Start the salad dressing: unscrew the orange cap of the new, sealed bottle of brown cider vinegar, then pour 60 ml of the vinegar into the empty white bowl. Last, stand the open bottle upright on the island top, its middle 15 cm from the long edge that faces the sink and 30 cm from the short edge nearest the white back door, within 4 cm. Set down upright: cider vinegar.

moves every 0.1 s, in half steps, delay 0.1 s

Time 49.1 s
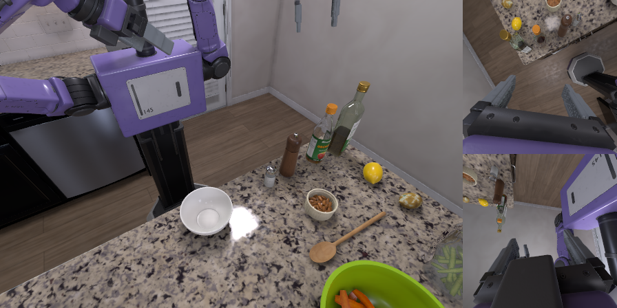C544 R456543385551568553420513559094e357550349 L566551444515597481402517510094e476519449

hold
L501500499
L505504493499500499500
L511508479496502498500
L520516463492504497500
L531524442487506495500e518498502
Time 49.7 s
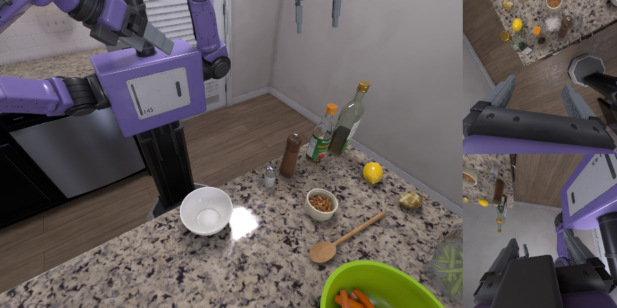C544 R456543385551568553420513559094e357550349 L566551442515597480402518510094e476519449

L541532424482508495500e524496505
L546538406478508493500e529496505
L551544388473508492500e534496504
L552548371469508490500e538498503
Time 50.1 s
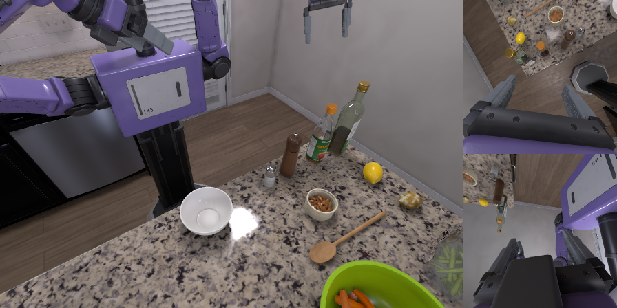C544 R456543385551568553420513559094e357550349 L572556431517594470403521512094e480518449

L551552355465508491500e544500503
L549556341461506490500e547500503
L544556329458504490500e549502504
L537554322452500489500e554502505
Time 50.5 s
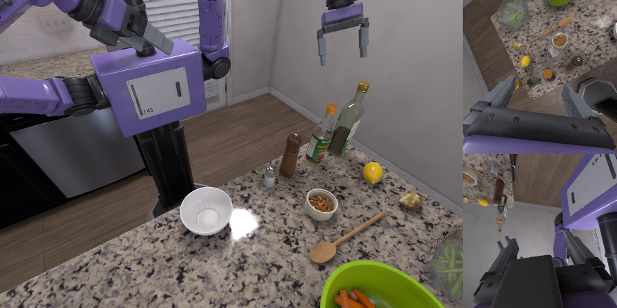C544 R456543385551568553420513559094e357550349 L580564409519586454405528511094e486518450

L528550317451496491500e556504505
L518546318448492494500e559506508
L509540321448486496500e562508508
L500532329448480499500e562510511
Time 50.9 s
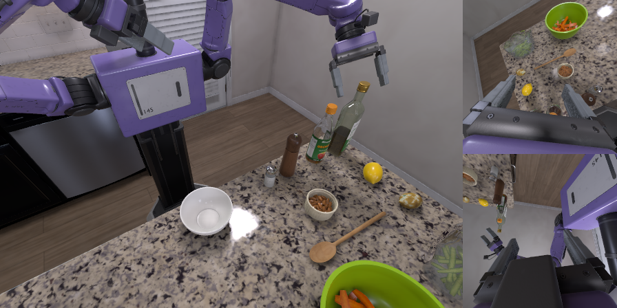C544 R456543385551568553420513559094e357550349 L585572381524571434406533502094e495519450

L491526340450474502500e563512513
L482518356453468505500e563514515
L474512374457464510500e564516517
L471508394463458513500e566520518
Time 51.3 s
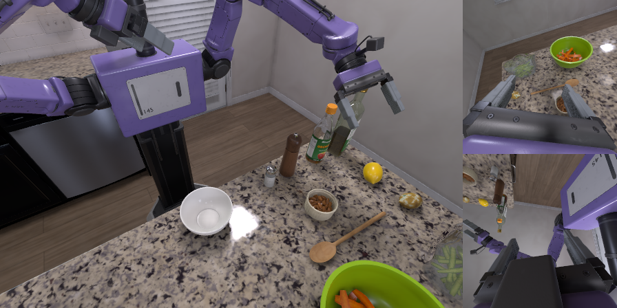C544 R457543385551568553420513559094e357550349 L584577356533553422406530481094e504521451

L471506418470456514500e567522520
L476504441478454515500e567526520
L483502464485454514500e568530521
L495496488494454514500e571534524
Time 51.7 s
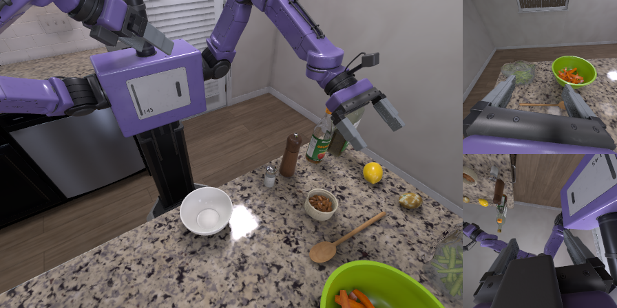C544 R456543385551568553420513559094e357550349 L580578343547543423412519456094e514524453

L509490513499452514500e571536527
L524480535502450514500e568536530
L530480554505450517500e562538532
L531480566506452521500e558538534
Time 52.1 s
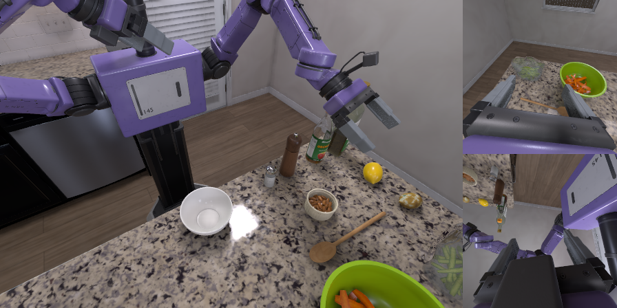C544 R456543385551568553420513559094e357550349 L581576344562547437425512435094e524529457

L528484578507454526500e554540535
L522488583509456530500e551538535
L516490586510460532500e545538532
L511494585511464533500e541536530
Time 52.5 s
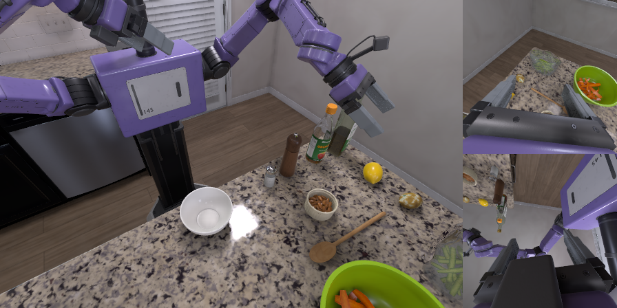C544 R456543385551568553420513559094e357550349 L585574356568557455441506419094e533535463

L505496582510468534500e534534528
L500498576510472534500e530532527
L497500571507476531500e526530522
L493500563507480529500e522526521
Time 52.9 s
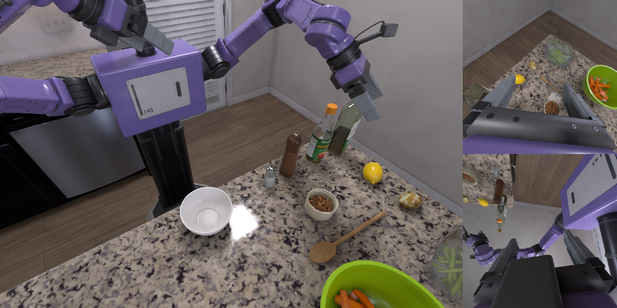C544 R456543385551568553420513559094e357550349 L586573368563571469455501411094e539540468

L492500556507482526500e518522516
L492500545505486523500e515518513
L493500534503490519500e509514510
L493500522502494511500e507508507
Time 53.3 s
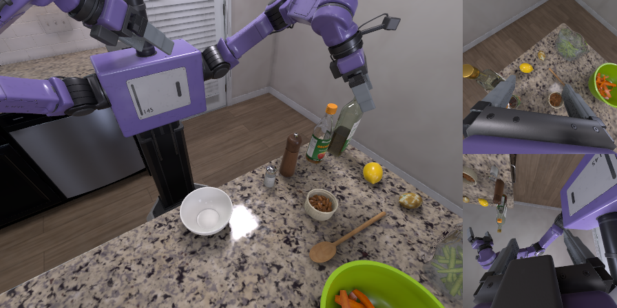C544 R456543385551568553420513559094e357550349 L585573377555580477463498407094e542544471

L497500514501496507500
hold
hold
L499500501
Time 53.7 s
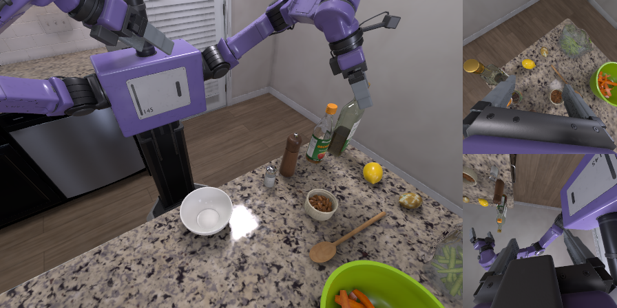C544 R456543385551568553420513559094e357550349 L584573379552582478465497406094e543545472

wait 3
R500504489499502501500 L494502511500500497500
R501510475497506503500 L486508523
R505522446495514507500 L475518547499498493500
R506534421494522508500 L463528569498498489500
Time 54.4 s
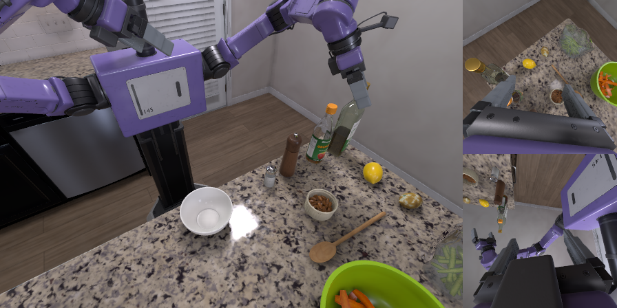C544 R457544384551568553421513560094e357550349 L583573380553582478466498406094e543546473

R507544393491530511500 L449546590496498484500e521560597
R508552373488534514500 L442564599497498481500e531594602
R510556360487538512500 L441584598495498480500e536624592
R512560353487540512494 L448596588497498479500e532636576
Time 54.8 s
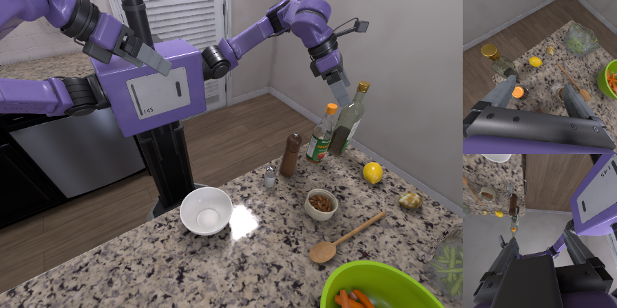C544 R458550370554573543429512569094e355551349 L577579392559578478466498406094e546553487

R512562350487542512500 L459604573495498480500e521632562
R511560352487540512481 L469602555497498481500e511610547
R509556362488538511500 L480584537496498487500
R507550377488534508488 L488564522499498490500
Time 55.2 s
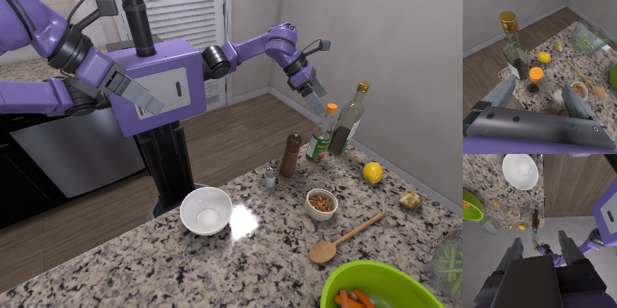C544 R460559347556578527444512582073e355553348 L570594404567570476467500406094e550573498

R507538404491528505500 L494538511
R504528431493520504500 L496520504500498497500
R503516459
hold
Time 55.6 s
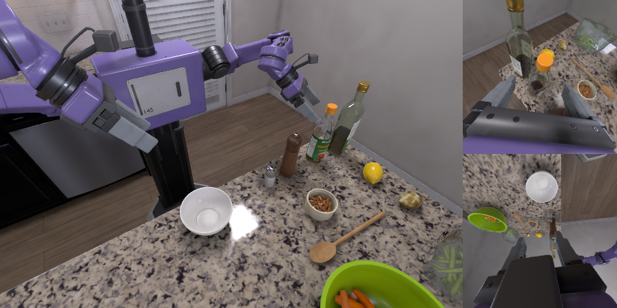C544 R461566330556582514457514589061e356554347 L568602407570567476467500405094e550579500

hold
hold
hold
R500500500504508502500 L503510500499500499500
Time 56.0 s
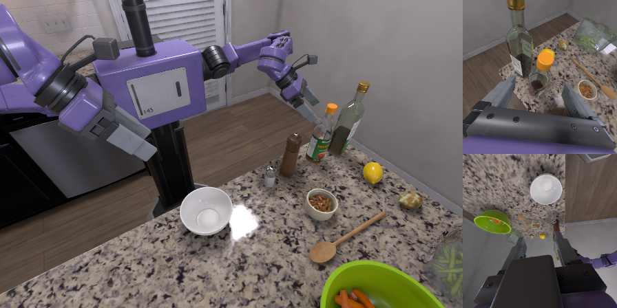C544 R461567328556582512459515590061e357554347 L568602407571567476468500405094e550579500

R500500500510518502500 L504522499499500496500
R500500500522534504500 L510544496498500491500
R499498501534550507500 L517564495495500486500
R499500501546568509500 L527586491494500481500
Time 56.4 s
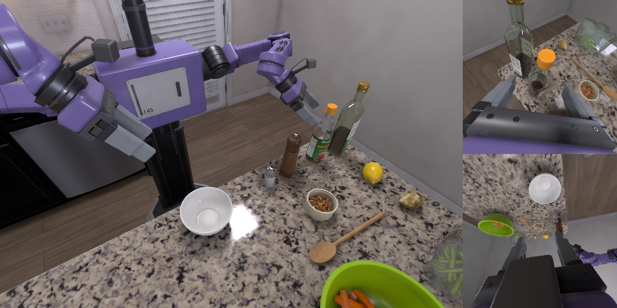C544 R461567328556582511469509595061e357554347 L569606407572565476468500405094e550580501

R500500500555580512500 L534602490492502480500
R500500500560588512500 L542610486492502480500
R500498500562590514500 L546610485492502480500
R500500500562592514500 L549602485
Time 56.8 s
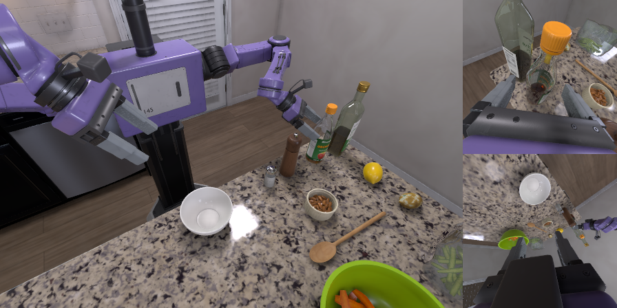C544 R461567328556582511510480598061e357553348 L575621405579556474468500405094e550585501

R500500500562590514500 L546590485496502490500
R500500500558584512500 L540572488497500494500
R500500500552576509500 L532554490
R500500500541560509500 L521536494
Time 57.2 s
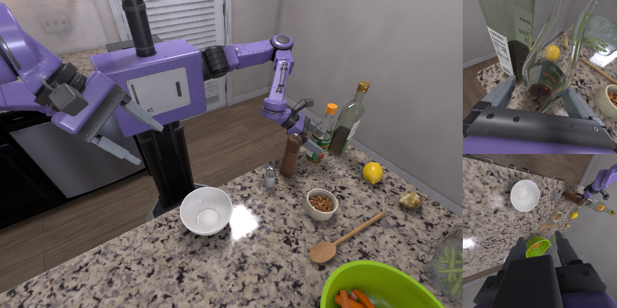C544 R461567328555582512553454571061e357552349 L582635403582551472468500405094e552584498

R499500501529544505500 L513522496
hold
hold
hold
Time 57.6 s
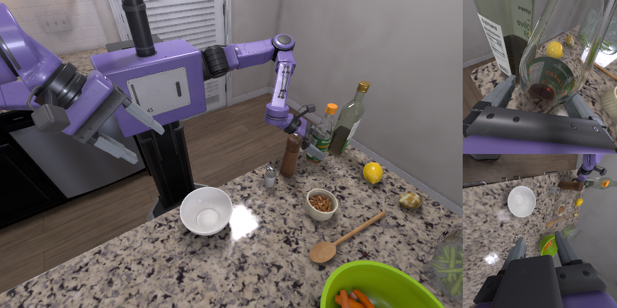C544 R461567328556582511569447549061e356551349 L584639402582550472468500405094e553583495

L500500500500500500460
L500500500500500500460
L500500500500500500460
L500500500500500500460
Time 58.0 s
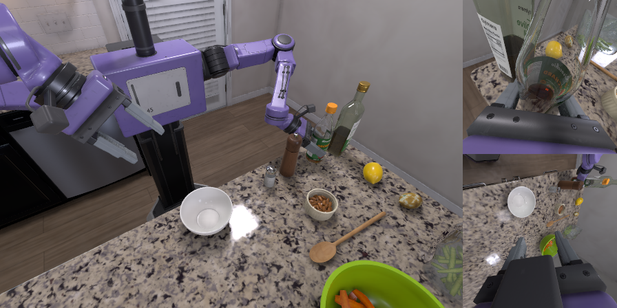C544 R461567328556582511569446548061e356551349 L584639402582550472468500405068e553583495

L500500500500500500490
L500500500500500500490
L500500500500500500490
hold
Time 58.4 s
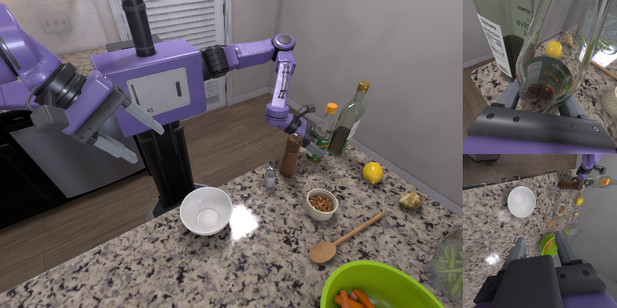C544 R461567328556582511569446548061e356551349 L584639402582550473468501405068e553583495

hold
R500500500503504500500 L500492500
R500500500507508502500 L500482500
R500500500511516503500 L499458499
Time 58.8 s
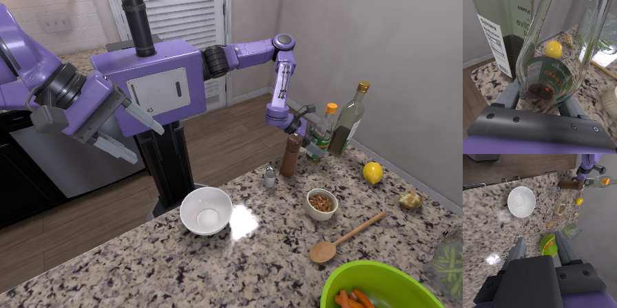C544 R461567328556582511570446548061e356551349 L584639402582551473468501405068e553582495

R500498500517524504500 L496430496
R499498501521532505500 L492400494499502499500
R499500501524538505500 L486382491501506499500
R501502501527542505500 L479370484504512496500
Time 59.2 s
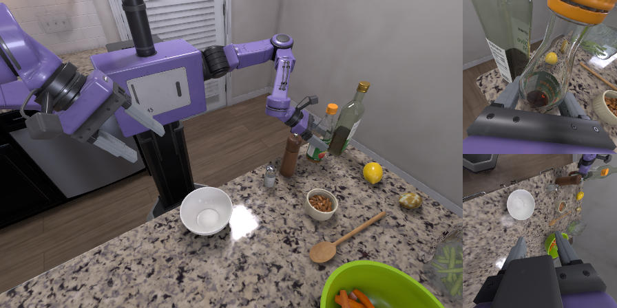C544 R461566328556582512576444533061e357551349 L583628402582550472467500405070e552583498

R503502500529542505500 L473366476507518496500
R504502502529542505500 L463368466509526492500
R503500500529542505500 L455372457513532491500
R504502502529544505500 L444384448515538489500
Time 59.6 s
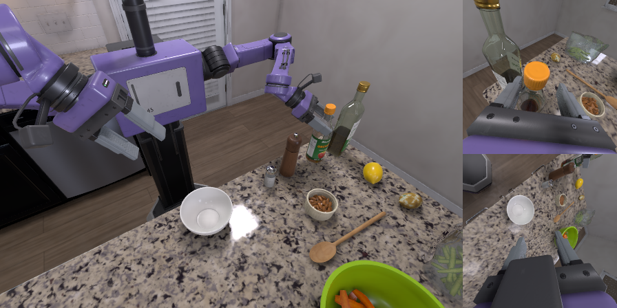C544 R461567328556582512582443507061e357550349 L579608398580549466458504409071e551581499

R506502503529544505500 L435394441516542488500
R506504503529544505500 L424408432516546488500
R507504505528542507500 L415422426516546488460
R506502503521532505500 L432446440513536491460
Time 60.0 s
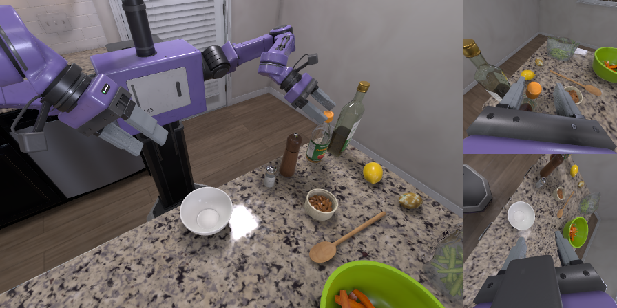C544 R462567329556582512582447479061e357550350 L569592389574548453440515421058e551573496

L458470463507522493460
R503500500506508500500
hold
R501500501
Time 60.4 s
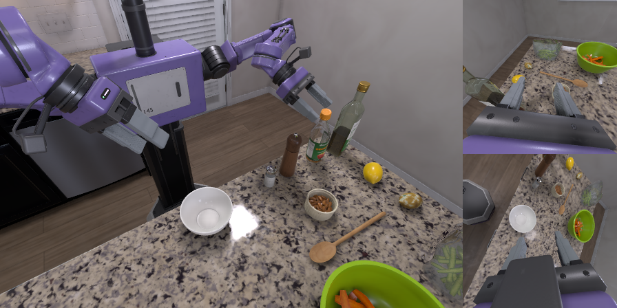C544 R463568329556582511580451466061e357549350 L562586382569548446431521430052e551567492

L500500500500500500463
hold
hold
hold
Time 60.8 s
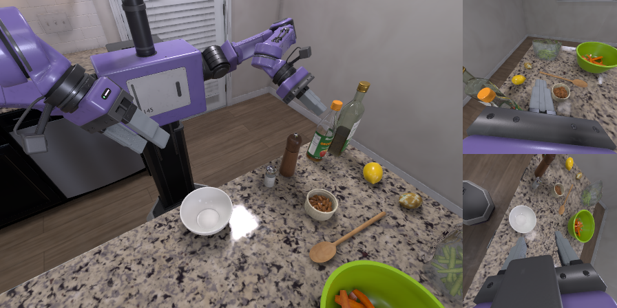C544 R463568329556582512580450466061e357549350 L562586382569548446431521430000e551567492

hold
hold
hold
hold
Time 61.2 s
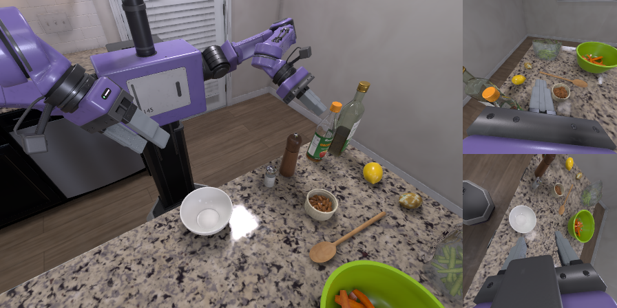C544 R463568329556582512580450466061e357549350 L562586382569548446431521430000e551567492

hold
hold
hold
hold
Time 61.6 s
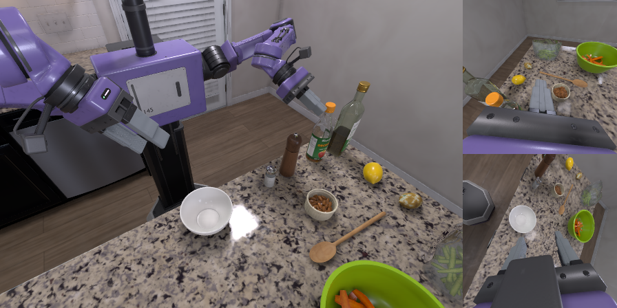C544 R463568329556582512580450466061e357549350 L562586382569548446431521430000e551567492

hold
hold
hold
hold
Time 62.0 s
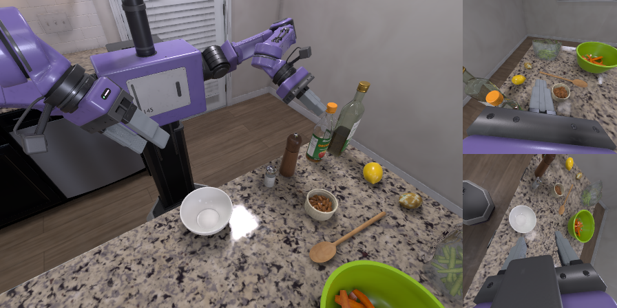C544 R463568329556582512580450466061e357549350 L562586382569548446431521430000e551567492

hold
hold
L501494504500496503523
L504490513498492504540
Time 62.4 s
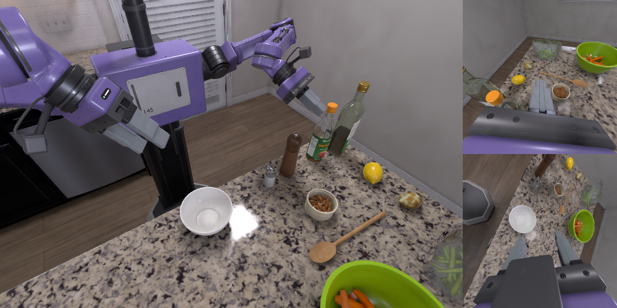C544 R463568329556582512580450466061e357549350 L562586382569548446431521430000e551567492

L509488530498484510540
L514492547497476514540
L520508569495466521540
L523528582495458524514
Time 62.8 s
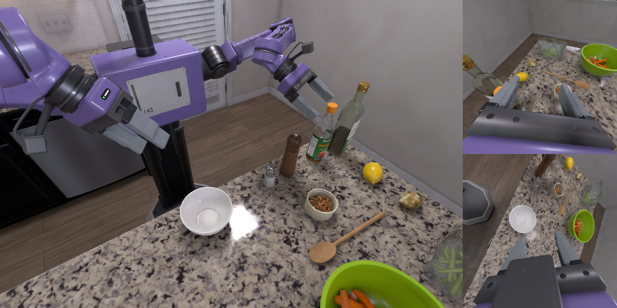C544 R463568329556582512580450466061e357549350 L564585387571551451437516424092e550567493

L525550589495454527500
L525566586496454528500
L521574576495456527500
L517574563495460524500
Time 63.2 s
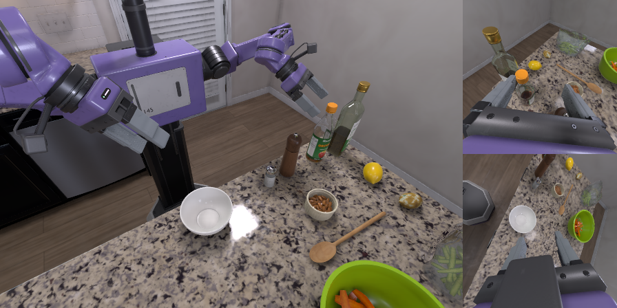C544 R463568329556582512580450466061e357549350 L568592400573559466454506411094e550572498

L512562546498468518500
L506546530498478513500
L502528517500486508500
hold
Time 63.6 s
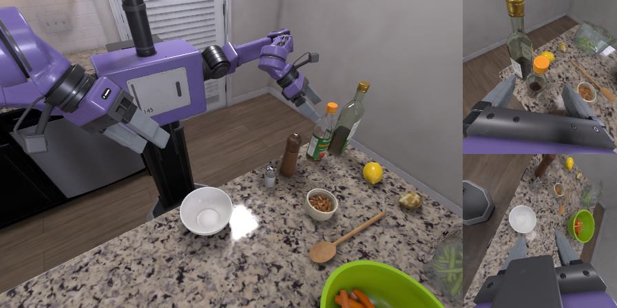C544 R463568329556582512580450466061e357549350 L569601407571566477469500405094e550578500

hold
hold
hold
R500500500504508502500 L501508499500500497500
R500500500511516503500 L504520499499500496500
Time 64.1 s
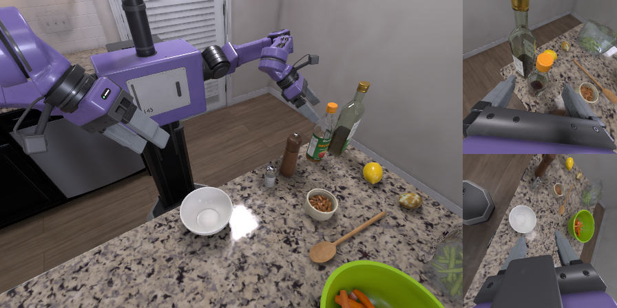C544 R463568329556582512580450466061e357549350 L569602408571567479471500404094e550578500

R500500500524534505500 L509544498496500490500
R500500500534550507500 L516566496495500486500
R500500500546568509500 L524588494495502480500
R500500500553580511500 L530600491494502479500
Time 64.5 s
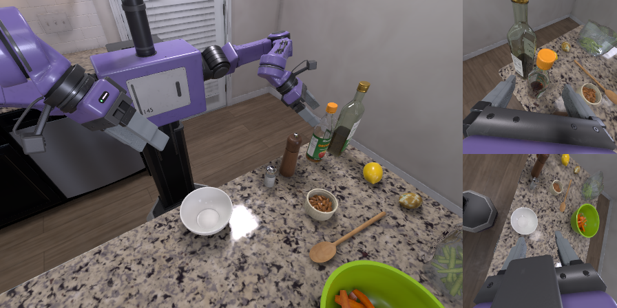C544 R463568329556582512575456450061e357549350 L571608407574564478471500404094e550580501

R500500500559586511500 L537608490494502479500
R500500500563590513500 L542610489494500481500
R500500500563592513500 L544602489496500484500e511504479
R500500500563590513500 L543592488498502489500e510498475
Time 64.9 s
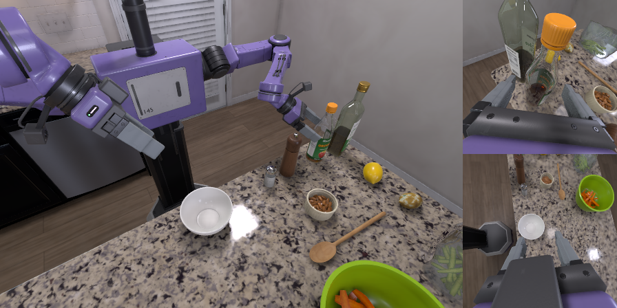C544 R463568329556582511547480414061e357548351 L576623406580554476471500404094e551584501

R500500500558584512500 L537574490
R500500500552576512500 L530554491
R499498501541560509500 L521534494499500499500
R499500501529544505500 L513522496
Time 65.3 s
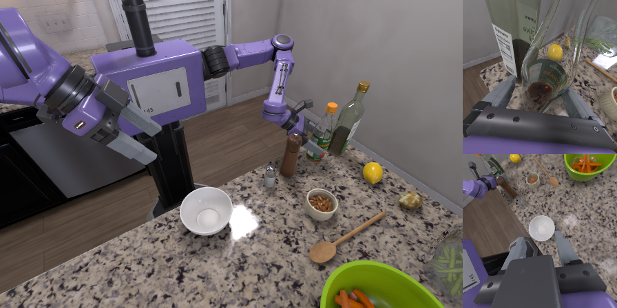C544 R463568329556582512503512401061e357546352 L582636404583550475471501404094e552583497

hold
hold
R500500500503504500500
L500500500500500500460
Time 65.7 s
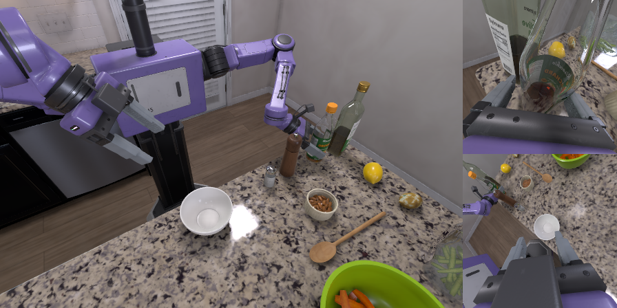C544 R463568329556582511484524404061e357545353 L584639404583550475471500404094e553583495

L500500500500500500460
L500500500500500500460
L500500500500500500490
L500500500500500500490
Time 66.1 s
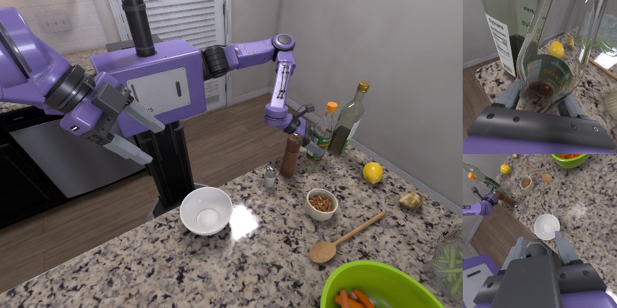C544 R463568329556582511483525405061e357545353 L584639404583550475471501404068e553583495

L500500500499500501490
hold
hold
hold
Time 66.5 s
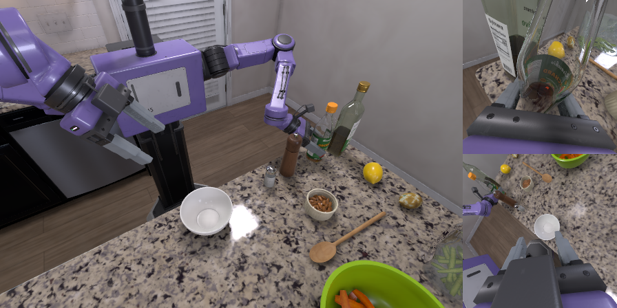C544 R463568329556582511483525405061e357545353 L584639404583550475471501404068e553583495

hold
L500500500500500500500
hold
hold
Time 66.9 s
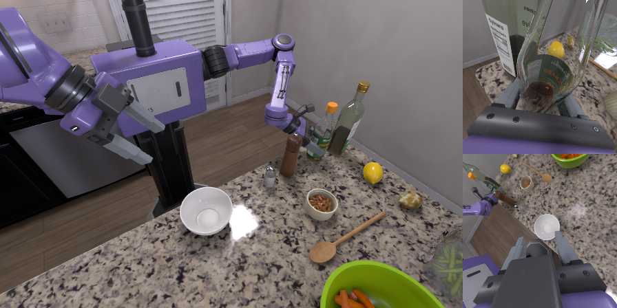C544 R463568329556582511483525405061e357545353 L584639404583550475471500404068e553583495

L500492500
L500482500
L499456499
R499498501499498501500 L496428498
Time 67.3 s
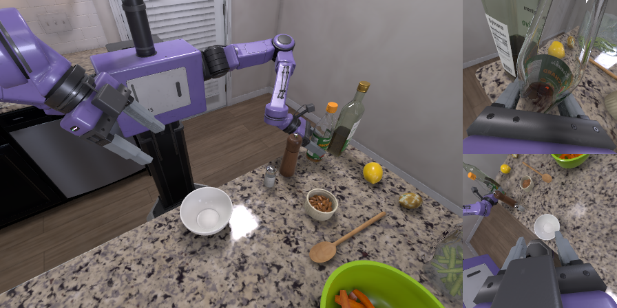C544 R463568329556582512483525405061e357545353 L584638404583550475471501404068e552583496

L490398493500502497500
R499500501 L485376489500506497500
R499500501499498499500 L478362482504512496500
R501502501499498499500 L471360475506518495500
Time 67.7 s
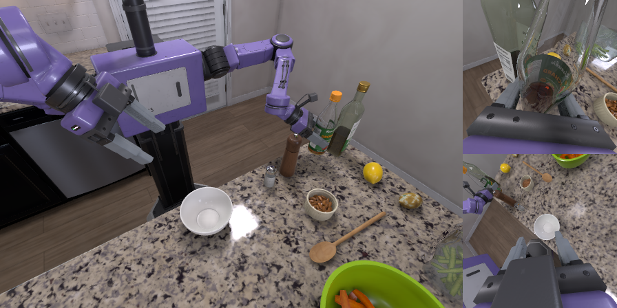C544 R463568329556582511484524404061e357545353 L583626403583550474470501405068e551583499

R503502503499496499500 L462362464509526492500
R503502503 L452370457512534489500
R506502503 L440380446513540488500
R506502503497498500500 L432392438516544488500
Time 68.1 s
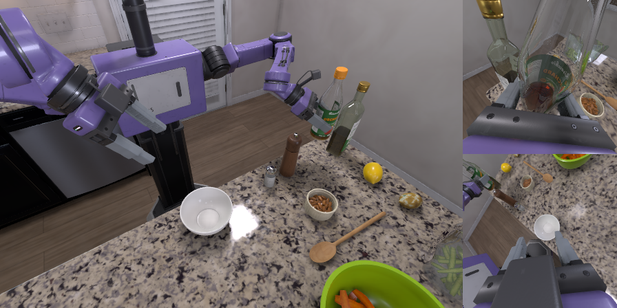C544 R464568329556582512485524404061e357545353 L578605398581549467459506409068e551580499

R507504505497498500500 L422406430516546488500
R508504506 L414420424516548488500
R511504506499498499500 L407434420516548488500
R512506508499498499500 L402448414516548488500
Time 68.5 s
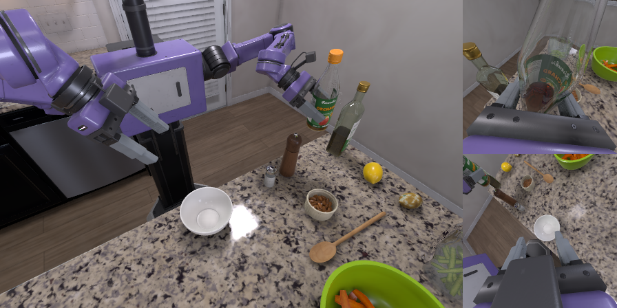C544 R465568330556582511486523404061e358545353 L568590388574548453440517422068e551570494

R512506508499496499500 L396464411516548488500
R514508509 L394478408516548488500
R517508509 L391494408516548488500
R519508509497498500500 L391506408516548488500
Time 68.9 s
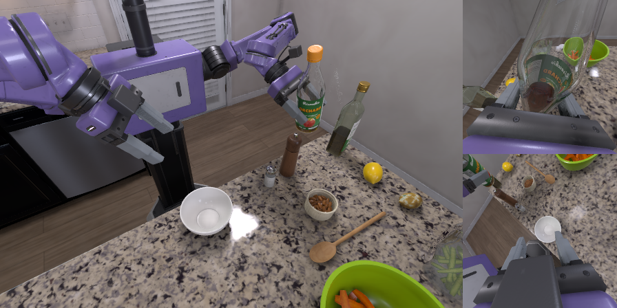C544 R467569331556582512488522403061e359545352 L552583375564548440424528442068e550560485

R521508511497498500500 L392520409516548488500
R522510512 L395530412516548488500
R523510514497498500500 L397544415516548488500e491486416
R526512514 L400556418516548488500
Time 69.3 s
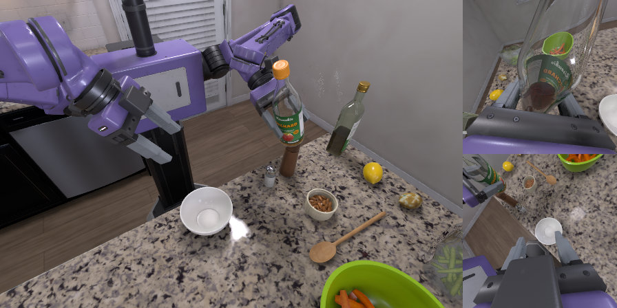C544 R470571332556582511489521403061e362544352 L536585361551551430414538465068e548553473

R528512515499496499500 L406570424517548489500
R532514517 L411580430517548489500
R535514517 L422594439517548489500
R535514517499498499500 L430602447516548488500
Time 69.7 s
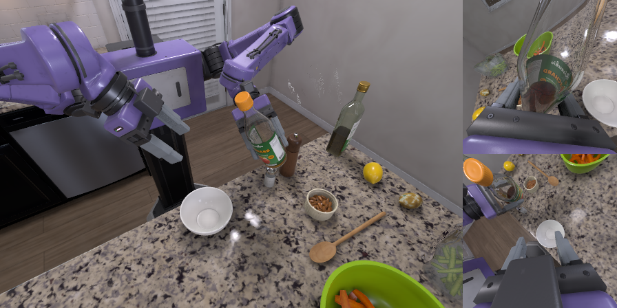C544 R475573334556582512491520403061e365544351 L521595348535555424411546491068e546552460

R533514518 L445606461515544489500
R529512517497498500500 L457600471513540491500
R523510514 L472582485510530493500
R515506511 L482560492507522496500
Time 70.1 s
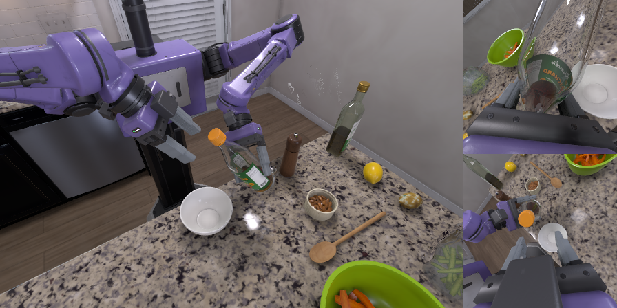C544 R480575337556582512491520402061e368544351 L512610341521560422415551517068e546556451

R508502506 L492536497
hold
L499506501501502499500
hold
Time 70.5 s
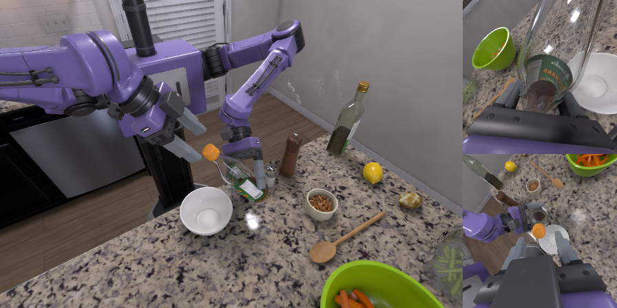C544 R482576338556582511492519402061e370543351 L510618340514562423418552526068e546559449

hold
hold
hold
hold
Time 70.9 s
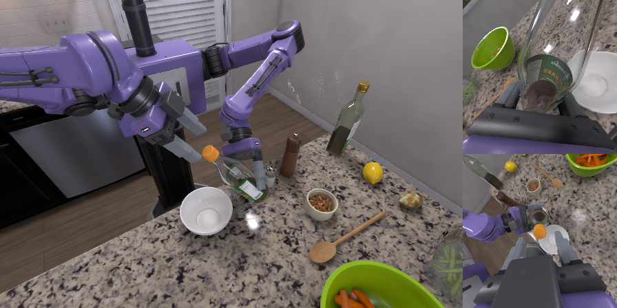C544 R482576338556582511492519402061e370543351 L510619340514562423419552527068e546559448

hold
hold
hold
R501502504
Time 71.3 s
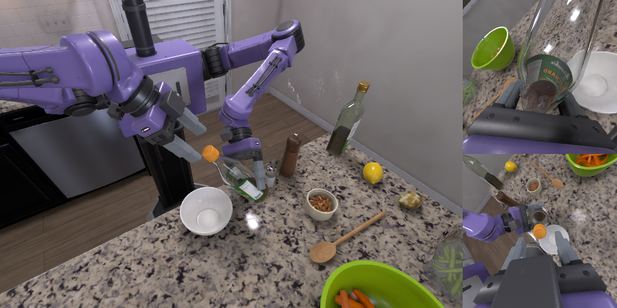C544 R482576338556582511492519402061e370543351 L510619340514562423419552527068e546559448

R504506504
R510516505
R514522506501498499495
R518530505
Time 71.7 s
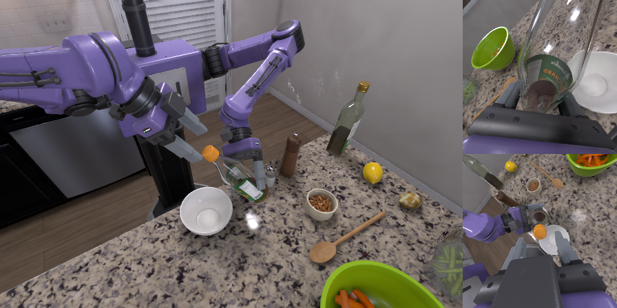C544 R483577338556582511492519402061e371543351 L510619340514562423419552527068e546559448

R520532506501498499490
R520530506500500500500 L499496501
R517526506
R513518505
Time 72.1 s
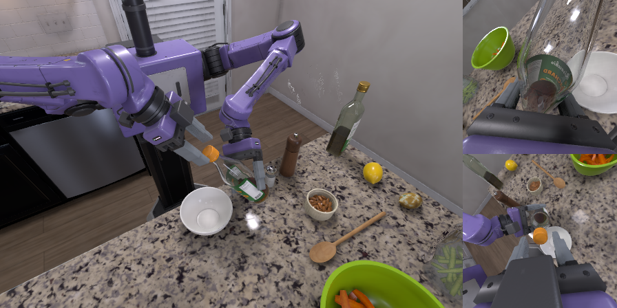C544 R486582339556582512493520402051e373545349 L510619340514562423419552527068e546559448

R508512503
hold
R501502501500500500497
hold
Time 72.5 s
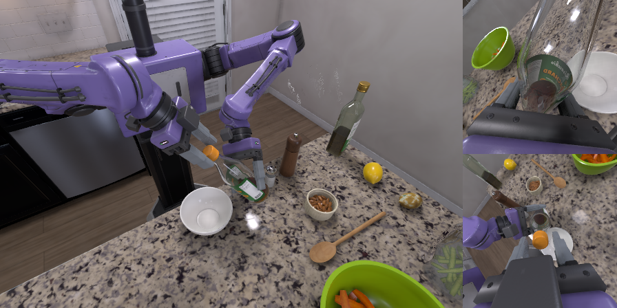C544 R487584339556582512492520402051e374545349 L510619340514562423419552527068e546559448

R499498501500500500460
R499498501500500500460
R499498501500500500490
R500500500500500500490
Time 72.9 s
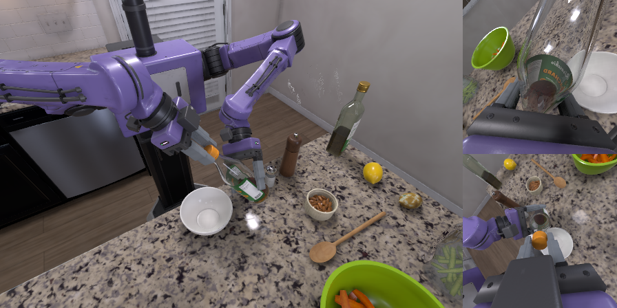C544 R487584339556582512492520402030e374545349 L510619340514562423419552527068e546559448

R500500500500500500490
hold
hold
hold
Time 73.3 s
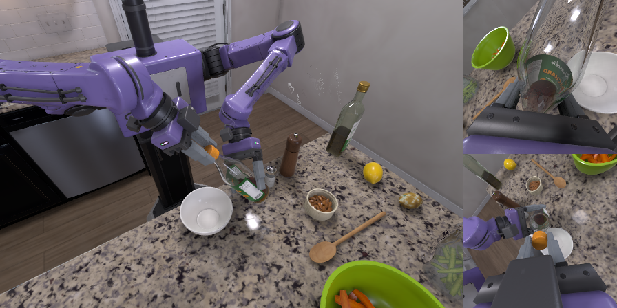C544 R488584339556582512492520402030e374545349 L510619340515562423419552527068e546559448

R499498501493490498500 L499496501499502501500
R499498501486480497500
R499498501476464495500
R499500501465448491500
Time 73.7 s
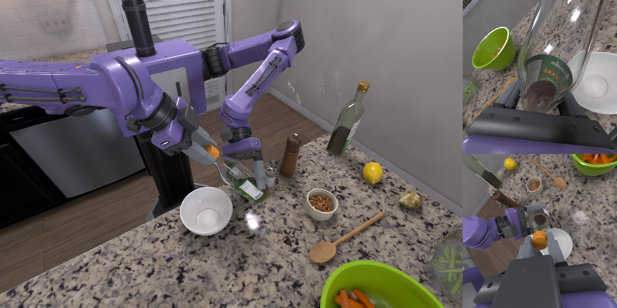C544 R488584339556582512495518402030e374545349 L510618339515561422419552525068e546559448

R499500501452430489500
R499500501442416488500
R500498503433402486500
R500498503424390483500
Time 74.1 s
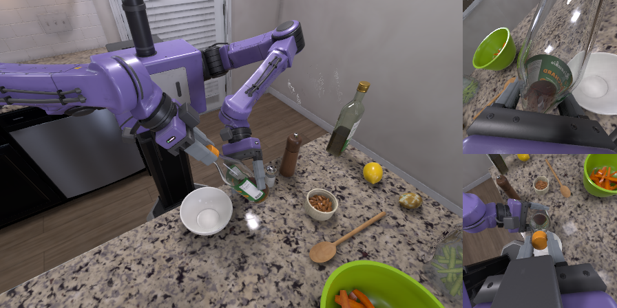C544 R487584339556582512525497403030e374547348 L510618339515561422419552526068e546559449

R500498503420382481500
R499498501417378481500
R499500501417376481500
R499498501417376481500
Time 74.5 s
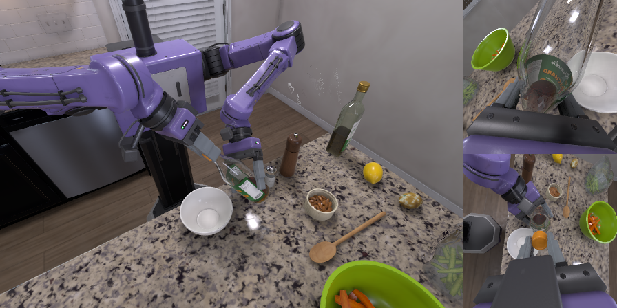C544 R488584339556582512572460443030e375550346 L510618340514561422419552527068e547559449

R499500501417376481500
R499498501417376481500
R498500504416376479500
R497500503417376481500
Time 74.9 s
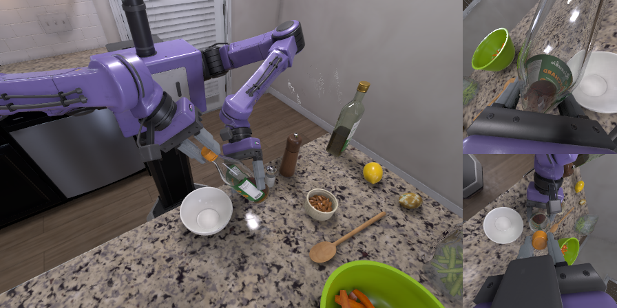C544 R487584339555582512580443518030e375552345 L510619340514562422419553527068e546559449

R497500503417376481500
R499498501417376481500
R499498501417374481500
R499498501417374481500
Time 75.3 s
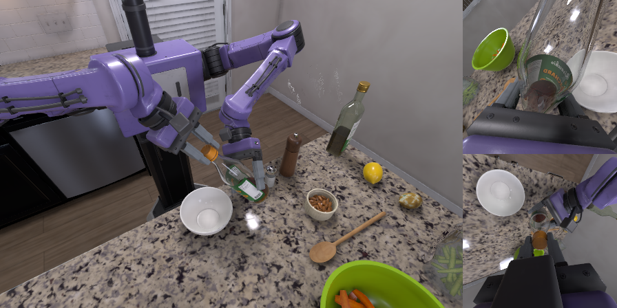C544 R487584339555582512541461583030e375554343 L509619340514562423420553527068e546559448

R499500501417376481500
R497500503417376481500
R497500503417376481500
R497500503416376482500
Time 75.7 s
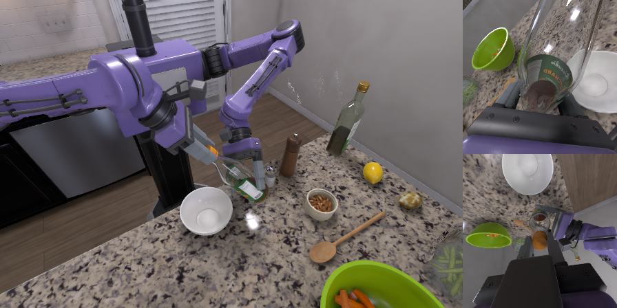C544 R487584339556582512476503597030e375556342 L510619340514562423420553527068e546559448

R499500501416376482500
R499500501416376482500
R499498501416376482500
R499500501417378484500
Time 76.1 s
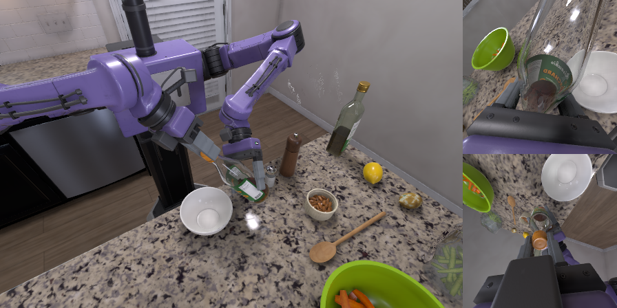C544 R487584339556582511426543552030e375557342 L510619340514562423419552527068e546559448

R497500500426390484500
R497498500437406487500
R497496500456438491500
R494492500
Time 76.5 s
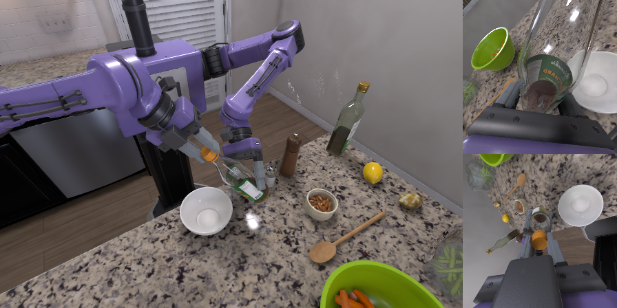C544 R487584339556582512420557482030e375559341 L510619339514562423419552527068e546559449

R494492500490486498500
hold
hold
hold
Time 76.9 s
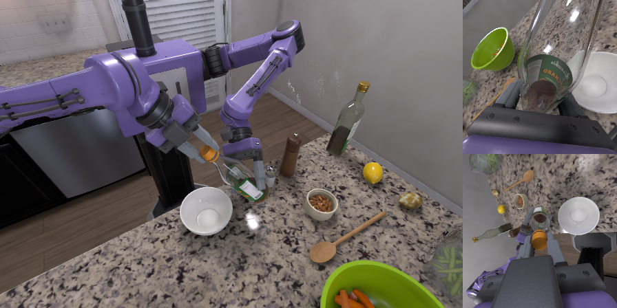C544 R487583339556582512425556465030e375559341 L510618340514562423419552527068e546559449

hold
R496492501
R489486500
R476478492
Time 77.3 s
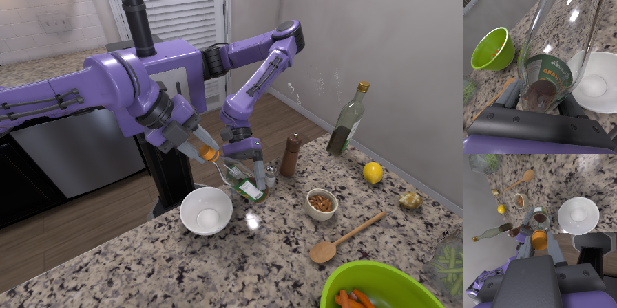C544 R487583339556582512425556465030e375558341 L510619339514562423419552527068e546559449

R461476484500500503500
R443486468498500507500
R428504452497500514500 L500498503
R419532436495500521500 L503498503502500496500
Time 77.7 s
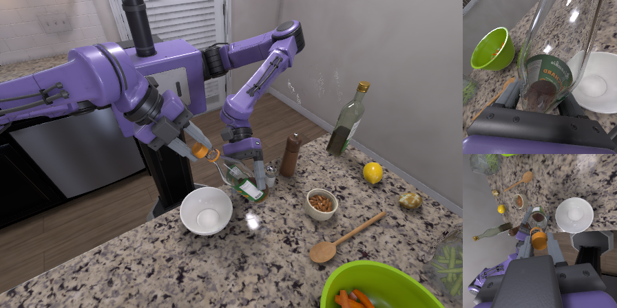C544 R482579337555583512425555465030e372558342 L510618340513562423419551527068e547559449

R418560426495500529500 L508500503500498492500
R424588423493500534500 L515502505502498485500
R434606422493500536500 L525504507504498478500
R446620427491500538500 L532506508505500471500
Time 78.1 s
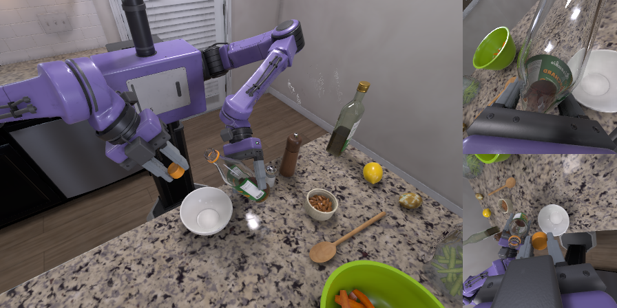C544 R470586326544589510418545463030e367558342 L511619340516562423420554527068e546558449

R453626431490500539500 L538508512507500466500
R462632438490500539500 L539510510507500464500
R466634442491500538500 L538512509507500464500
R471638448493500536500 L535512509507500464500
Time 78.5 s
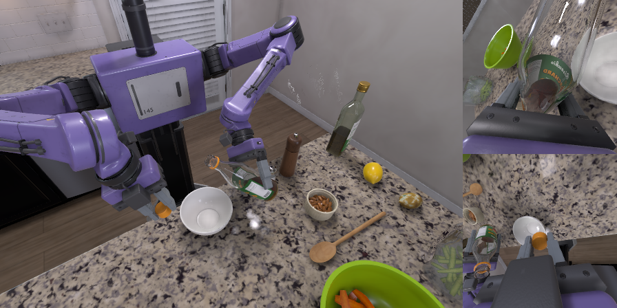C544 R462605315525597506411526461030e370561341 L516620341526561425430566529068e544555447

R475640455493500534500 L534510507507500464500
R480642461492500529500 L532512508507498464500
R486640467493500522500 L529512508507498464500
R488632475495500515500 L527512508507500464500
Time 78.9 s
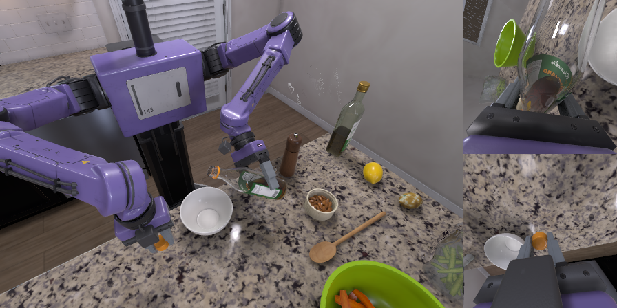C544 R458627307507600502408507461030e377565339 L522623342538558428444577532068e541552445

R492620483 L522514507507500464500
R496596490 L520514506507500464500
R497574494 L518514505507500464500
R499546499 L515512505507500466500
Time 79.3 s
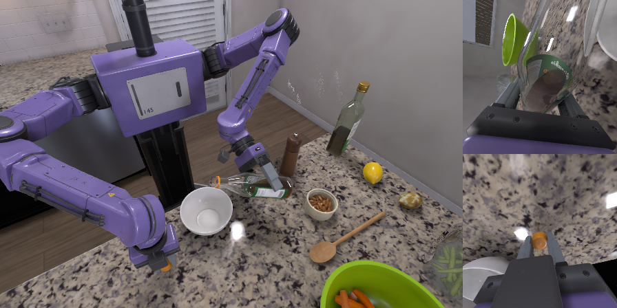C544 R457647304500600501408500461030e382572337 L526625343549552430460585535068e537550440

R499526501499500499522 L513510505505500471500
L508506503504500478500
L506504503502500485500
L503500503502500490500
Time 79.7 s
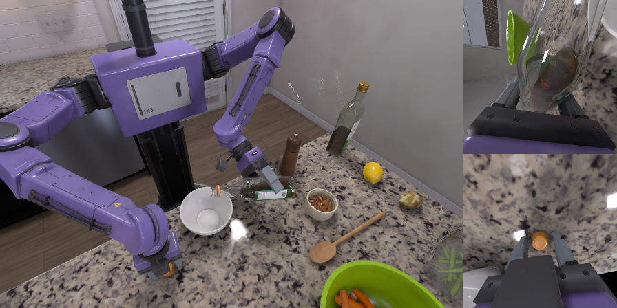C544 R457653304500600500408500461052e382575336 L528628343557545431475589538068e532548434

R500498500
hold
hold
hold
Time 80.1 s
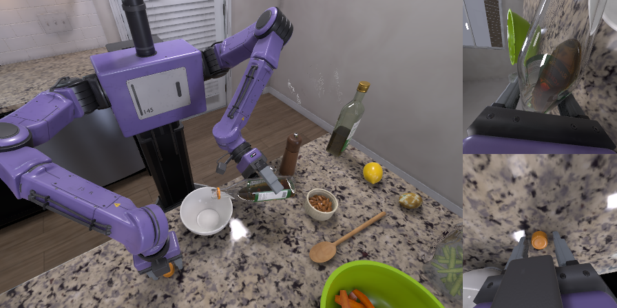C544 R457653304500600500408500461052e382575336 L529628344559543432479590539068e530547433

hold
L499498501
R499496501
R499488501 L499498501499500499500
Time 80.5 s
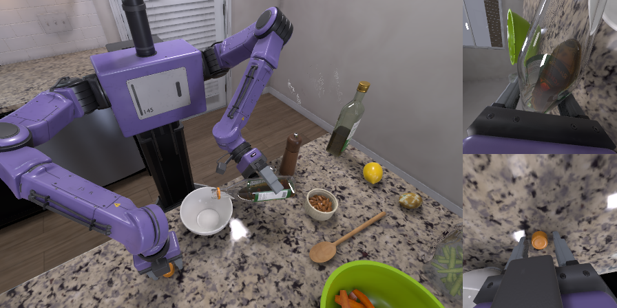C544 R457653304500600500408500461052e382575336 L529628344559543432479590539068e530547433

R499476501 L499500501499500496500
R500460500496500498500 L500500503502500493500
R499444499489500494500 L500500503500500492500
R497432500481500488500 L501500501502500490500
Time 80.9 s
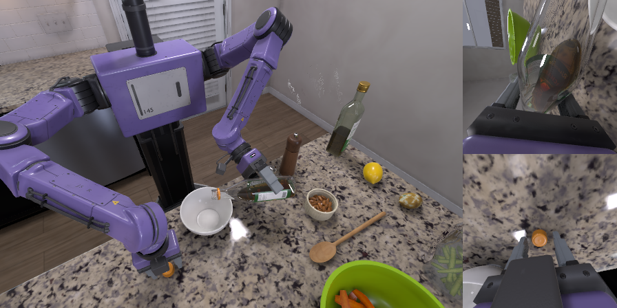C544 R457650304501600500408500461052e382574337 L529628344560542432481590539068e529547432

R493426498474500483500 L501500501502500490500
R490426498468500477500 L500498503502498490500
R486428499464500476500 L499498501502500490500
R483430499462500473500
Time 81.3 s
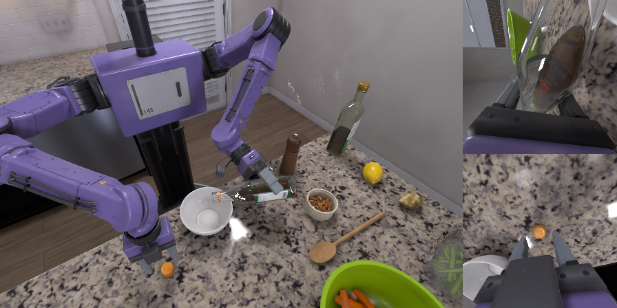C544 R456640303508599488408502461052e374569338 L529629344562540432486591540068e527547430

R480430502459500473500 L499496501502500493500
R477432505459500473500
R476432506459500473503 L500494503500500494500
R473432506460500471500 L500494503500500494500
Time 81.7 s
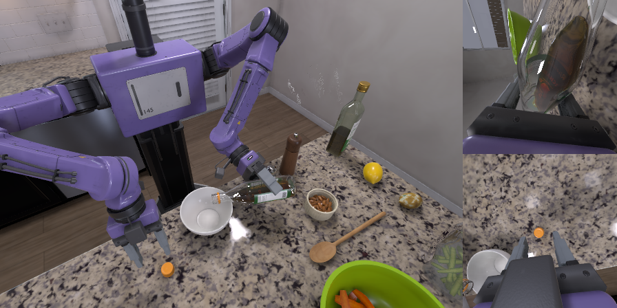C544 R453629303522592467409507460052e361566341 L529629344564538433489591541068e526547429

R476432506462500473511 L501494501500500494500
R480436505466500474500 L499496501500500494500
R484446504471500480518 L499496501
R489458502478500485500 L499496501500500497500
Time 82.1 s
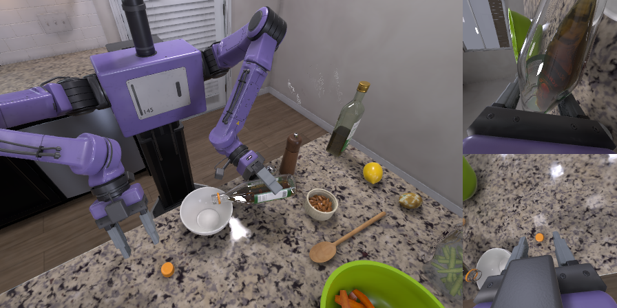C544 R450619304534579449410512458052e348567345 L529628344565536433492591541068e524546428

R493474501486500491500
R496486501
R499494501496500498500
L500498500500500500500
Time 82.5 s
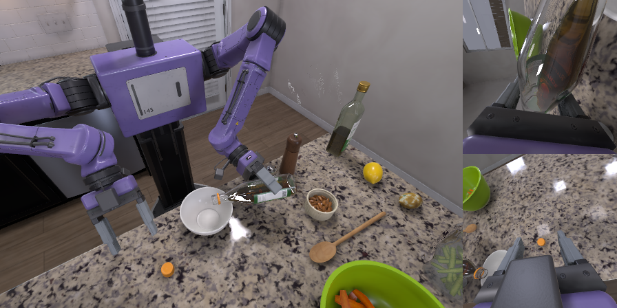C544 R448613304539571442411514456070e344568347 L529628344565535433493591541068e524546428

hold
hold
hold
L499496501
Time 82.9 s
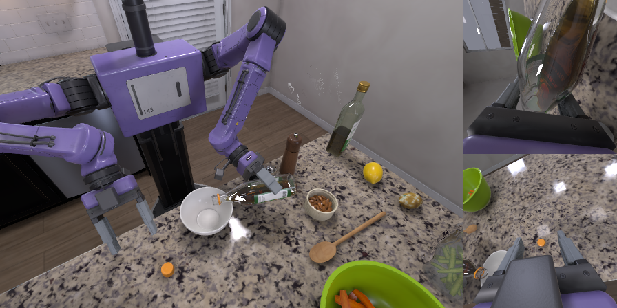C544 R448613304539571441411513456070e343568347 L529628344566535433494591542068e524546428

hold
hold
hold
hold
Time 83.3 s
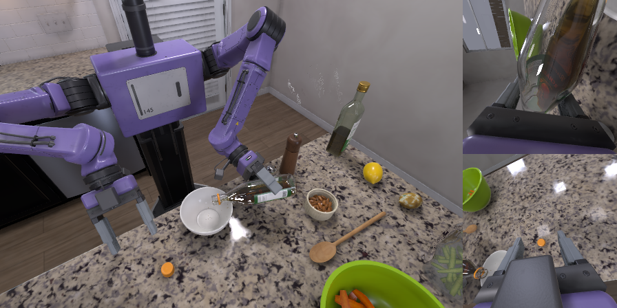C544 R448613304539571441411513456070e343568347 L529628344566535433494591542068e524546428

hold
L498496504
R499498501
hold
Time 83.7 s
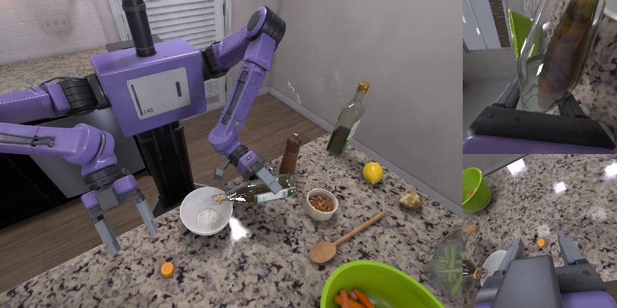C544 R448613304539571441411513456070e343568347 L529628344566535433494591542068e524546428

L499498501
hold
hold
hold
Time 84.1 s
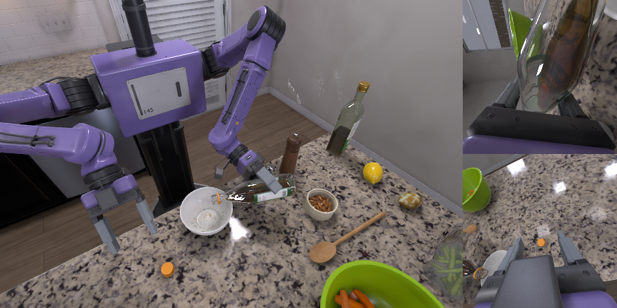C544 R448613304539571441411513456070e343568347 L529628344566535433494591542068e524546428

L499496501500500500500
L499494501500500497500
L499494501502500496500
L500492500500500494500
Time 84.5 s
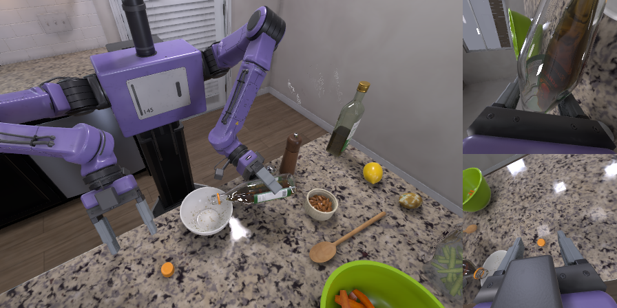C544 R448613304539571441411513456070e343568347 L529628344566535433494591542068e523546428

L500494500502500496500
L500494500502500496500
hold
hold
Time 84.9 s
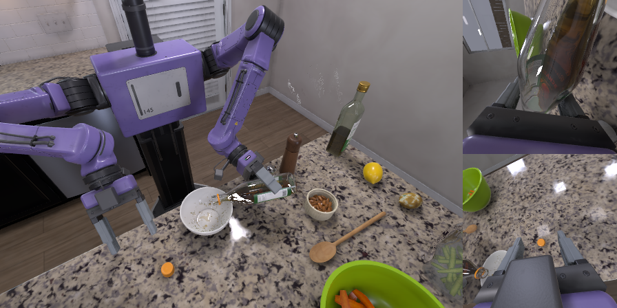C544 R448613304539571441411513456070e343568347 L529627344567534434497590543068e522545427

L499496501
hold
hold
hold
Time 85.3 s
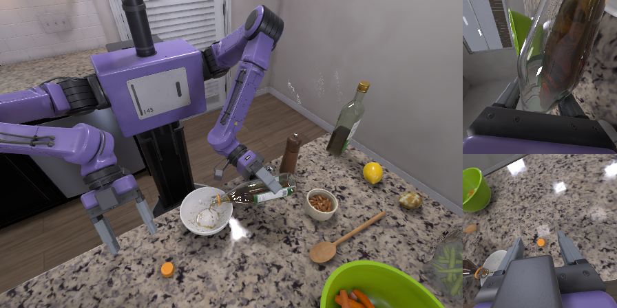C544 R448613304539571441411513456070e343568347 L529627344567534434497590543068e522545427

hold
hold
hold
hold
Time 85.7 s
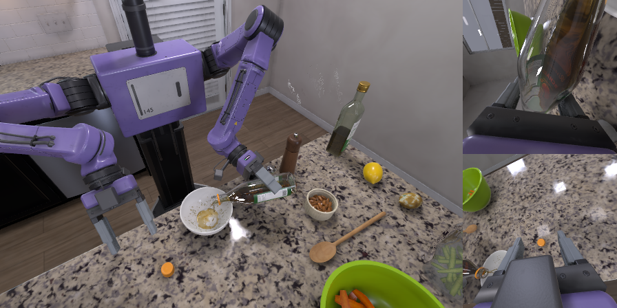C544 R448613304539571441411513456070e343568347 L529627344567534434497590543068e522545427

hold
hold
L499496501499500499500
L499494501
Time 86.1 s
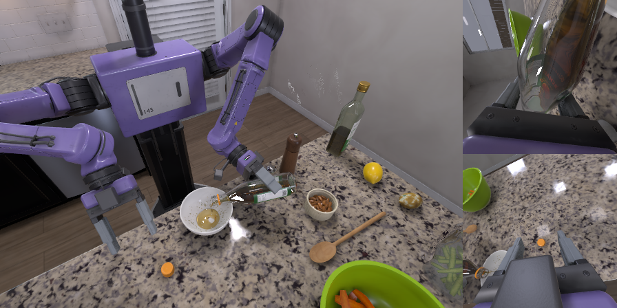C544 R448613304539571441411513456070e343568347 L529627344567534434497590543068e522545427

L499492501
L499492501499500499500
hold
L499496501499500499500
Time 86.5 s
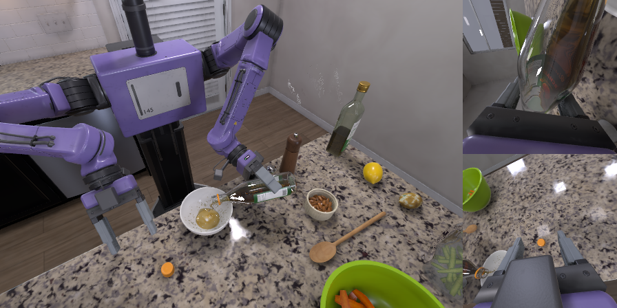C544 R448613304539571441411513456070e343568347 L529626344567533434498590543068e522545427

hold
hold
hold
hold
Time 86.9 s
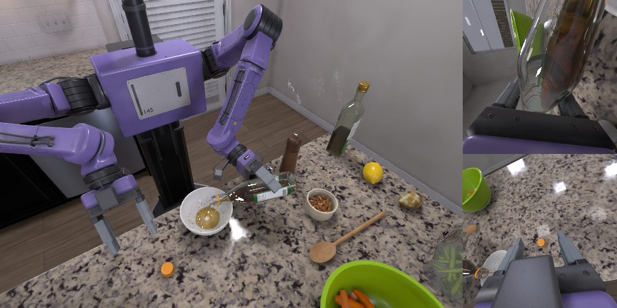C544 R448613304539571441411513456070e343568347 L529626344567532433499591542068e521545427

L500494500501500499500
L500492500502500496500
L500490500
L499492501502500496500
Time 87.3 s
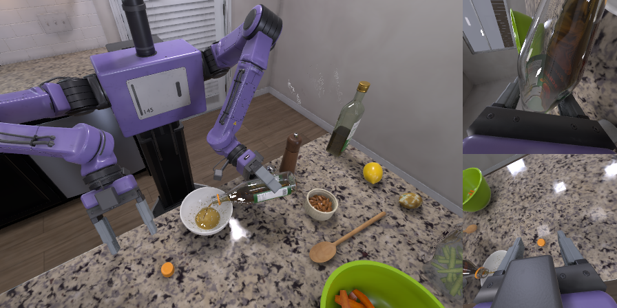C544 R448613304539571441411513456070e343568347 L529626343568532434500590543068e521545427

hold
hold
L500496503
hold
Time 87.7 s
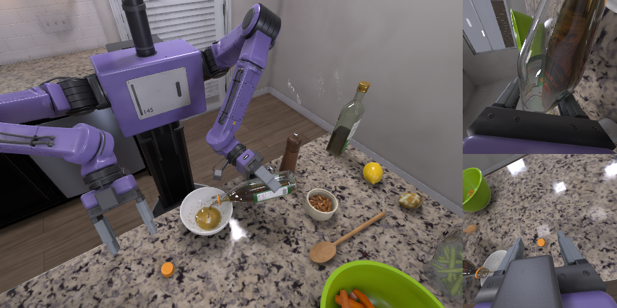C544 R448613304539571441411513456070e343568347 L529625343568531434501590544068e520544426

hold
hold
hold
hold
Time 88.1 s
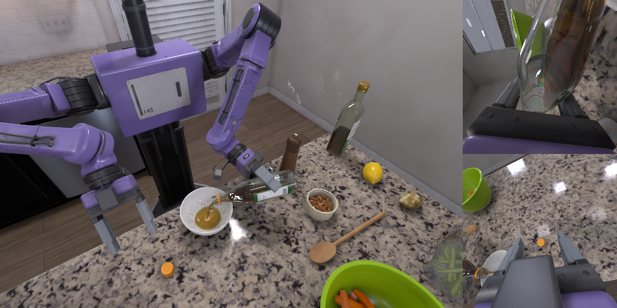C544 R448613304539571441411513456070e343568347 L529625344568531434501590544068e520544427

hold
hold
hold
hold
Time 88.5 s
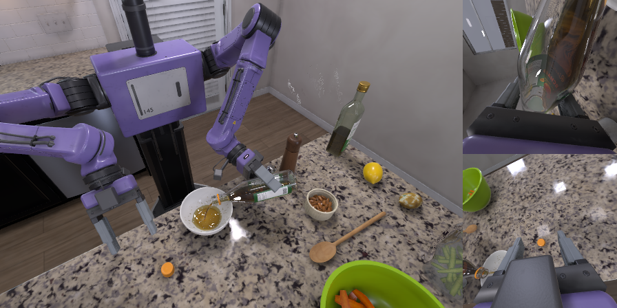C544 R448613304539571441411513456070e343568347 L529625344568531434501590544068e520544427

hold
hold
L499502501498500504500
L499506501498500507500
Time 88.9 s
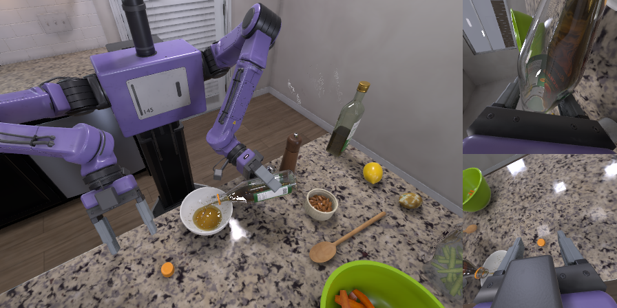C544 R448613304539571441411513456070e343568347 L529625344568531434501590544068e520544427

L497512500495500515500
L497514500495500524500
L497512500492500532500
L494506500491500538500
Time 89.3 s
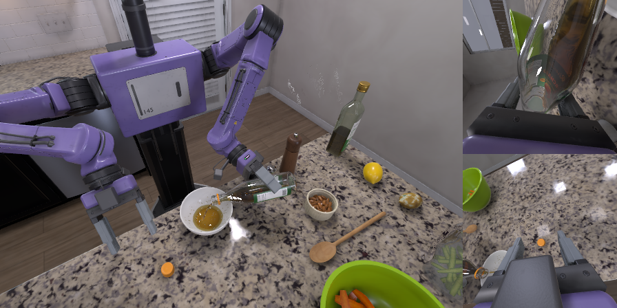C544 R448613304539571441411513456070e343568347 L529627343566534433496591542068e523545427

L492496500490502542500
L489484500490502545500
L489464500491500546500
L491442502489498548500
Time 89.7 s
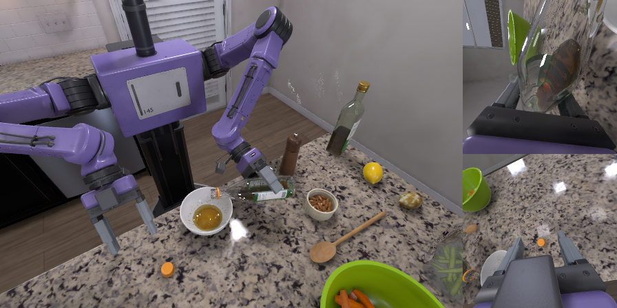C544 R448613304539571441411513456070e343568347 L528627343558544431477590538068e531548434

L496414504488498549500
L501394507487498550500
L514378512485498552500
L523372517485496552500
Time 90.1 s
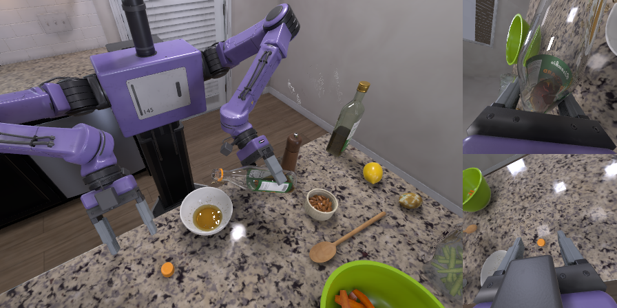C544 R448613304539571441411513456070e343568347 L527617344546554429454582533068e539548447

L536374524485496552500
L547378530485496552500e538534606
L562390538485496552500
L576404544485496552500
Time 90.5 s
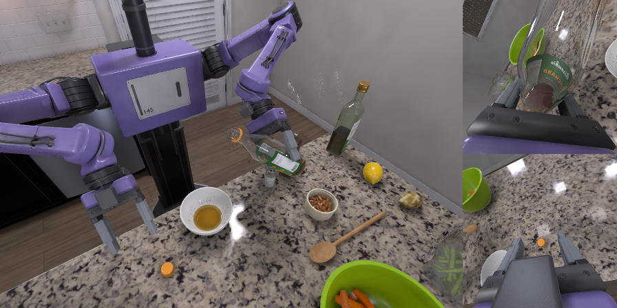C544 R448613304539571441411513456070e343568347 L532598347531559426432568526068e545550464

L588430552485496552500
L595456556485496552500
L599490558486496553500
L599520558486496553500
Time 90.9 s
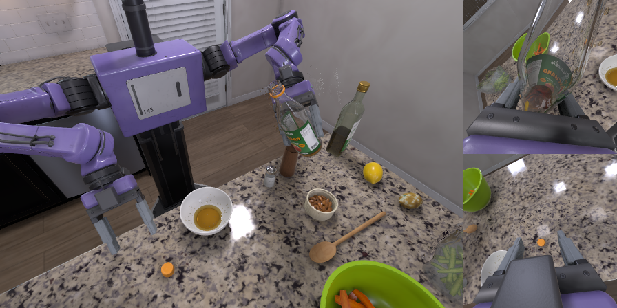C544 R448613304539571441411513456070e343568347 L544586354516560422415549520068e550559479

L591552555486496553500
L580576549485496552500
L568596541487496548500
L557610535488496543500
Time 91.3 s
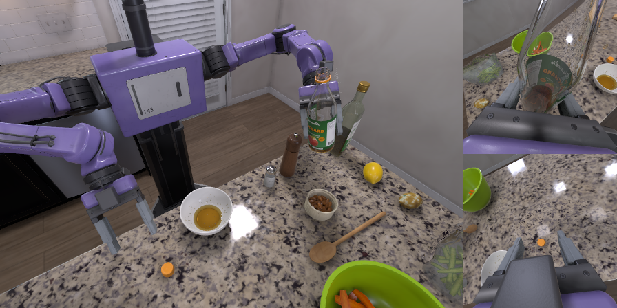C544 R448613304539571441411513456070e343568347 L558592362500557418404524516068e553572490

L545616529491496535500
L536614521493496525500
L526608517496498517500
L518602513
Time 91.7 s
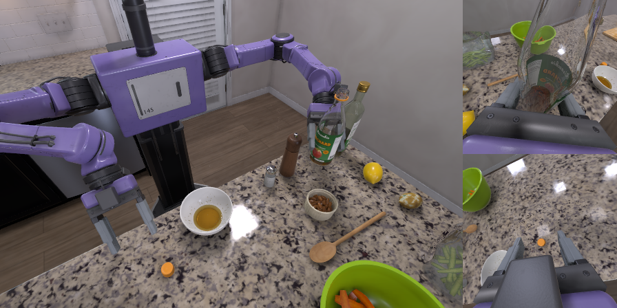C544 R448613304539571441411513456070e343568347 L566609367491551414401504513068e552581496

L512598510
L510594507
L505588506
L504580504
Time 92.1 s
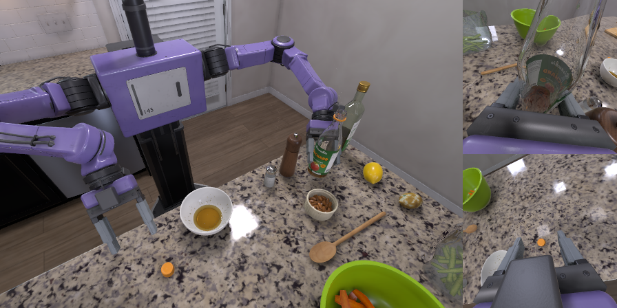C544 R448613304539571441411513456070e343568347 L569625368489550414401500513068e553584495

L501566504
L500550503
L500532503
hold
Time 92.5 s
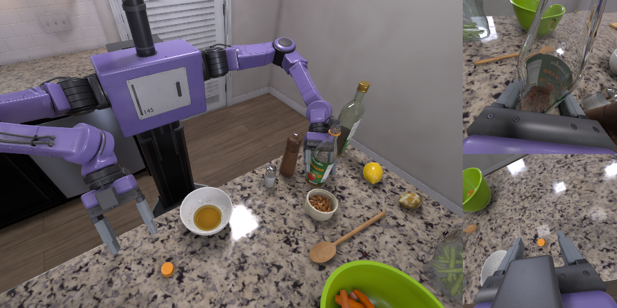C544 R448613304539571441411513456070e343568347 L570636369489550414401500513068e553585493

L500506500
hold
hold
hold
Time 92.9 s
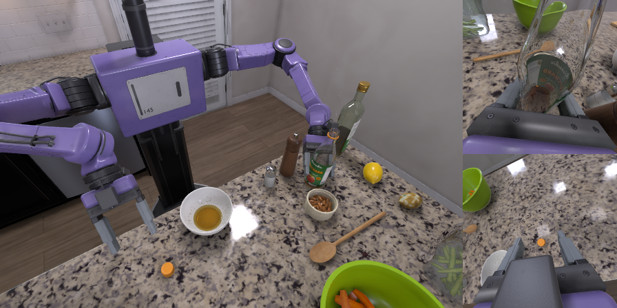C544 R448613304539571441411513456070e343568347 L570639369489550414401500513068e553586493

L500502500500500500513
hold
hold
hold
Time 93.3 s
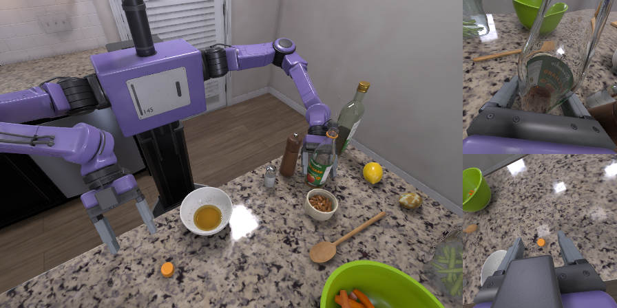C544 R448613304539571441411513456070e343568347 L570639369489550414401500513081e554586493

hold
L498494504
L500488508
L502470520
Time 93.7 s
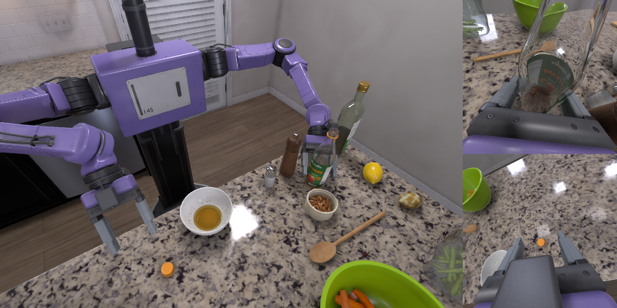C544 R448613304539571441411513456070e343568347 L570639369489550414401500513081e553586493

L506450533
L506424548503500500500
L507402561507500499500
L509384565513500499500
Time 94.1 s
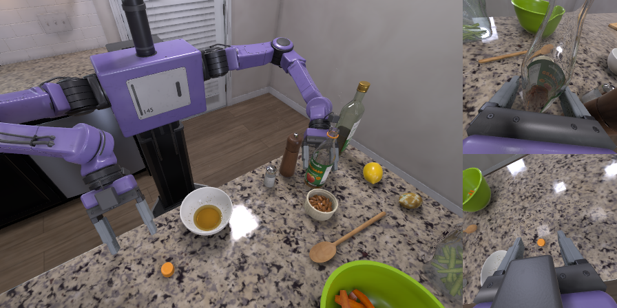C544 R448613304539571441411513456070e343568347 L570633373489550414401500513081e552586498

L510372567517500498503
L509366563520500498500
L509362560523500498505
L506368548523500498500
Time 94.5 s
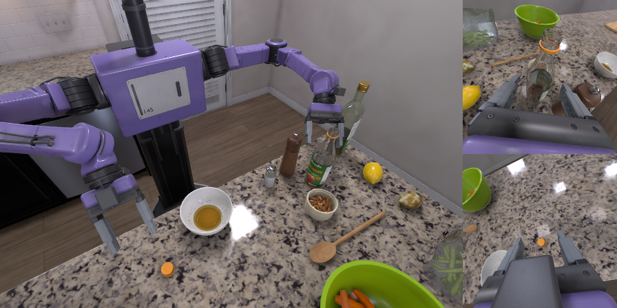C544 R448613304539571441411513456070e343568347 L572614383489556418401500513084e548589506

L504380540520500498505
L503406527517500498500
L501432516
L501460507507500499500
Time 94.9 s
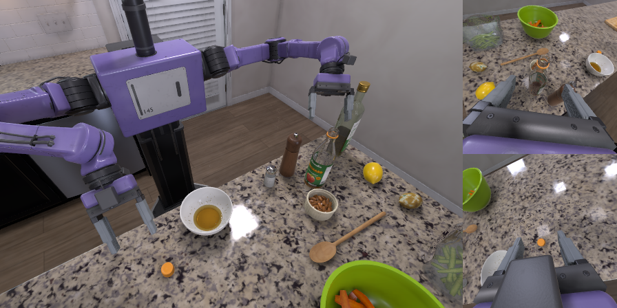C544 R448613304539571441411513456070e343568347 L572595390490565424401500513094e548586505

hold
hold
hold
hold
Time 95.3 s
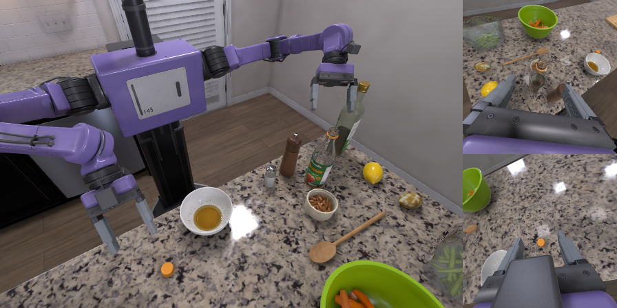C544 R448613304539571441411513456070e343568347 L573590391490567426401500513094e549584504

hold
hold
hold
hold
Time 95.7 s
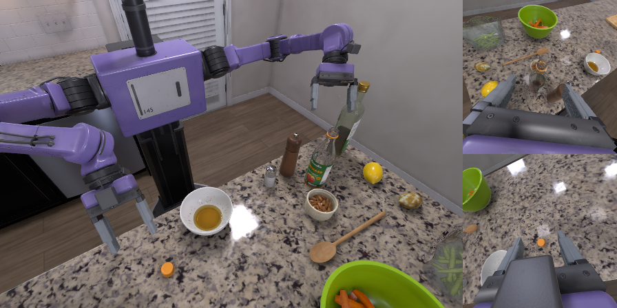C544 R448613304539571441411513456070e343568347 L573590391490567426401500513094e549584504

hold
hold
hold
hold
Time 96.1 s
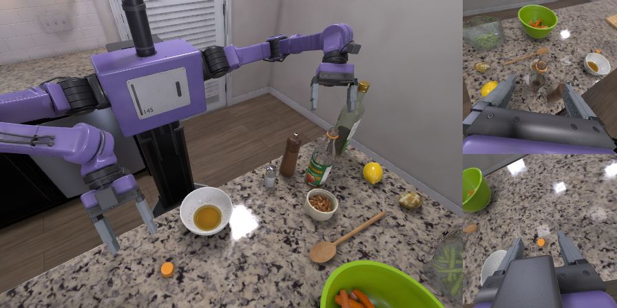C544 R448613304539571441411513456070e343568347 L573590391490567426401500513094e549584504

hold
hold
hold
hold
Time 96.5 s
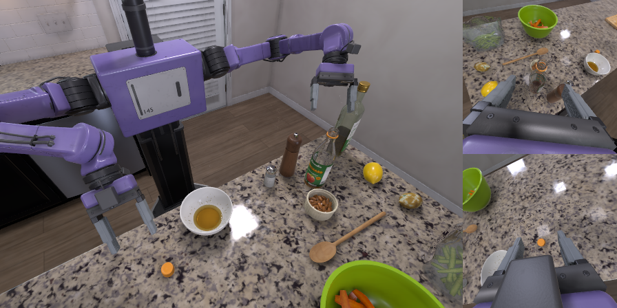C544 R448613304539571441411513456070e343568347 L573590391490567426401500513094e549584504

hold
hold
hold
hold
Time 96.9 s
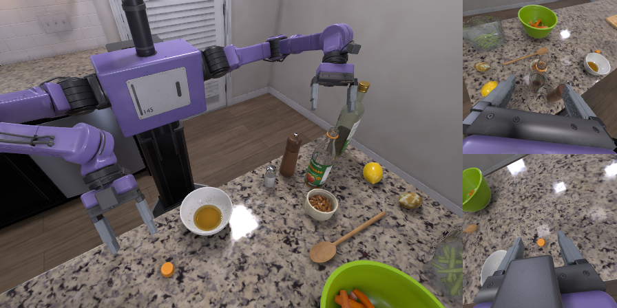C544 R448613304539571441411513456070e343568347 L573590391490567426401500513094e549584504

hold
hold
hold
hold
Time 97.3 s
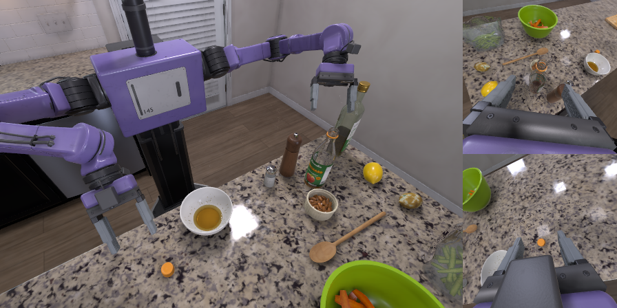C544 R448613304539571441411513456070e343568347 L573590391490567426401500513094e549584504

done
